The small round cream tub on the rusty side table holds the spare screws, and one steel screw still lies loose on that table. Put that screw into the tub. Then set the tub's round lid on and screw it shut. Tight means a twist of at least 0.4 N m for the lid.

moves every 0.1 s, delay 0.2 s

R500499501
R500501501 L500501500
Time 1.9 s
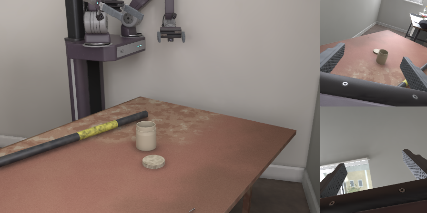C518 R473520588575535444559505581110e421460679 L513554679502519402400500498110e503478749

R500506500e500506500 L500505501e500506500
R500512500e500513500 L500511501e499512501
R500517500e500519501 L500517500e499518500
R500521501e500521499 L500522500e502522499
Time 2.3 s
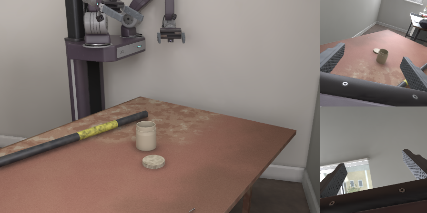C518 R473523588575536444559505581110e421462679 L513556679502519402400500498110e503481749

R500526501e500521496 L500527501e506527498
R500524501e500521497 L500524501e504524499
R500521500e500521499 L500521500e500521500
R499520500e500521501 L499520500e499520500
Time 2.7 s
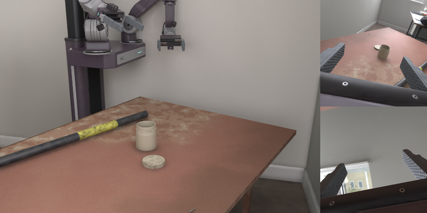C518 R473533588575535444559505581110e421471678 L514567679502519402400500498110e504491749

R499520501e500521501 L499520501e499521500
R500520501e500521500 L499520501e500521500
R500519501e500521501 L500519501e499520500
R500520500e500521501 L500520500e499520500
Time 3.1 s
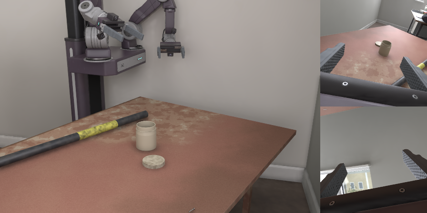C518 R473542588575535444559505581110e421480678 L513576680502519402400500498110e504500749

R500521500e500521499 L500521500e500522500
R500521500e500521500 L500521500e501522500
R500521501e500521500 L500521500e500521500
R499520501e500521501 L500520501e500521500
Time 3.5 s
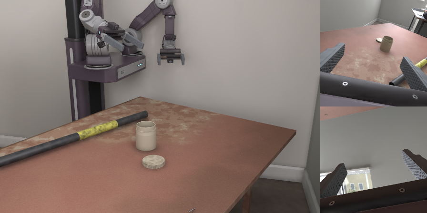C518 R473551588575535444559505581110e421489678 L513585679502519402400500498110e504509749

R499519501e500521501 L500520501e500520500
R500519500e500521501 L500519501e499520500
R500517500e500521502 L500517500e497518501
R500513500e500521505 L499513500e494515502
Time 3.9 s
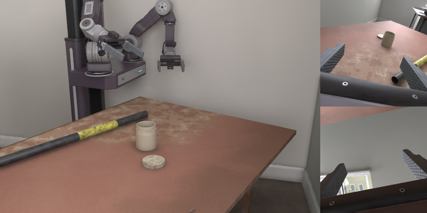C518 R473560588575535444559505581110e421498678 L514594680502519402400500498110e504518749

R500507501e500513504 L499508500e495509501
R500502501
hold
hold
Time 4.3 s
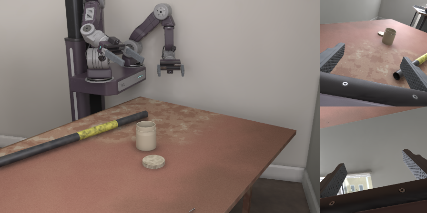C518 R473564588575535444559505581110e421504680 L513598679502519402400500498110e502522749

L500500501
hold
R500502499
R500506497501500502500
R501513493503500505500
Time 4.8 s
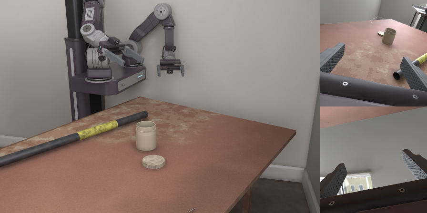C518 R473564588575535444559505581110e421504679 L513598680502519402400500498110e503522749

R502523488506499508500
R504533482509499510500
R504541478510499513500
R504546475511499515500
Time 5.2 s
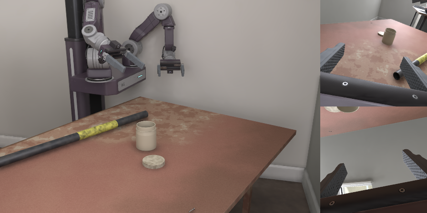C518 R474574583571548448557504582110e422504670 L513598680502519402400500498110e503522749

R504548474512499515500
R504548474512499515500
R503546475512499515500
R503543477511499514500
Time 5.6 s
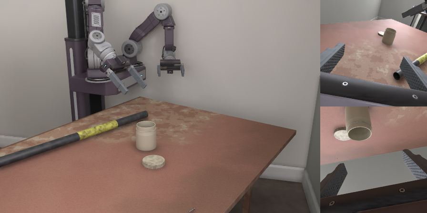C518 R477594572559570460554502584110e426509650 L513598680502519402400500498110e503522749

R502537480509499513500
R501528485507499510500
R501518490504500506500
R501509495502500504500
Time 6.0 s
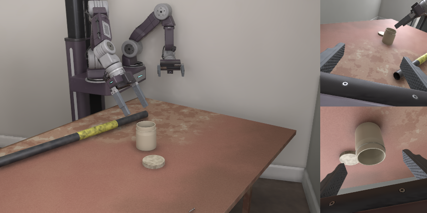C518 R478610563546585472552500586110e433518634 L513598679502519402400500498110e503522749

R500503499
hold
R499499501
hold
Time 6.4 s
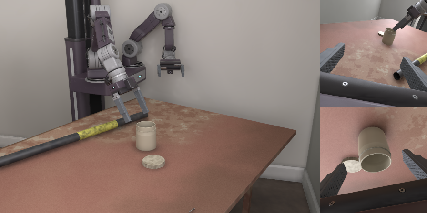C518 R478613562542587474552500586110e434520631 L513598679502519402400500498110e503522749

hold
hold
R499497501
hold
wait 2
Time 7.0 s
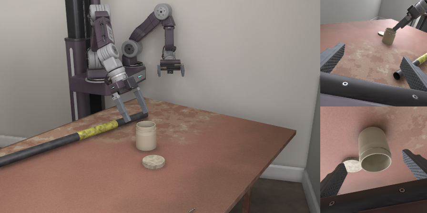C518 R478613562542587474552500586110e434520632 L513598679502519402400500498110e503522749

R502504500
R505511498
R510521495
R514529493500500499500
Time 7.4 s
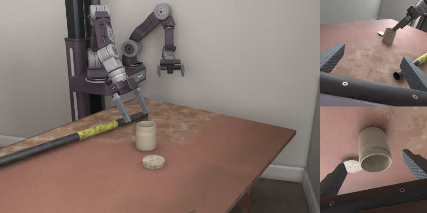C518 R479615561542587474552500586110e435521630 L513598679502519402400500498110e503522749

R516535491
R517536490
R515531491
R512524494
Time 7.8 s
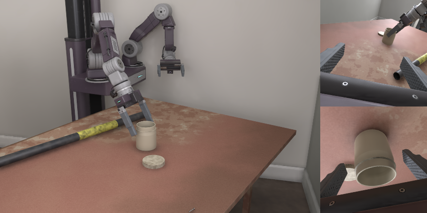C518 R486630557543587475552499586110e440531622 L513598679502519402400500498110e503522749

R508514496
R504506498
R501501499
hold
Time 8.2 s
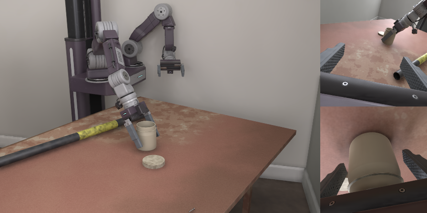C518 R490637555543587474552499586110e443537619 L513598679502519402400500498110e503522749

hold
R500499501500500500462
hold
hold
hold
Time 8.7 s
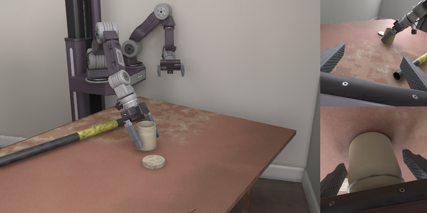C518 R490637555543587474552500586090e443538618 L513598679502519402400500498110e503522749

hold
hold
R500495501
R500490502
R500485506500499500500
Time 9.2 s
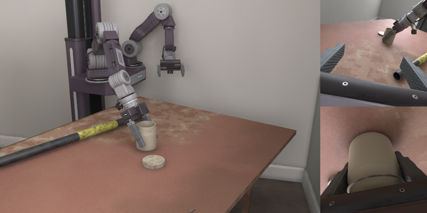C518 R490637555543587474552499586077e443537619 L513598679502519402400500498110e503522749

R501482513500497500500
R503483525500494501500
R505486536500491501500
R507491547501488501500
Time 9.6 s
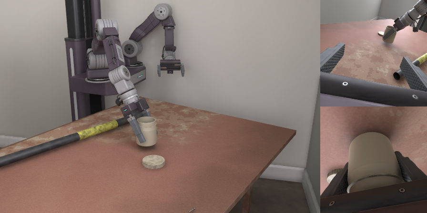C518 R490631559544587475549500587077e442531623 L513598679502519402400500498110e503522749

R508496555501486501500
R508499559501484501500
R508500560501484500500
R509499560501484499500
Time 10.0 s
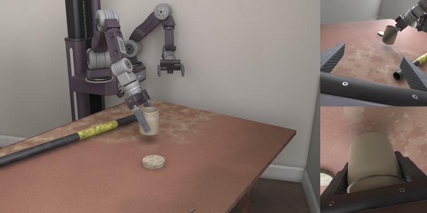C518 R493629579546587483533501594077e443523632 L513598679502519402400500498110e503522749

R508500558501485499500
R507504552501486499500
R506508544501488499500
R504512533501491499500
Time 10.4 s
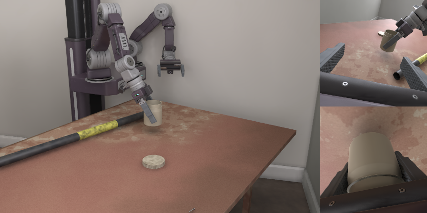C518 R496629603549587494512501599077e444518640 L513598679502519402400500498110e503522749

R502515521500494499500
R501515510
R500512504
R499507501
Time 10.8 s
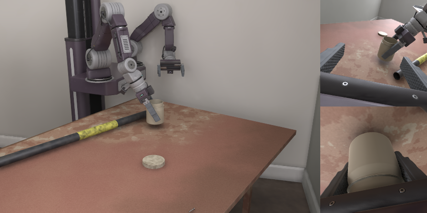C518 R498635615550587500500500600077e447519639 L513598679502519402400500498110e503522749

R499502500500500500533
hold
R500499501
hold
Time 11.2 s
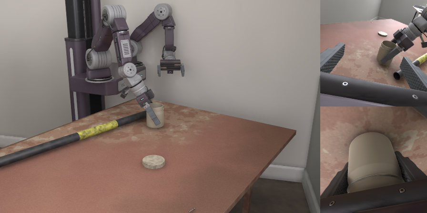C518 R498637616550586500500500600077e448521638 L513598679502519402400500498110e503522749

hold
hold
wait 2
R497495500
R494489500
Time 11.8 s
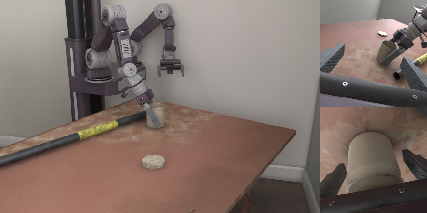C518 R498637616550587500500500600110e448521638 L513598679502519402400500498110e503522749

R489480501
R485471501
R481462501
R476457500
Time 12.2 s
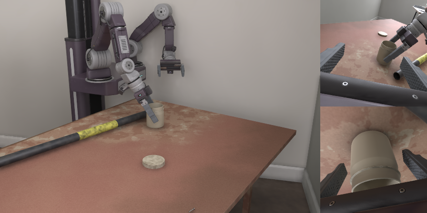C518 R494630616550586500500500600110e442515642 L513598679502519402400500498110e503522749

R470460497499499502500
R466467492498497504500
R463479485496495507500
R459490478494493510500
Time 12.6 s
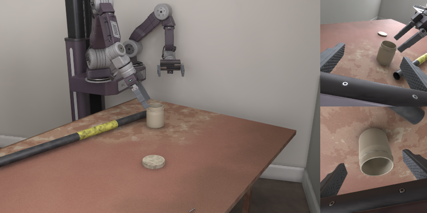C518 R482613614549587499498502600110e431508654 L513598680502519402400500498110e503522749

R456501472492492512500
R452508468491491514460
R451511467491490515500
R451511467491489515500
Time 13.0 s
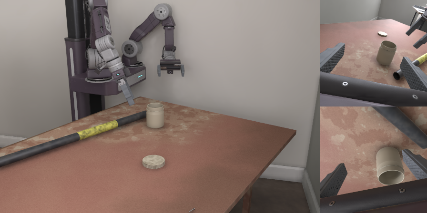C518 R464612602535594494486512598110e427508654 L513598680502519402400500498110e503522749

R451511466492489515500
R450511466492489516500
R450511466492490516500
R451510466493490517500
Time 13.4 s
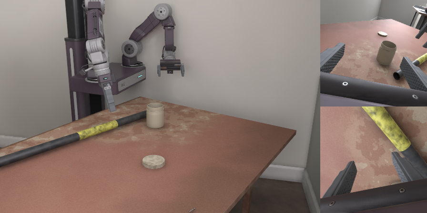C518 R443617588517598487467518593070e425510646 L513598679502519402400500498110e503522749

R451510466494489517500
R450510466494489517500
R450509466495489517500
R451508466495489517500
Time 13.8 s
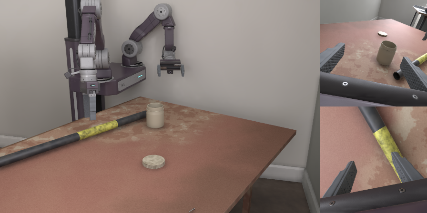C518 R423622573497598479449517585070e423515637 L513598679502519402400500498110e503522749

R452509467495490517500
R453509469496491516500
R460507472497491515500
R467504478498493512500
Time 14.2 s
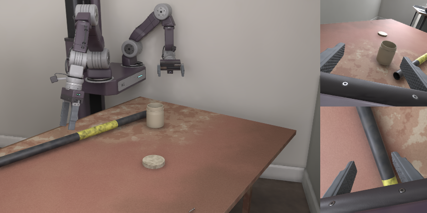C518 R403626559479594472434508575070e419522628 L513598679502519402400500498110e503522749

R478502485498495509500
R486501491498497506500
R494500495
hold
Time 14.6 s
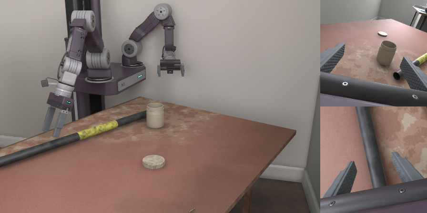C518 R393628552469589468428500570070e417526623 L513598679502519402400500498110e503522749

hold
hold
hold
hold
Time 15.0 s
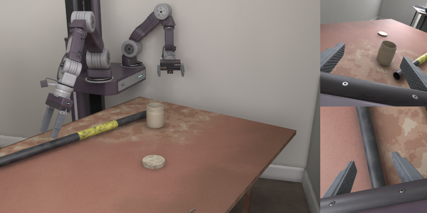C518 R392628551469589467428500569070e417527623 L513598679502519402400500498110e503522749

R500500501
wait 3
R499503499500500500490
R498509497
R497517496
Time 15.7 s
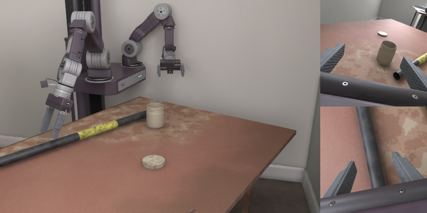C518 R392628551469589467428500569070e417527622 L513598679502519402400500498110e503522749

R496522495
R497522496500500500500
R498519498
R499512499
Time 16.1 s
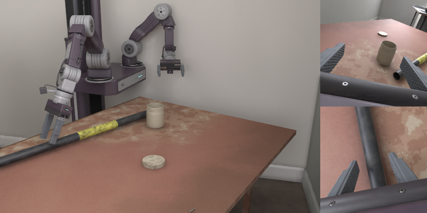C518 R391636549469589468428500569060e416533618 L513598679502519402400500498110e503522749

R500506500
R500502501
hold
hold
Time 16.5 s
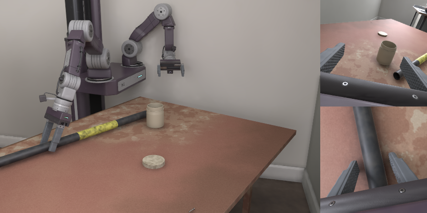C518 R391641549468589468428500570060e416536616 L513598679502519402400500498110e503522749

hold
R500499500500500500460
R500499500500500500460
R500499501500500500460
R500498501500500500460
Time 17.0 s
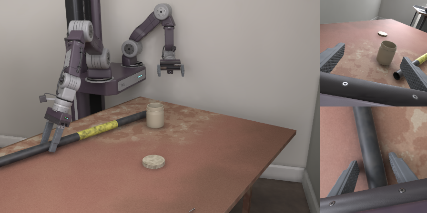C518 R391641548469589468428500569056e416536616 L513598679502519402400500498110e503522749

R500498501500500500466
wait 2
R499496501
R499495501
R499494501
R500493501
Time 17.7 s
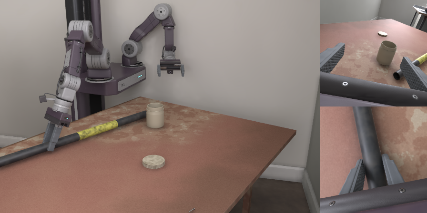C518 R390642548469589468428500569034e416536616 L513598679502519402400500498110e503522749

hold
hold
R500492501
R500491500
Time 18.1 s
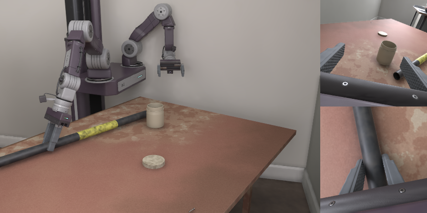C518 R390641548469589468428499569034e416536616 L513598679502519402400500498110e503522750

R501491499
hold
hold
R502492501
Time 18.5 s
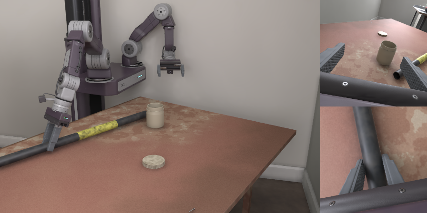C518 R390641548469590469428499570034e416536616 L513598679502519402400500498110e503522750

hold
hold
R500494502 L498501500502501500500
R500496502 L496503498506502500500
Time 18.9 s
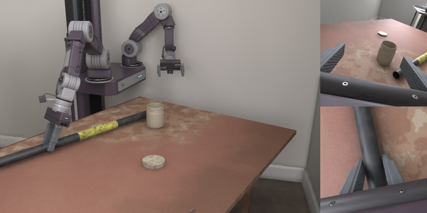C518 R391641548469590469428499570034e416536616 L513598679502519402400500498110e503522750

R500497502 L493507494512504499500
R500498502499500501521 L489510491518506499500
L485513488524508499500
L482515486527509498500
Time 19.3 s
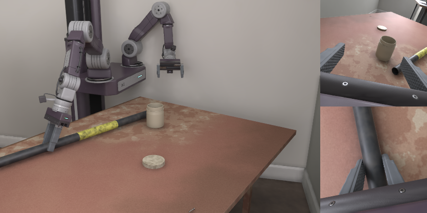C518 R391641548469589468428500570034e416536616 L511600677498531405400500502110e495517748

L482516486529510497500
L482516486530510497460
L482516485529510496460
R500500500 L482516484528511495460
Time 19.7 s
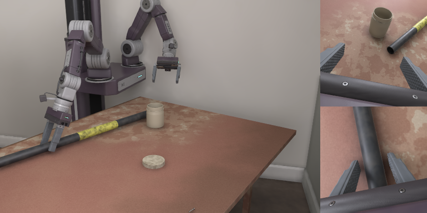C518 R391641548468589467428500569055e416536616 L504607671487566426401499517110e481511743

R497499497499500501500 L480517482527513494488
R493498494498500502500 L479518480526514492500
R486497487496500504500 L478520476523514490500
R480496481494500505500 L476520472519515489500
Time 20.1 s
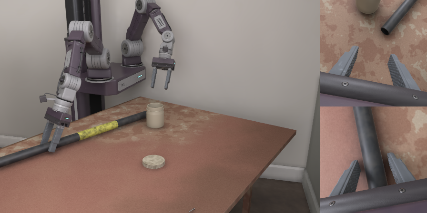C518 R390641547467588467428500569055e416537615 L495614662482590461406496534060e478516729

R476496478493500506500 L473520467512517488500
R475495476493500507500 L473520464506517488500
R476496476493500508500 L475518467501516490500
R476497476492500508500 L479515471497513492500
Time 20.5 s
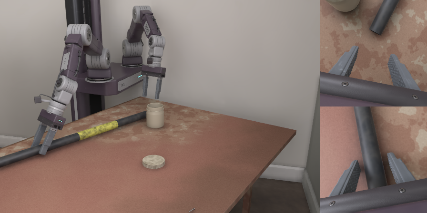C518 R381640538461583460428500569055e413542613 L484623649493599488416500555060e471529710

R476497477492500507500 L486509479496509495500
R478497478493500506500 L492505488497506497500
R483497484495500505500 L497502495
R489498490496499504500 L499500499
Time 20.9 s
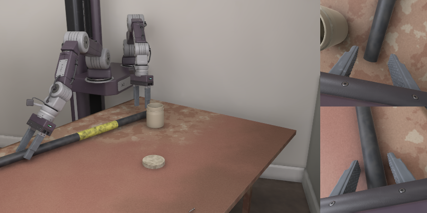C518 R371640528453574452428500570055e411549609 L477629638501599488427509568060e466535704

R495498495
hold
hold
hold
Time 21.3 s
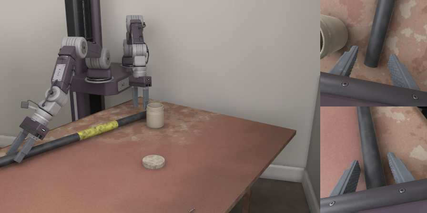C518 R367639524450570448428500569055e410552609 L476629637502599486428511569060e466535704

hold
hold
L501499501
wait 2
L500499501
hold
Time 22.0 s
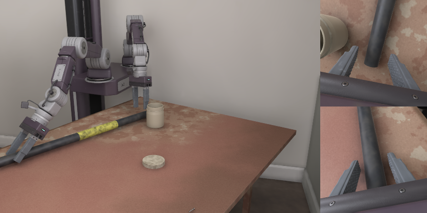C518 R367639524450570448428500569055e410552609 L476629637502599486428511569060e466535704

R500499501500501500495 L500500501500500500495
R500500501 L500503501
R501501500 L500508500
R501501500 L500516499
R500501500 L501521499
R500501501 L501521499
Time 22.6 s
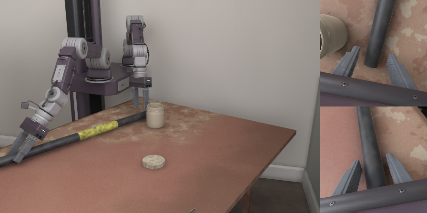C518 R367640524450570449428500570050e410553608 L476632637502599487428510569055e466537702

L500519500
L500513500
L500506500499501500500
L500502501
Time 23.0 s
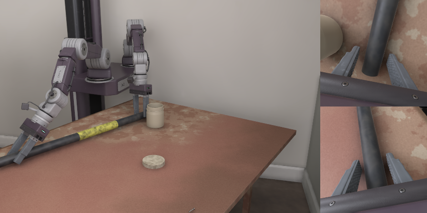C518 R367641524450570449428500570050e410553608 L476641636501599487428510569055e467542700

L500500501500500500500
hold
R500499501499500500460 L500499501500500500474
R500498501499500500460
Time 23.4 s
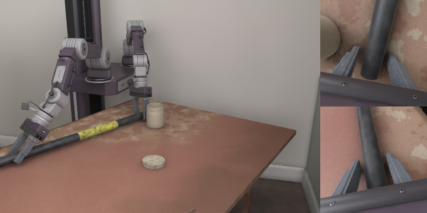C518 R367641524450570449428500570050e410553608 L476642636501599486429510569055e467542700

R500498501500500500460
R500499501500501500466
hold
hold
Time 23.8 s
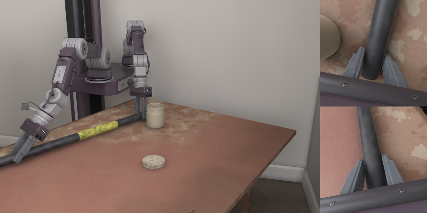C518 R367641524450569448428500570034e410553608 L476642636501599486429510569035e467542700

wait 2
R500495501 L500496501
R500491501 L500492501
R500484501 L500485501
R500478501 L500480501
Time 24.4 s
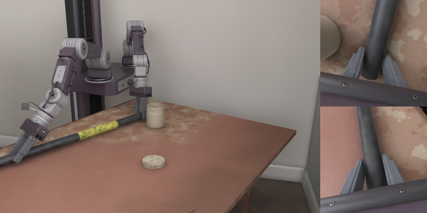C518 R367641524450570449428500570034e410552608 L476641636501599487429510569035e467541700

R500476501 L500482501
R501476502 L500488502
L501492502
R501490502
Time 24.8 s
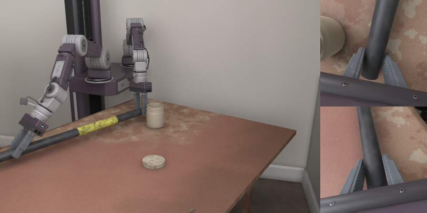C518 R367634524450570449428500570034e410548610 L476635636501599487429510569035e467538702

hold
hold
hold
hold
R500492503 L500497502
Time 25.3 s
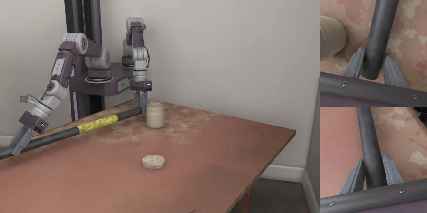C518 R368634524450570449428500570034e410548610 L477634636501599487429510569035e467538702

L500497503
hold
R501493503
L500498502
hold
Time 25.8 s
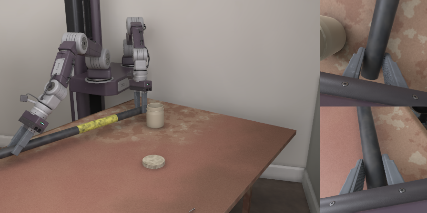C518 R367633524450570449428500570034e410547611 L476634636501599487429510569035e467538702

R500496502 L500500502
R500502503 L500505502
R500507503 L500510502
R501510502 L500514502
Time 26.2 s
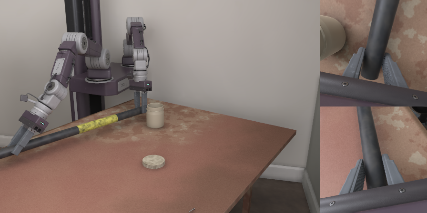C518 R367634524450570448428500570034e410548610 L476635636501599487429510569035e467538702

R501508502 L500512501
R501503503 L501508502
R501498503 L501503502500500500515
hold
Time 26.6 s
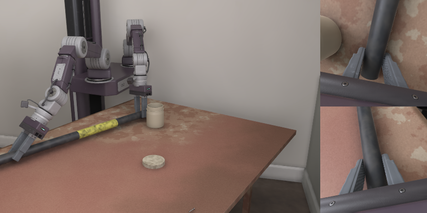C518 R367640524450570449428500570034e410552609 L476641636501599487429510569035e467541700

L500500502
R501494503499501501500
L498499500499500500500
L494498496498500501500
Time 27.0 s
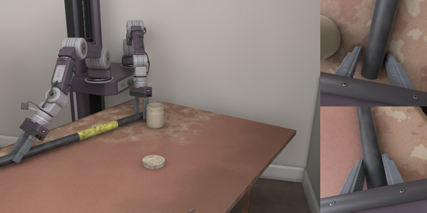C518 R367640524450570449428500570034e410552608 L476642636501599487429510569050e467542700

L487498489497501503500
L479499481495501505500
L474498475493501506500
L471498472493501507500
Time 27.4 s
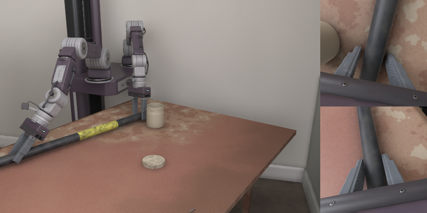C518 R367641524450570449428500570034e410552609 L472642632498599484429510569050e465544699

L469497471493501507500
L469498471492501507500
L470498471492501507500
L471498472493501507500
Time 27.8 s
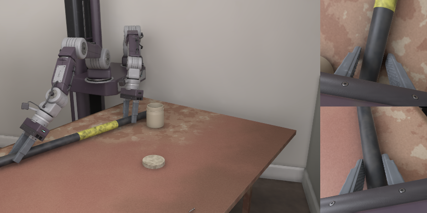C518 R368641524450570449428500570034e410552609 L460641620489596475429510569050e462551695

L475497476494501506500
L482497484495501505500
L490498491496500503500
L496498497
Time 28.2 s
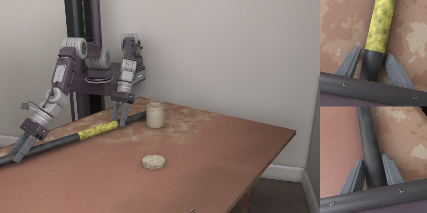C518 R368641524450570449428500570034e410552609 L449641608481592467429510570050e460560692

hold
hold
L500499502499500500478
hold
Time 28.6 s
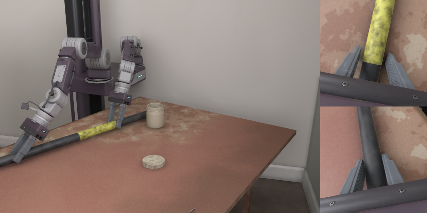C518 R368641524450570449428500570034e410552609 L447641606479591465429510569050e459561692

hold
hold
hold
hold
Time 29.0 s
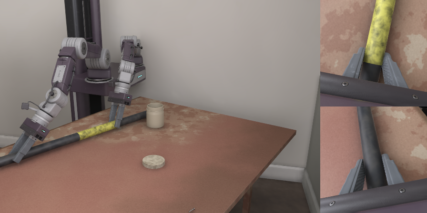C518 R368641524450570449428500570034e410552609 L447641606479591464429511569035e459560692

L500498503500500500492
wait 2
R500492502 L501497503
R500490502 L501494502
R501486502 L501490503
R502481502 L501484503500500500500
R504474501 L502476503
R506468501499500501500 L503470504500499500500
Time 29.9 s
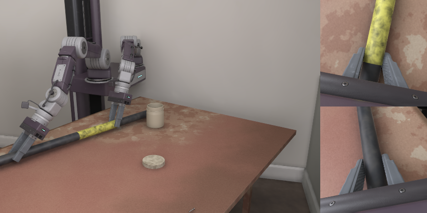C518 R368638524450570448428500569034e410550609 L447639606479591465428510569035e459559692

R508462500 L504465504
R510458499499499501500 L505459505499498500500
R513457497498499501500 L506458505499498500500
R515459496498498501500 L507461505499497501500
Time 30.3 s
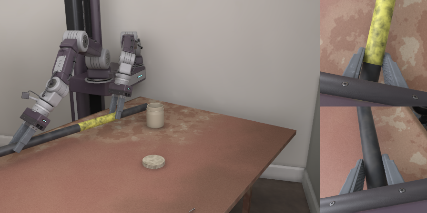C518 R370627523451570448427500568034e412542613 L449627607480592465427510568035e460552695

R521465494499497501500 L509469506499496501500
R526471493499496501500 L511475508499495500500
R534480492498495501500 L514483510499494500500
R539487492498494501500 L517490511500493500500
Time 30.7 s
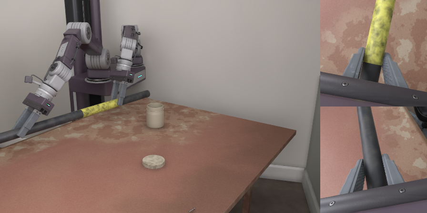C518 R378613521454570446424500565034e416536616 L452613608482591463424510564035e461544698

R544491492499493501500 L519494512500492500500
R546493493499493501500 L519496513500492500500
R547494495498493500500 L520497515500492500500
R548494496498493500500 L520497515500492500500
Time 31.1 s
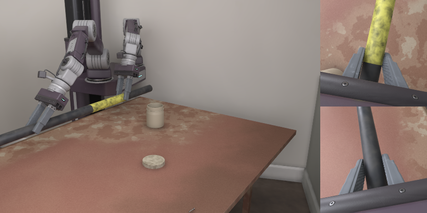C518 R395610517459570441417499556034e423535616 L459610612486591461418511556035e463536703

R548493497499493500500 L520497515500492500500
R549493498499493500500 L520497515501492500500
R549494499499493500500 L520497515501492500500
R550494500499493500500 L520497516500492499500
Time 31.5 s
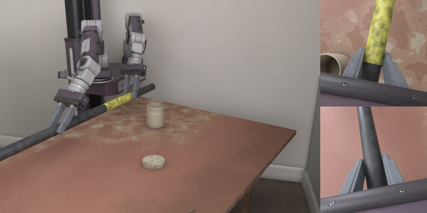C518 R416610515467570436411499546034e431535617 L468610617490591460411510545035e465531707

R550494502498493500500 L521497517500492499500
R550494504498493500500 L521497517500492500500
R551494504499493500500 L521497517501492500500
R552494505499493500500 L521497517501492500500
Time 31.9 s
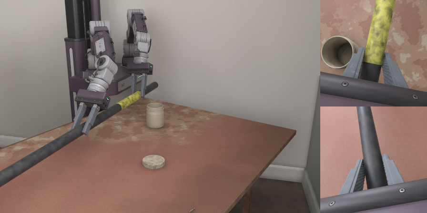C518 R437610515475570433406499534034e439536618 L476611623495591459407511534035e468526711

R553494507498493500500 L521497518500492500500
R553493508498493500500 L521497519500492500500
R553493510499493500500 L521496519500492499500
R553494511499493500500 L521497519501492499500
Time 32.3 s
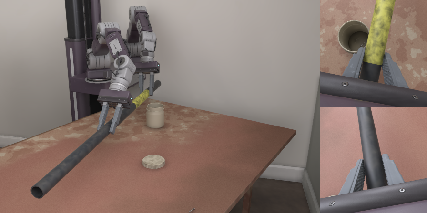C518 R460610518483570430403499523034e448538620 L486611629500591459403510523035e470523715

R553494512499493500500 L521497520501492500500
R553494514499493500500 L521497521500492500500
R553493515498493500500 L521497521500492500500
R554493516498493500500 L521497521501492499500
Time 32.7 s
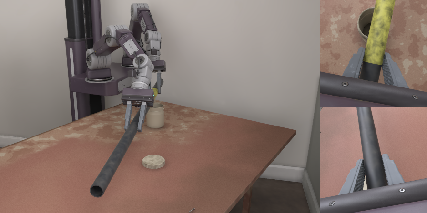C518 R483610522491570429401499511034e457542623 L495610636505591459401510511035e472520720

R554494517498493499500 L521498521501492499500
R553495518498493499500 L520499522500492500500
R547498518499494500500 L518502520500493500500
R539502516499495500500 L515507518501494500500
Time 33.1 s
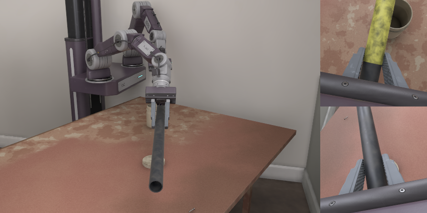C518 R506611530500570429400499499034e466548626 L504611644510591460401510499035e474518724

R528511512499497500500 L510514514501496499500
R518517508498498500500 L506520510501497499500
R508523505 L502527507
R502527502 L500530505
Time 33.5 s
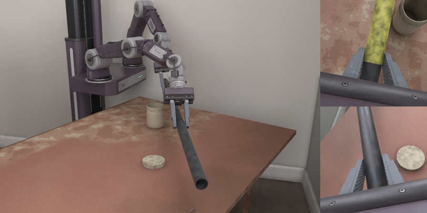C518 R522616536506570429400499491034e472557628 L511616650513591461401510491035e477519724

R498529501 L499532504
R497527501 L498531504
R497522501 L498526504
R497516501 L498521504
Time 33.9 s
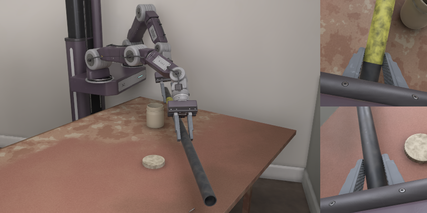C518 R523630536507570429401499490034e474566627 L511630650514591461401510490035e480525718

R497510501 L498515504
R497506501 L498511504
R497502501 L498507504
R497499501 L498504504
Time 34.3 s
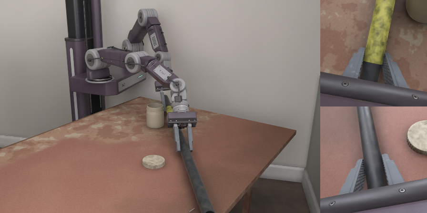C518 R523639536507570429401499490034e474572627 L511639650514591461401510490035e482529714

R497498501 L499501504
R497498501 L499500504
R497499501
hold
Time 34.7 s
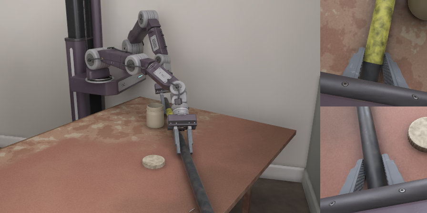C518 R523640536507569428401499490034e474573627 L511641650514591461401511490035e482530713

hold
R496499501 L499501503500501500510
R495499501 L501500503500501500503
R493499501500503500500 L503499504501502500500
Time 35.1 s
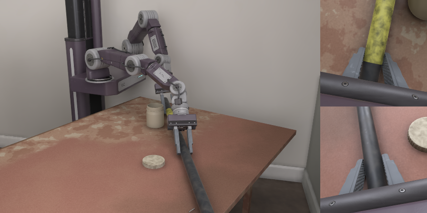C518 R523640536507569428401499490034e474573627 L511641650514591461401511490035e482530713

R492499501500504500500 L505498504502503500500
R490499500500505500500 L506498505503503500500
R488499501500506500500 L507499508503503500500
R486499501499507500500 L509499512504503499500
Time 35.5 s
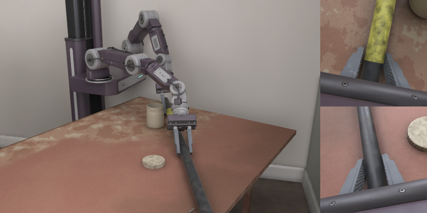C518 R523640536506569428400500491034e474573627 L512640651512592462401510492040e484530714

R486502499500506500500 L510500516505504499500
R485498500501507501500 L512500519506505499500
R483498501500508501500 L514500521507505499500
R485498501499508500500 L514500521507505499500
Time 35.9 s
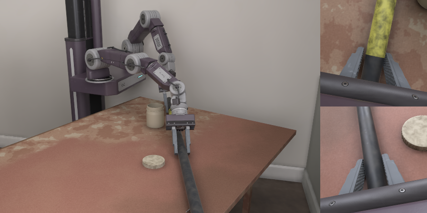C518 R521640536504569428400501495034e474572627 L516640656510594467401510498040e486530716

R484498501500508500500 L515499521507505499500
R484497501500507501500 L515500521506505499500
R484497501500507501500 L516499520505505499500
R486497502499507500500 L516499519504505499500
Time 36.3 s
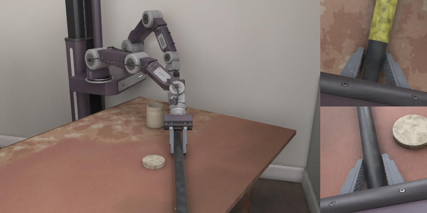C518 R516640536498570428400501504034e474571626 L522641664509597476401510505040e489530718

R486497502499507500500 L517499519503505499500
R486497502500507500500 L517500518502506499500
R487497502500507500500 L517500516501505499500
R489497502 L513500513501504499500
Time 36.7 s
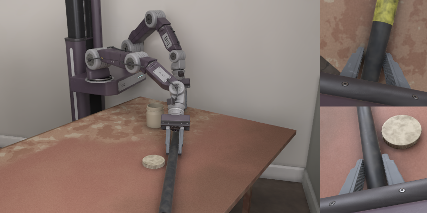C518 R512641536492570429401500512034e474571626 L528641671507598479401510512039e493530721

R491497502500504501500 L509499508
L505499504
L502499502
R496497501499502500500
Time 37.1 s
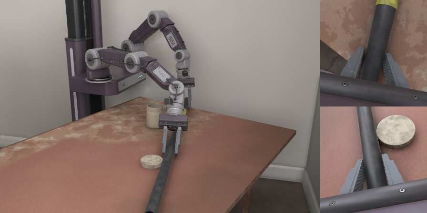C518 R509641537488570429401500516034e474571626 L533641675507598480402510517039e496531722

L499499501500501500500
hold
hold
hold
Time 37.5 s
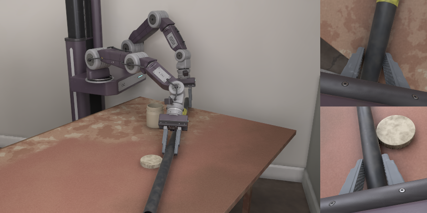C518 R509641537488570429401500517034e473571626 L533641675507598480402510517038e496531722

hold
L499499500
hold
L499499500
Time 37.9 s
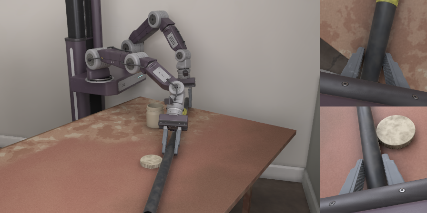C518 R509641537488570429401500517034e473571626 L533641675507598480402510518038e496531722

hold
hold
hold
R495497502 L502498503
R494497502499503500500 L505498506500501499500
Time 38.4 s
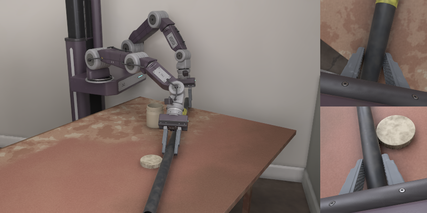C518 R509641537488570429401500517034e473571626 L533641675507598480402510518038e496531722

R491497503500505500500 L511499510501503499500
R488497504500506501500 L518499513501505499500
R486496504499508501500 L524499517501506499500
R485496504499508500500 L528499518502506499500
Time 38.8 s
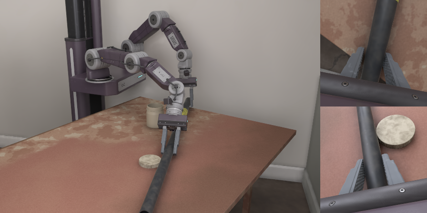C518 R507641537486570430402500520034e473571626 L537641678506598481403510521039e498531724

R485496505499508500500 L529499517502506499500
R485496505500509500500 L529498514502507499500
R485496506500509500500 L528499506501507497500
R485496506499508500500 L525499498501507496500
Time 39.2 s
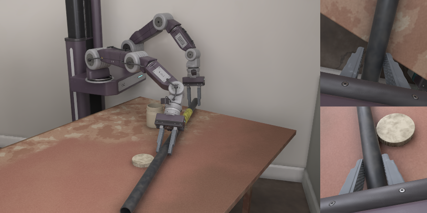C518 R502641538479570432405500530034e473570626 L548641685505598483405510530038e504535727

R485496507499508501500 L523499493500506494500
R487496507499508501500 L523499491499506493500
R489496507500508500500 L523499490498506492500
R488496508500508500500 L522498490497506492500
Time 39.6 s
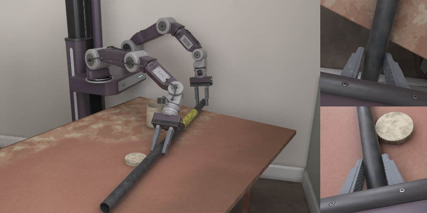C518 R497641540472569434408500539034e473570626 L558641682509598483409515539039e508541726

R487496508500508500500 L521498490497507492500
R487495509500508500500 L521498489498507492500
R488495509499508500500 L521498489498506493500
R489495509499508500500 L520498488497506493500
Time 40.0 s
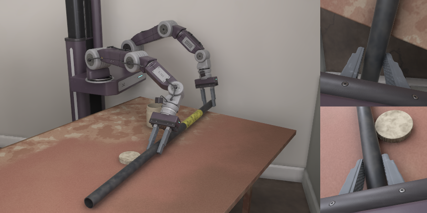C518 R493641542465570437412499548034e473569626 L568641678518596479416526547039e510545725

R487495510500508501500 L519499488497506492500
R487495510499508500500 L518498489497506492500
R487495511499508500500 L517499489496506493500
R486495512500508500500 L516499489496505493500
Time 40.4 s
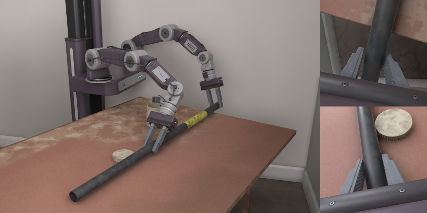C518 R488641545460570441417500556034e473568626 L576641673526593474424536553038e511550724

R486495513500508500500 L515499489496505493500
R485495514500508500500 L513498489496506493500
R485495515500508500500 L512497489496506494500
R484495516499508500500 L512497489496506494500
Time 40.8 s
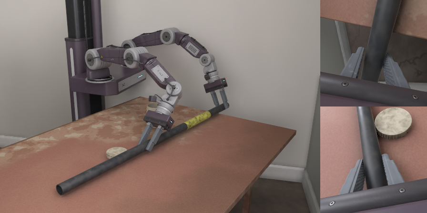C518 R483641549454570445423500564034e473564626 L583641668532589467432546557039e513554723

R484495517499508500500 L510498490496506494500
R485495518499508501500 L509498491495506494500
R487495517500507501500 L507498492496505494500
R488495515500506500500 L506498494496504495500
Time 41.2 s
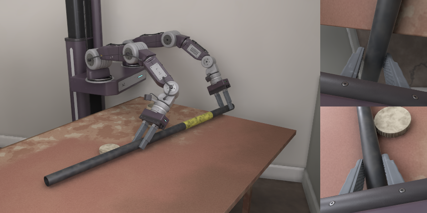C518 R476641555449569449430500571034e472559627 L588641663536584459442555560039e514558724

R491495511499505500500 L504498496497503497500
R494495508 L502498499498502498500
R497495505 L501498500
hold
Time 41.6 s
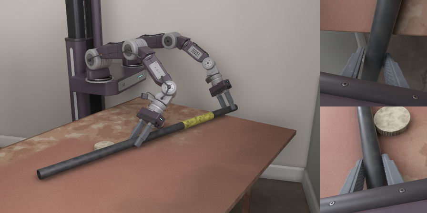C518 R472641559446570452434500575034e471556628 L590641660539580454447560560038e515559724

R499495502
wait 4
L499498502
hold
hold
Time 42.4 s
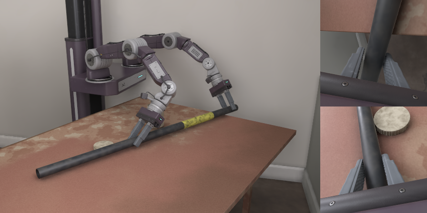C518 R472641560446570453434500575034e471556628 L590641660539580454448560560038e515559724

R500495501 L498498504501499501500
R501495500500500500500 L495498506502498502500
R503495498499498500500 L491499510504497503500
R504495497499496500500 L487500514506496505500
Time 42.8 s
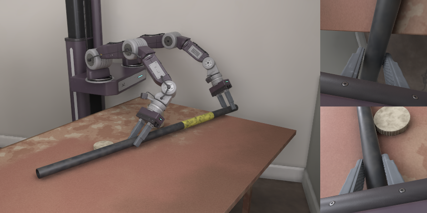C518 R472641560446570453434500575034e471556628 L589641661538581456446559560038e515558724

R505495496500495500500 L482501516508495508500
R507495496500494500500 L477501515509495509500
R508495496500493500500 L472502513510494510500
R508495496500493500500 L469502510509494511500
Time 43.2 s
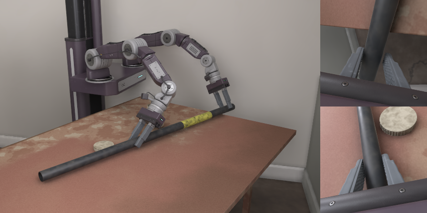C518 R474641557449569449429500571034e471556628 L583640666533588467437547562040e513554723

R509495496500493500500 L467503508506495514500
R509495497500493500500 L465503505503497516500
R510495497500493500500 L462502500501498517500
R509496497500494500500 L461500494499497518500
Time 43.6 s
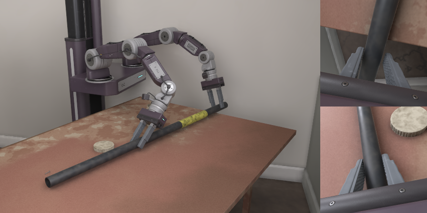C518 R477641554454569445423500564034e471555628 L571640669519595476426529560039e511553721

R509496498500494499500 L459500486498497517500
R508496499500495499500 L459500480497498516500
R506496501 L463501473495500512500
L469501469492501509500
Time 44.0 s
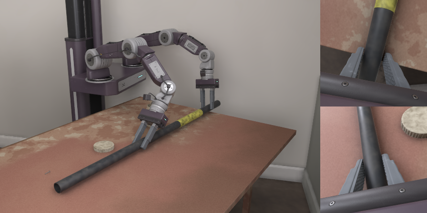C518 R479641552458569441418500557034e471555628 L557640663498597474418513556039e510555719

L474500470491501507500
L478500475492501506500
L484500482494501505500
L489500489
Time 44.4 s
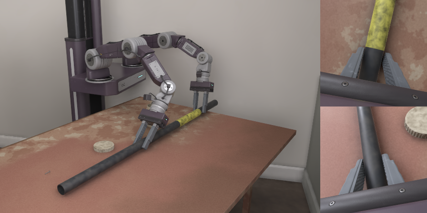C518 R480641552459569441417500556034e471554628 L547640651489593464417511555039e509558716

L494499495498501502500
hold
L498499501
L498499502499500500489
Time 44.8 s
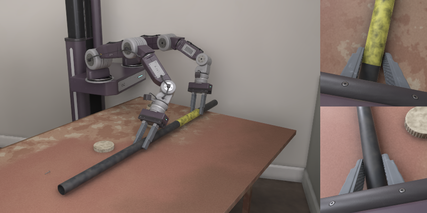C518 R480641552459570441417500556034e471554628 L544640647485591462418510556038e509561715

hold
L499499502500500500500
hold
hold
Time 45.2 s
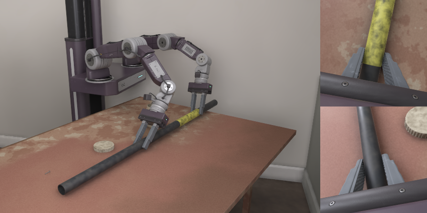C518 R480641552460570441417500556034e471554628 L544640647486591461418511556035e509560715

hold
R501495502 L498498502
R501493502 L499496502
R501489503 L499493502
R500484504499501500500 L499487502
R501478505 L500480503
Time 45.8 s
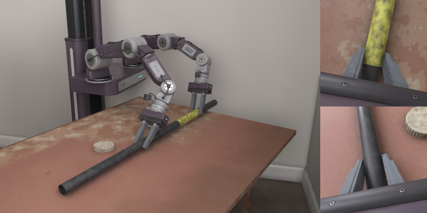C518 R480641552460570441417499556034e471554628 L544640648485591462417510555035e509560716

R502472505 L500474504
R503467507 L501469506
R503463508 L502465506
R502460508 L502462506
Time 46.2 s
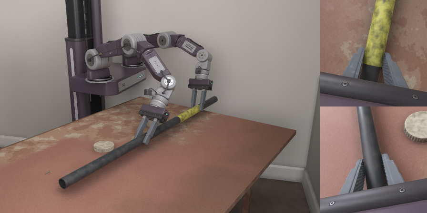C518 R481633553460570441417500556034e470547630 L545633649486591462417510555035e508555717

R500459508 L499460506
R493463506 L493463504
R485468504499502501500 L486469500499501500500
R475475500 L478476495499502500500
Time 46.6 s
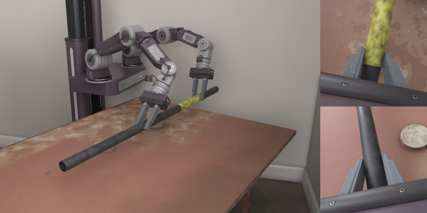C518 R481619555460570441417500556034e466538634 L546619651486591462417510555035e506548719

R467480496499503501500 L471481491499502500500
R457486493499503501500 L463487487499503500500
R451490492499503501500 L457492485499503500500
R447493491499504501500 L454495484499503500500
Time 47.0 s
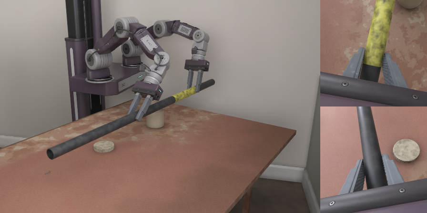C518 R470611553459570442418500557034e458530634 L536611648485591463418510557035e500539718

R446493491 L453495483499503500500
R446493491499504501500 L453496483499503500500
R447494491 L454496483499503500500
R447494491499504501500 L454496483499503500500
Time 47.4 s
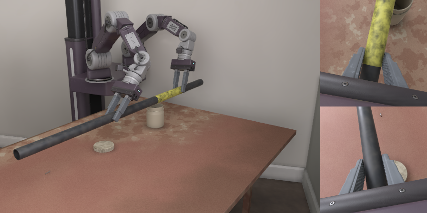C518 R448611548457570443420500560034e447525631 L517610640484592463421510560035e489533715

R447494491 L454496483499503501500
R447493491499504501500 L453496483498503501500
R447493491 L454497483498503500500
R447493491499504502500 L454496483498503500500
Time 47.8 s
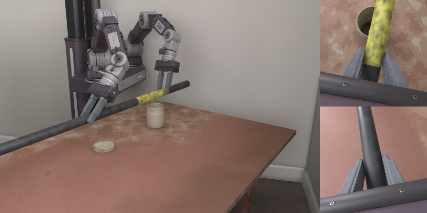C518 R425611542456570444422501563034e437524628 L497610631483592464423510563035e480531712

R447494492500504502500 L454496483499503501500
R447494492 L454496483499504501500
R448494492499504501500 L454497483
R450494492 L456498483498503500500
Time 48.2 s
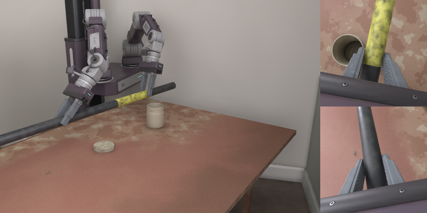C518 R402611537453570446424500565034e426525625 L478610623481592465425510565035e472532707

R452496492499503501500 L458500484498503500500
R458501492499503501500 L462505485498503501500
R465506493 L468510487
R473513494499502501500 L475515488
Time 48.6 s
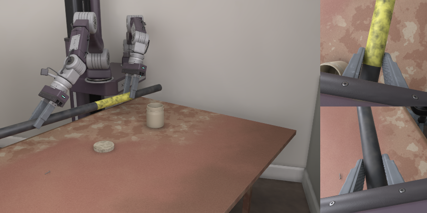C518 R381612532452570448427500568034e417529621 L459611616480592465427510568035e464538702

R480518494 L481520490
R487524495 L487526491498501501500
R493526495 L492530493
R497527497 L495529495
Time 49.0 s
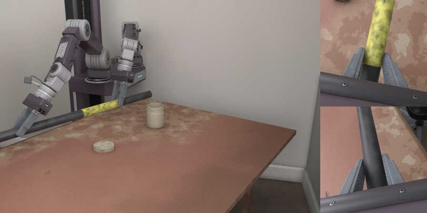C518 R370621528450570448428500569034e412538615 L449620610479592465428510569035e460547697

R498524498 L497526496
R499520499 L498522497
R500515500 L498518499
R501510502 L499513500
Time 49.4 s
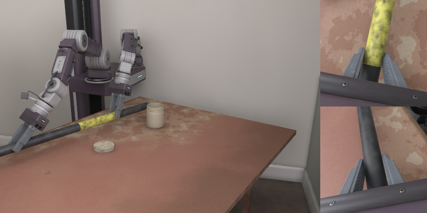C518 R367634525450569448428500570034e410548610 L447633607479591465429510569035e459555693

R501505503 L500508501
R502502503 L500504502
R502499502 L500501502
R502498503 L500499502
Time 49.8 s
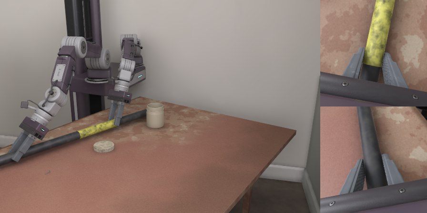C518 R367640524450569448428500570034e410552609 L447640607478591465429510569035e459559692

R502498503 L500500501500500499520
hold
hold
hold
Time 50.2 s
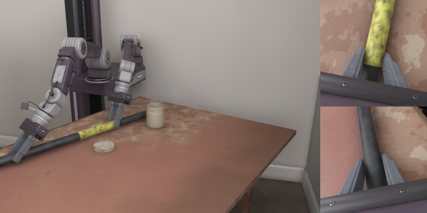C518 R367641524450569448428500569034e410552609 L446640606479591464428510569045e459560692

hold
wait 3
L501499502
L502499503
R502498503500501500500
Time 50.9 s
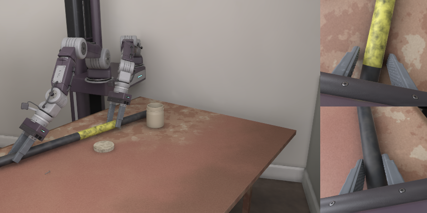C518 R367641524450569448428500569034e410552609 L446641606479591465429511569055e459560692

L501499502
hold
hold
R501497503
R501499502500501500521
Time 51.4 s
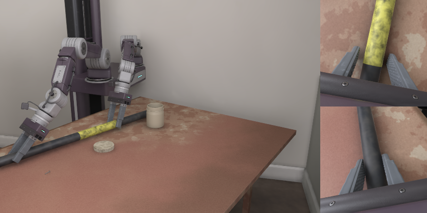C518 R367641524450569448428500569034e410552608 L447641607479591465429510569055e459560692

hold
hold
hold
hold
hold
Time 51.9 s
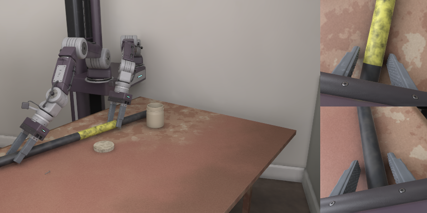C518 R367640524449569449428500570055e410553608 L447641607479591464429511569055e459560692

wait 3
R500500501
R500501501
R500500501
hold
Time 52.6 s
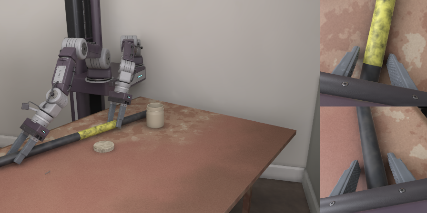C518 R367641524449569449429500570055e410553608 L447641607479591464429511569055e459560692

hold
R500495501 L500494501
R500491501 L500487501
R501485501500499500500 L501476502
R503481500500497499500 L502466502498500502500
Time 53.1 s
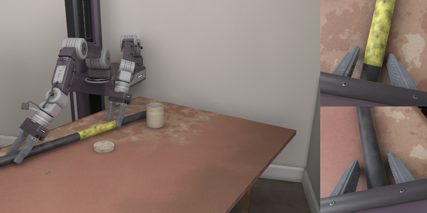C518 R367639524449569449429500570055e410552609 L447638607479591464428511569055e459559693

R506478498501495499500 L506456503496499504500
R511480495502492499500 L510451504494499506500
R520487490503488498500 L516452506492498508500
R528495486504485497485 L523458509490498510540
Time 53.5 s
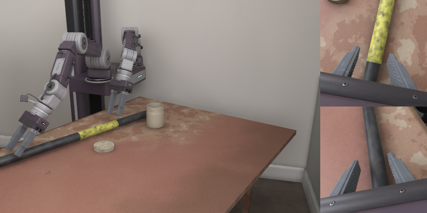C518 R370631523454571446424499565055e410546611 L449621607475588459427511568055e462546697

R535502481504484498500 L532470513490498511540
R541506478503484498500 L540482517490498511540
R545509475502484498500 L546491519490499511540
R546509475501485498500 L549495520490499510515
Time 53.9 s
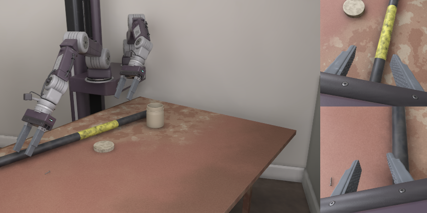C518 R384632515469575442411499546040e413548610 L462608613464576446423509564095e471532707

R540508479500488499500 L550496520489499510500
R531506484500491499500 L550497520489499511500
R521503490500494499500 L548500520490499511500
R513502494 L545504519490499511500
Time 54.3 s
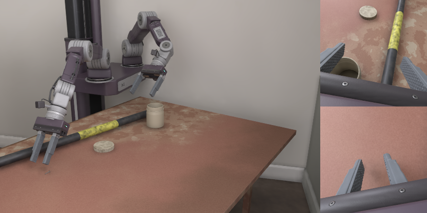C518 R401635506481576439405500530040e417557606 L483606621455560434421507561110e486532713

L538514516490499511500
R502499500499499500500 L530525513490499511500
L521533509491499510500
L514534507492499509500
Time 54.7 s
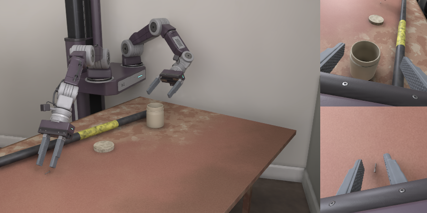C518 R404636504483576438404500527040e418560605 L500612628447542426419503559110e501545716

L508527504495499506500
L505517503497500503500
L502507502498500501500
hold
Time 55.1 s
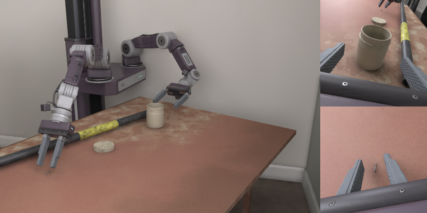C518 R404636504483576438404500527040e418559606 L505624630444530423419500558110e508560715

hold
hold
hold
L499499500
L499500499
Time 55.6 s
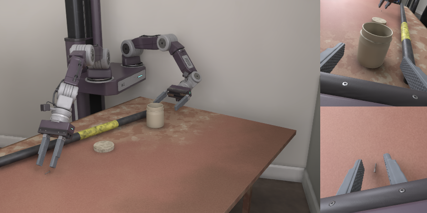C518 R404636504483576438404500527040e418559606 L505625630444529422419500558110e509561715

hold
hold
hold
R500500501500500500484
R500502500
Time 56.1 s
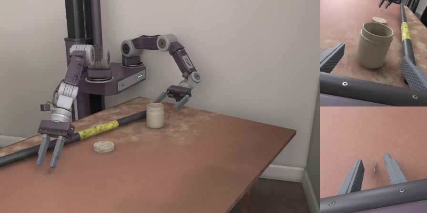C518 R404636504483576438404500527040e418559606 L505625630444529422419500558110e508561715

R500504500501500500500
R500504500
R500504500
R500504501
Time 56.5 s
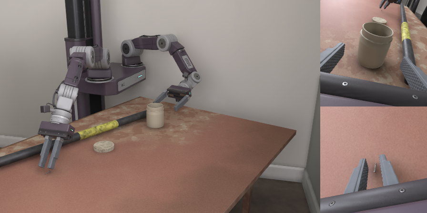C518 R404638504483577439404500527024e418562605 L505625630444529422419500558110e508561715

R500505501
R500505501
R500504501 L499499501
R499504501
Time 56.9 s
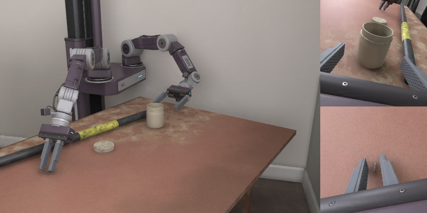C518 R405641503483577439404500527024e418564605 L505625630444529422419500558110e508561715

R499504501
R500499501
hold
hold
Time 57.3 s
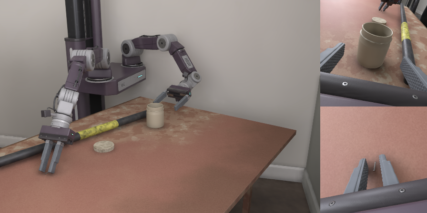C518 R405641503483577438404500527024e419565604 L505625630444529422419500558110e508561715

hold
R499499501
hold
R499499501500500500476
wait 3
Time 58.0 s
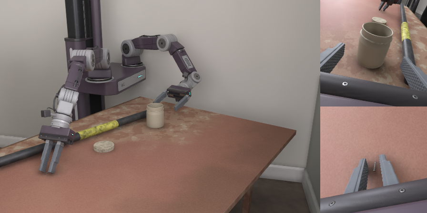C518 R405641503483577439404500527011e419565604 L505625630444529422419500558110e508561715

hold
hold
R500496502
R501492503
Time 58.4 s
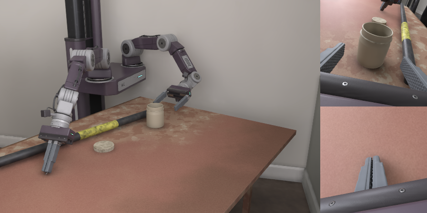C518 R404641503483577438404500527002e418565604 L504625630444529422419500558110e508561715

R505486507501498502500
R509482512503495503500
R516480520505491505500
R522481528507487508500
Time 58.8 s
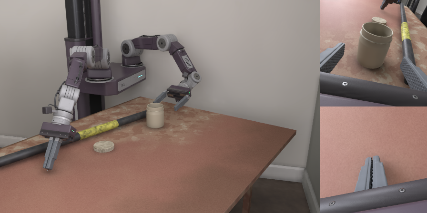C518 R406637506483578439403497524002e420558606 L504625630444529422419500558110e508561715

R529483537510484510500
R534486542512481511500
R537488545512479511500
R537489546512478510500
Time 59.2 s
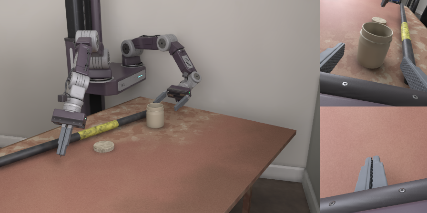C518 R418630520485582445402482500002e425541612 L505625630444529422419500558110e508561715

R537490546513478509500
R537490546513478509500
R537489546512477509500
R537489546511477508500
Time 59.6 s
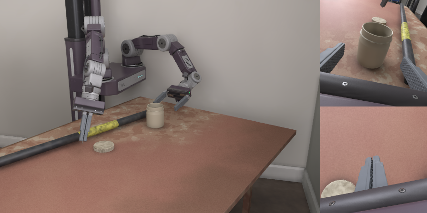C518 R433626539488589455411470465002e432529622 L504625630444529422419500558110e508561715

R537489546511477507500
R537489546512476507500
R537489546512476506500
R537489546511476505500
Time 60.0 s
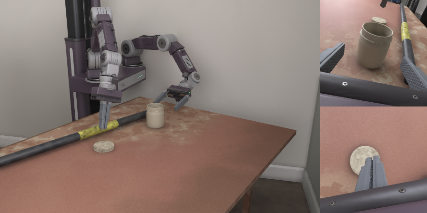C518 R449621558490593465432468433002e437521631 L504625630444529422419500558110e508561715

R537489546511475504500
R538488545511475503500
R538488545510475503500
R537489546510475502500
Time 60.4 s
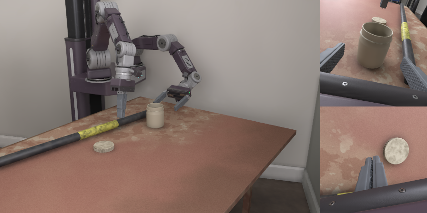C518 R464617577494597477463476410002e441516640 L504625630444529422419500558110e508561715

R537490546510474501500
R538491546510474501500
R538493545509475500500
R536496543509476499500
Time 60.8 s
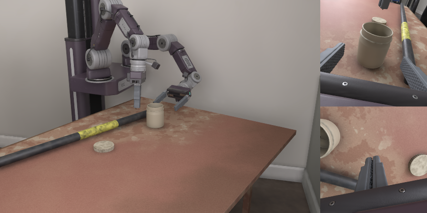C518 R479612597497599488500488401002e445514648 L504625630444529422419500558110e508561715

R530497538508480499500
R524498530506484499500
R517499521504489499500
R511500513503493499500
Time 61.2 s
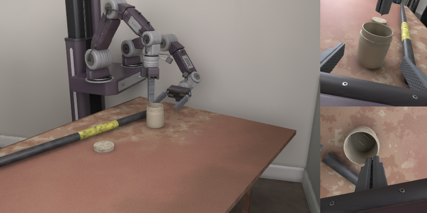C518 R492611612499600497529498404002e449514651 L505625630444529422419500558110e508561715

R505499507
hold
hold
hold
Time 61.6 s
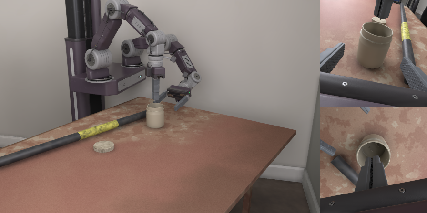C518 R495611616500600500535500406002e451515652 L504625630444529422419500558110e508561715

R500505501500499499500
R499511500
R499521500
R499530500
R499538501
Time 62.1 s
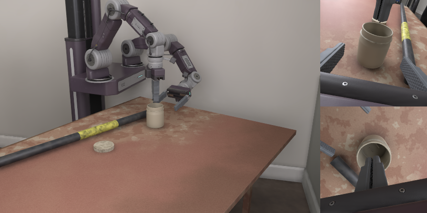C518 R495615615500600500535500406002e452516650 L504625630444529422419500558110e508561715

R500540501
R500535501
R500527501
R499516501
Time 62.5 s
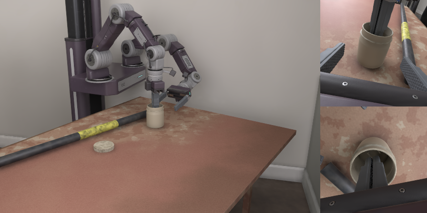C518 R494631615500600500535500406002e458522645 L505625630445529422419500558110e508561715

R500508501499500500510
R500502501500500500500
R500500500
hold
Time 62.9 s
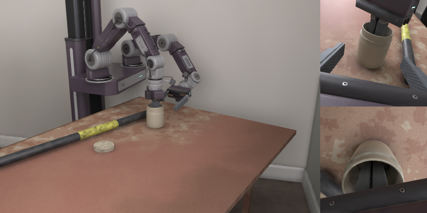C518 R494638616500600500535500406012e460524644 L504625630444529422419500558110e508561715

hold
hold
hold
R500493501
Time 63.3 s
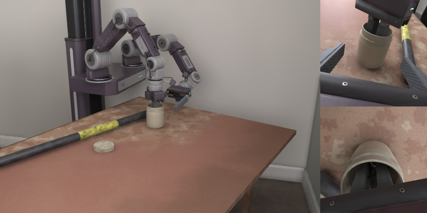C518 R494638615500600500535500406012e460524644 L504625630444529422419500558110e508561715

R499486501 L500498501
R499475501
R499465501 L500498501
R497458499500499500500
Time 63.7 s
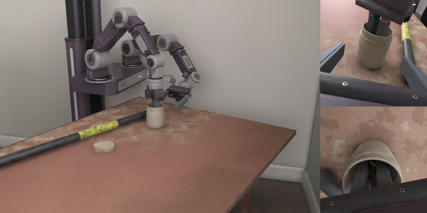C518 R494634616500600500535500406012e458521645 L505625630444529422419500558110e508561715

R493458494500498500500
R486469486500496500500
R480482478500494501500
R473497468500492501500
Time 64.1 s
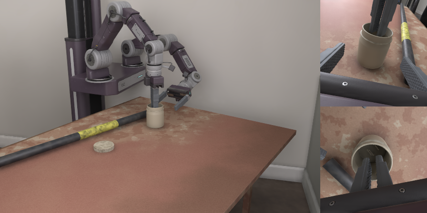C518 R493618613501600500537500407012e450516649 L505624630444529422419500558110e508561715

R468507462500490500540
R465512459499490500540
R464513459499490501540
R464513458499489501540
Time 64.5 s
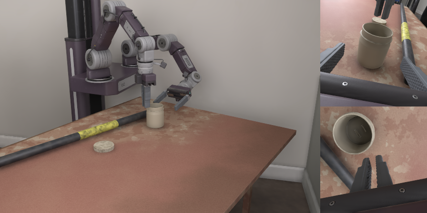C518 R481617599501600501549500413028e446518641 L505624630444529422419500558110e508561715

R464514458499489500540
R464514458499489500529
R464513458498489501500
R464513458498490501500
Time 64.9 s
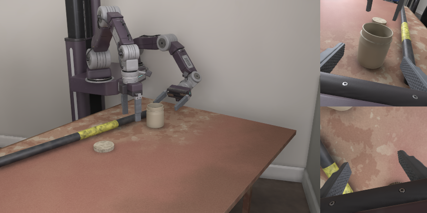C518 R466624581501600501562500421106e441525629 L505624630445529422419500558110e508561715

R465513459499490500500
R469512463499491500500
R474510469498492501500
R481506479498494501500
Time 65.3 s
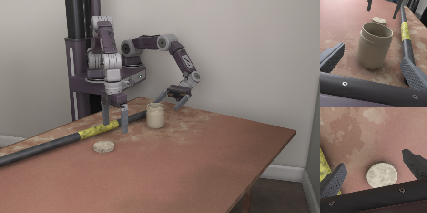C518 R452629563501600501573500432110e436536617 L505624630445529422419500558110e508561715

R488504487499497500500
hold
hold
R500499500
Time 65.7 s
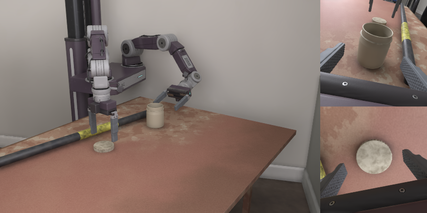C518 R445632555501600500578500437110e433542613 L505624630444529422419500558110e508561715

hold
hold
R500502501 L496501497
R500507502 L492504492
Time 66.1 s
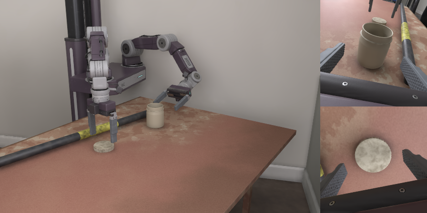C518 R445632554500600500578500437110e433542613 L505624630444529422419500558110e508561715

R500512502 L486509483
R500515501500500501500 L481512476
R499516501 L477514471
R499515501 L476513469500499501500
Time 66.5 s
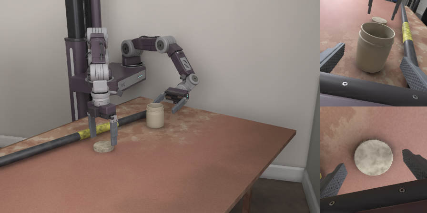C518 R445637554500600500578500437110e434544612 L499628623444529422419500558110e505565711

R500509501 L479510473
R500505501 L484507479
L490504487
L495502493
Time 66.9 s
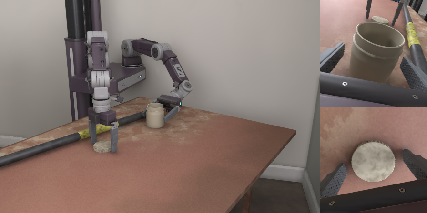C518 R445642555499600500578500437110e434546611 L491633611444529422419499558110e499574705

hold
L499499500
hold
R500499501500500500460 L499498501500500500460
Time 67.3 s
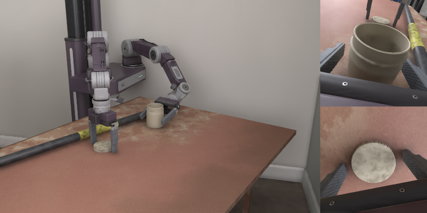C518 R445642555499600500578500437110e434546611 L489634609445529422418499558110e498575704

hold
L500499501
hold
hold
hold
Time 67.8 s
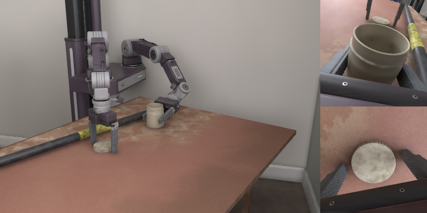C518 R445642555499600500578500437110e434546611 L489634609444529422418499558078e498575704

hold
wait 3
R499495501
R500491501
R502487504500499500500
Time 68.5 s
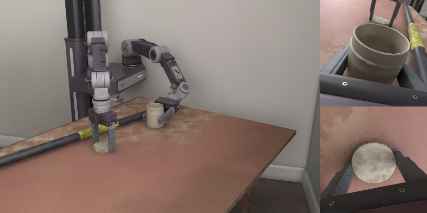C518 R445642555499600500578500437079e434546611 L489634609444529422418499558078e498575704

R505483508500497500500
R510477514500495500500
R515473521500494500500
R520472529500492500500
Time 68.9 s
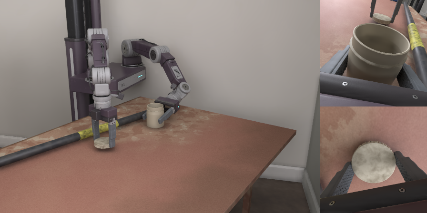C518 R446636557499600500579500439079e435540615 L489634609444529422418499558078e498575704

R525473535501490499500
R528474539501488500500
R530475541501487500500
R531477542501487500500
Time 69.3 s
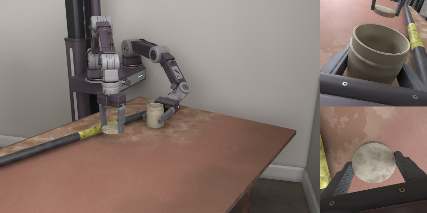C518 R455625569500600499587500450079e439527626 L489634609444529422418499558078e498575704

R532480543501487499500
R533485544501487499500
R533489545501487500500
R533493546501487500500
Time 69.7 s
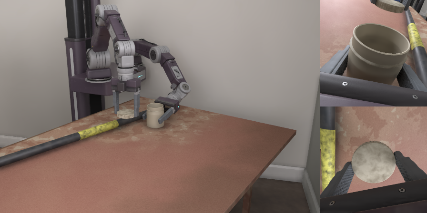C518 R469616587500600499595500467079e442517639 L489634609444529422418499558078e498575704

R534496546501487499500
R533498544501487499500
R530499540501488500500
R526500534501490500500
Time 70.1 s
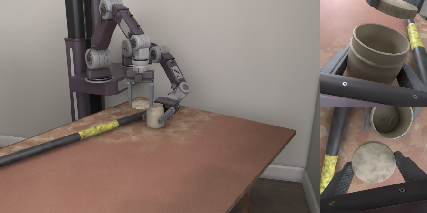C518 R482614606500600499599500486079e446514649 L489634609444529422418499558078e498575704

R520500527501493499500
R513499519501495499500
R508499511501497499500
R504499505
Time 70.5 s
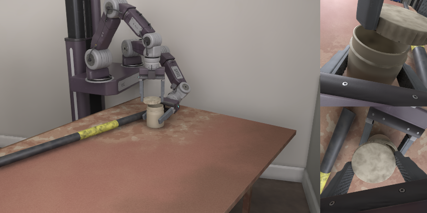C518 R492614619500600499600500499079e449513654 L489634609444529422418499558078e498575704

hold
hold
R500499501
R500500500
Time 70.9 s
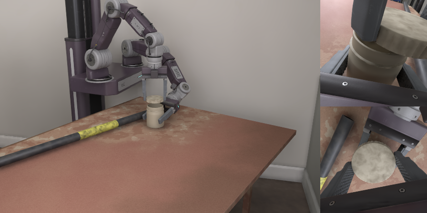C518 R494614621501600500600499501079e450513654 L489634609444529422418499558078e498575704

R501502496
R501504491
R501505488
R501506489499500500500
R500505494
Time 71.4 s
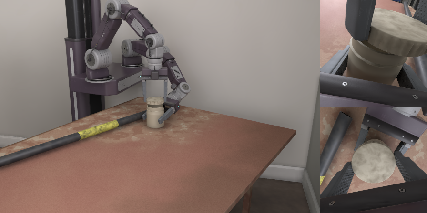C518 R494616618500600500600500501079e451515652 L490634609445529422418499558078e498575704

R500505498
R500504500
R500503501
hold
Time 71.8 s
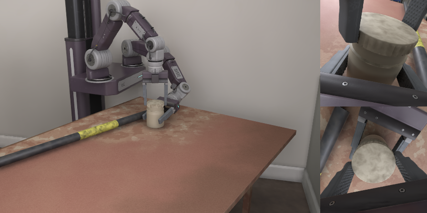C518 R494618616500600500600500501079e452516650 L490634609445529422418499558078e498575704

R499500501
hold
hold
R500502501
R500505501500502500500
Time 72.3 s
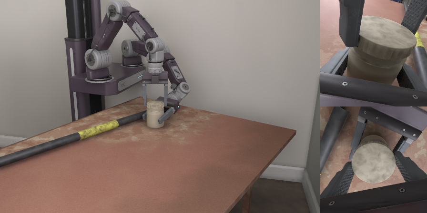C518 R494619616500600499600500501079e453516650 L490634609445529422418499558078e498575704

R500504501500511500500
R500501501500524500500
R500501501500539499500
R500501501500551499500
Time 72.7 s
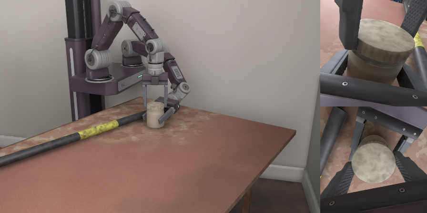C518 R494620616500600499599500490079e453517650 L490634609444529422418499558078e498575704

R500501501500556499500
R500501501500557499500 L499499500500500500500
R500501501500557499500
R500501501500558499500
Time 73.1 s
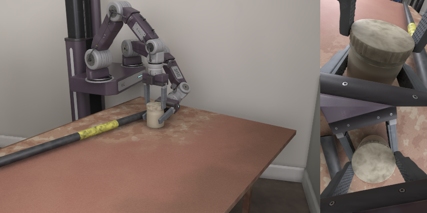C518 R494620616500600500567500426079e453517650 L490634609444529422419500558078e498575704

R500501501500558499500
R500501501500558499500
R500501501500558499500
R500501501500557500500
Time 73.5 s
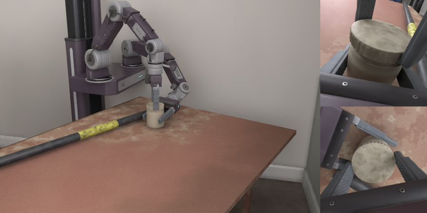C518 R494620616500600500490500400079e453517649 L490634609444529422419500558078e498576704

R500501501500557500500
R500501501500558500500
R500501501500558500500
R500501501500558500500
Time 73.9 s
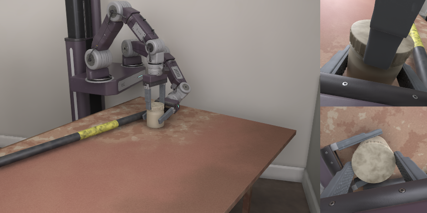C518 R494621616500600500420500441079e453517649 L490634609444529422419499558078e498576704

R500501501500557500500
R500501501500557500500
R500501501500558500500
R500501501500557500500
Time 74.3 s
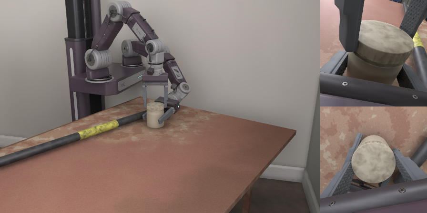C518 R494621616500600500402500520079e453517649 L490634609444529422419499558078e498576704

R500501501500552500500
R500501501500545500500
R500501501500538500500
R500501501500532500500
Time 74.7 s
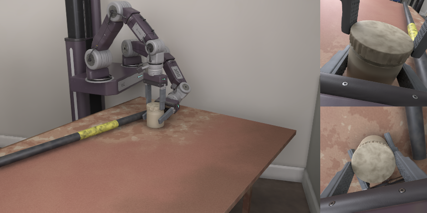C518 R494621616500600500445500583079e453517649 L490634609444529422419499558078e498576704

R500501501500526500500
R500501501500522500500
R500501501500519500500 L500499500
R500501500499517500500
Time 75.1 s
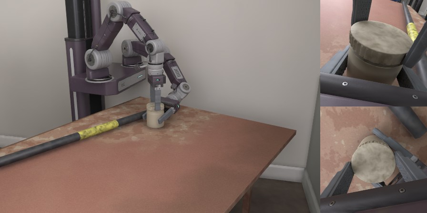C518 R494621616500600500483500599079e453517649 L489634609443529423419499559078e498576704

R500501499499513500500
R500501499499509500500
R500501499499507500500
R499501499499506500500
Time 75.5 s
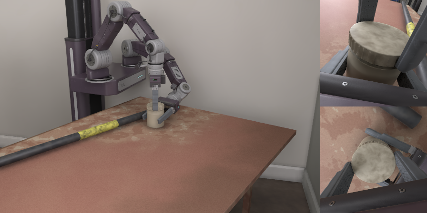C518 R494621616500600500502500600079e453517649 L489634609443529423420499560077e498577704

R499501499499506500500
R500501499499507500500
R500501499499507500500
R500501499499507500500
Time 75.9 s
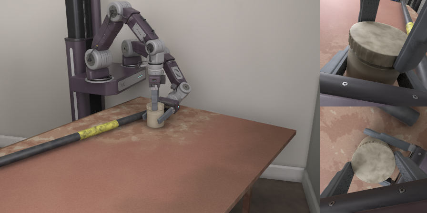C518 R494621616500600500507500600079e453517649 L489634609443529423420500560077e498577704

R500501499499507499500
R500501499499507500500
R500501499499507500500
R500501499499507500500
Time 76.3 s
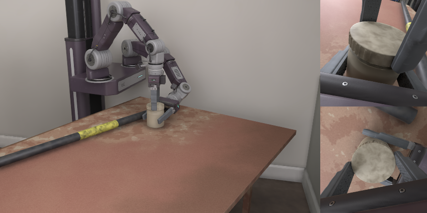C518 R494621616500600500513500599079e453517649 L489634609443529423420500560077e498577704

R500499501500500500500 L500499501500500500500
hold
hold
hold
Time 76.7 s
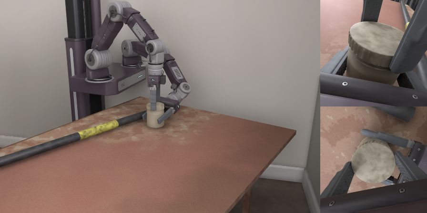C518 R495621616500600501515499599079e453517649 L489634609443529424420499560077e498577704

hold
R499499501500500500531 L499499501500500500533
hold
hold
hold
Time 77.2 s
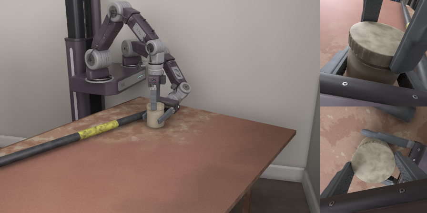C518 R494621616500600501515499599102e453517649 L489634609443529423420499560093e498577704

hold
hold
R500495502 L503497504
R500491502500499499500 L507494510
R498487501500499497500 L514489520
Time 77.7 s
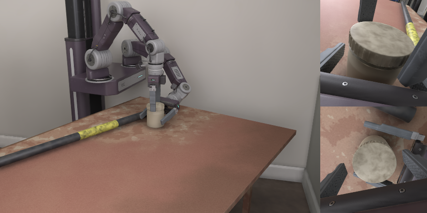C518 R494620616500600501515499599110e453517650 L490634610443529423420499560110e499576704

R496485501500498494500 L520484528
R493484501499496488500 L525480535
R490485501499495484500 L527477539
R487490501499494480500 L525477538
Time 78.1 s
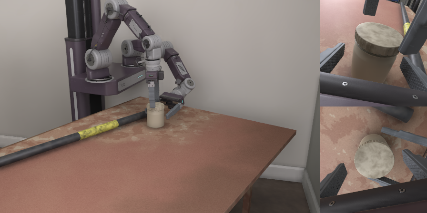C518 R493615616510600500511499599110e446512653 L498628621443529423419499559110e504566709

R486495500498494478500 L520480533
R486499499498494479500 L513485524
R488500499498495483500 L507489515
R492500500498496488500 L503494507
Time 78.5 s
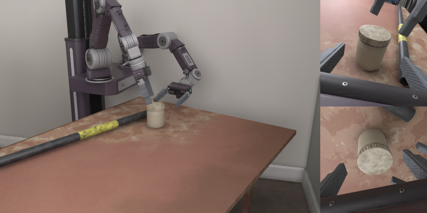C518 R487612616539592501503498600110e434508656 L506620634443529423419499559110e509557717

R496499501498498493500 L500498503
R499499501499499497500
hold
hold
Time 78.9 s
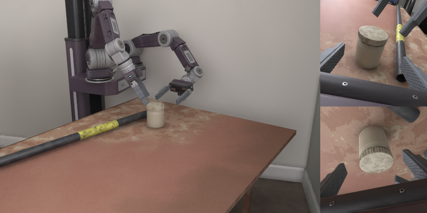C518 R485612616550587500499500600110e431507655 L507619636443529423420499560110e510556718

R502504501
R505511502
R510521502
R515529502
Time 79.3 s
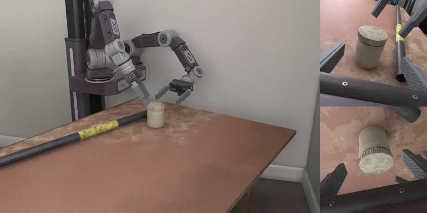C518 R486615616550587501499500600110e433508653 L507619636443529423420499560110e510556718

R518535502
R519536501
R517531501
R513524501
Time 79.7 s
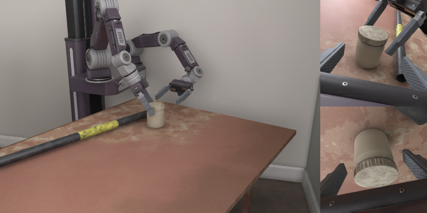C518 R494629616550587501499499600110e442515643 L507619636443529423420499560110e510556718

R509514500
R505506500
R502502501
hold
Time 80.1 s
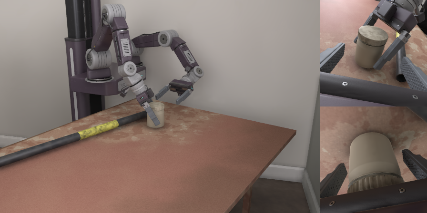C518 R498637616550587501499500600110e448520638 L507619636443529423420499560110e510556718

hold
R500498500500500500462
hold
hold
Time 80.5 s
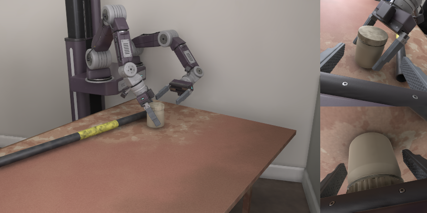C518 R498637617550587501499500600110e448520638 L507619636443529423420499560110e510556718

hold
hold
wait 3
R499495501
R499491500
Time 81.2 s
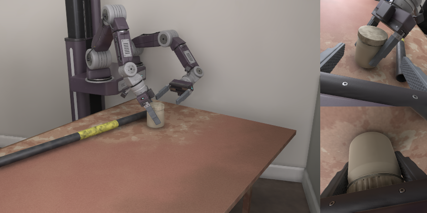C518 R498637616550587501499500600079e448520638 L507619636443529423420499560110e510556718

R499486495500502500504
R498483488500503500500
R496483477500506501500
R494486465500510501500
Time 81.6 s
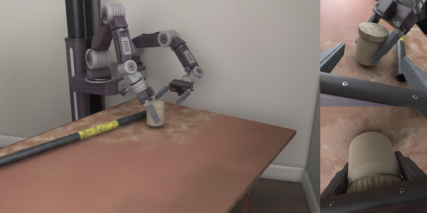C518 R498633615550587500500500600079e445518640 L507619636443529423420499560110e510556718

R493491454500513501500
R492496446499514501500
R492498443499515501500
R491498442499516500500
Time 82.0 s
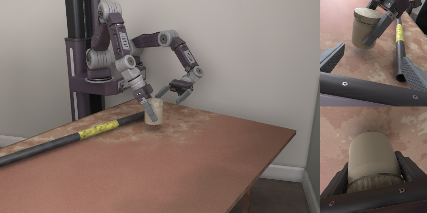C518 R495628598548587494515499599079e443520636 L507619636443529423420499560110e510556718

R491498442499517499500
R492499444499516499500
R493502449498514499500
R493506456498512499500
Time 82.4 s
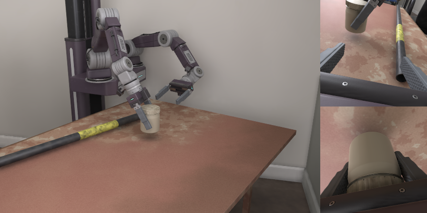C518 R492628573545588483537499593079e442527627 L507619636443529423420499560110e510556718

R495511469498509499500
R497514480499506499500
R499514491
R500511498
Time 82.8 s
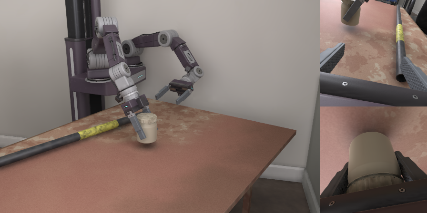C518 R490632557543587475551500586079e442535620 L507619636443529423420499560110e510556718

R501506501499501500500
R501502501499501500531
R500500501500500500500
hold
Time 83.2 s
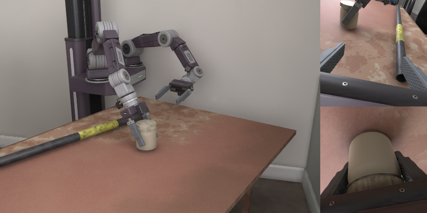C518 R490637555543587474553500585079e443537619 L507619636443529423420499560110e510556718

hold
hold
hold
R497492503
R493482506
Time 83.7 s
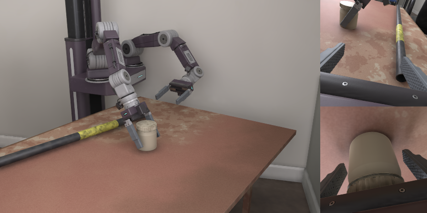C518 R490637555543587474552500585110e443537619 L507619636443529423420499560110e510556718

R487468509
R482457511
R479451513
R479449515
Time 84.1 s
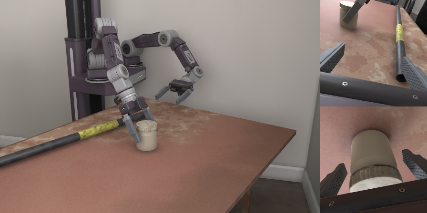C518 R486628557543586474552500585110e439528625 L507619636443529423420499560110e510556718

R479450514
R481453513
R485464510
R490476507
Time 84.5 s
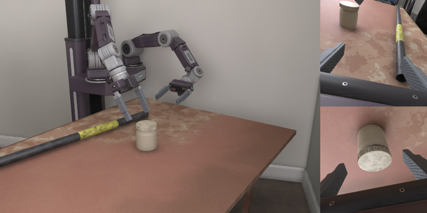C518 R477607563543586473553500585110e432516636 L507619636443529423420499560110e510556718

R495488504
hold
R499499501
hold
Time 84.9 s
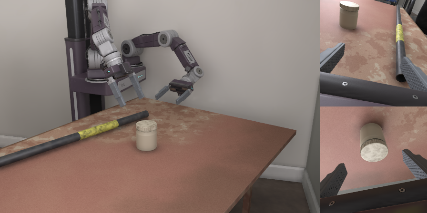C518 R474598565543587474552500585110e430514640 L507619636443529423420499560110e510556718

hold
hold
hold
hold
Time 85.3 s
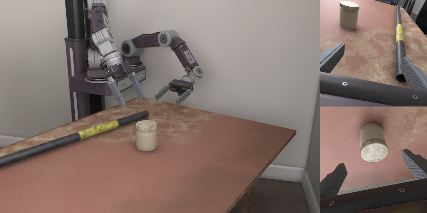C518 R474598565543587474552500585110e430514640 L507619636443529423420499560110e510556718

hold
hold
hold
hold
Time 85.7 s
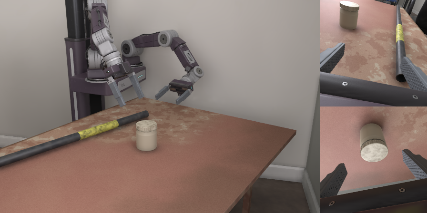C518 R474598565543587474552500585110e430514640 L507619636443529423420499560110e510556718

done
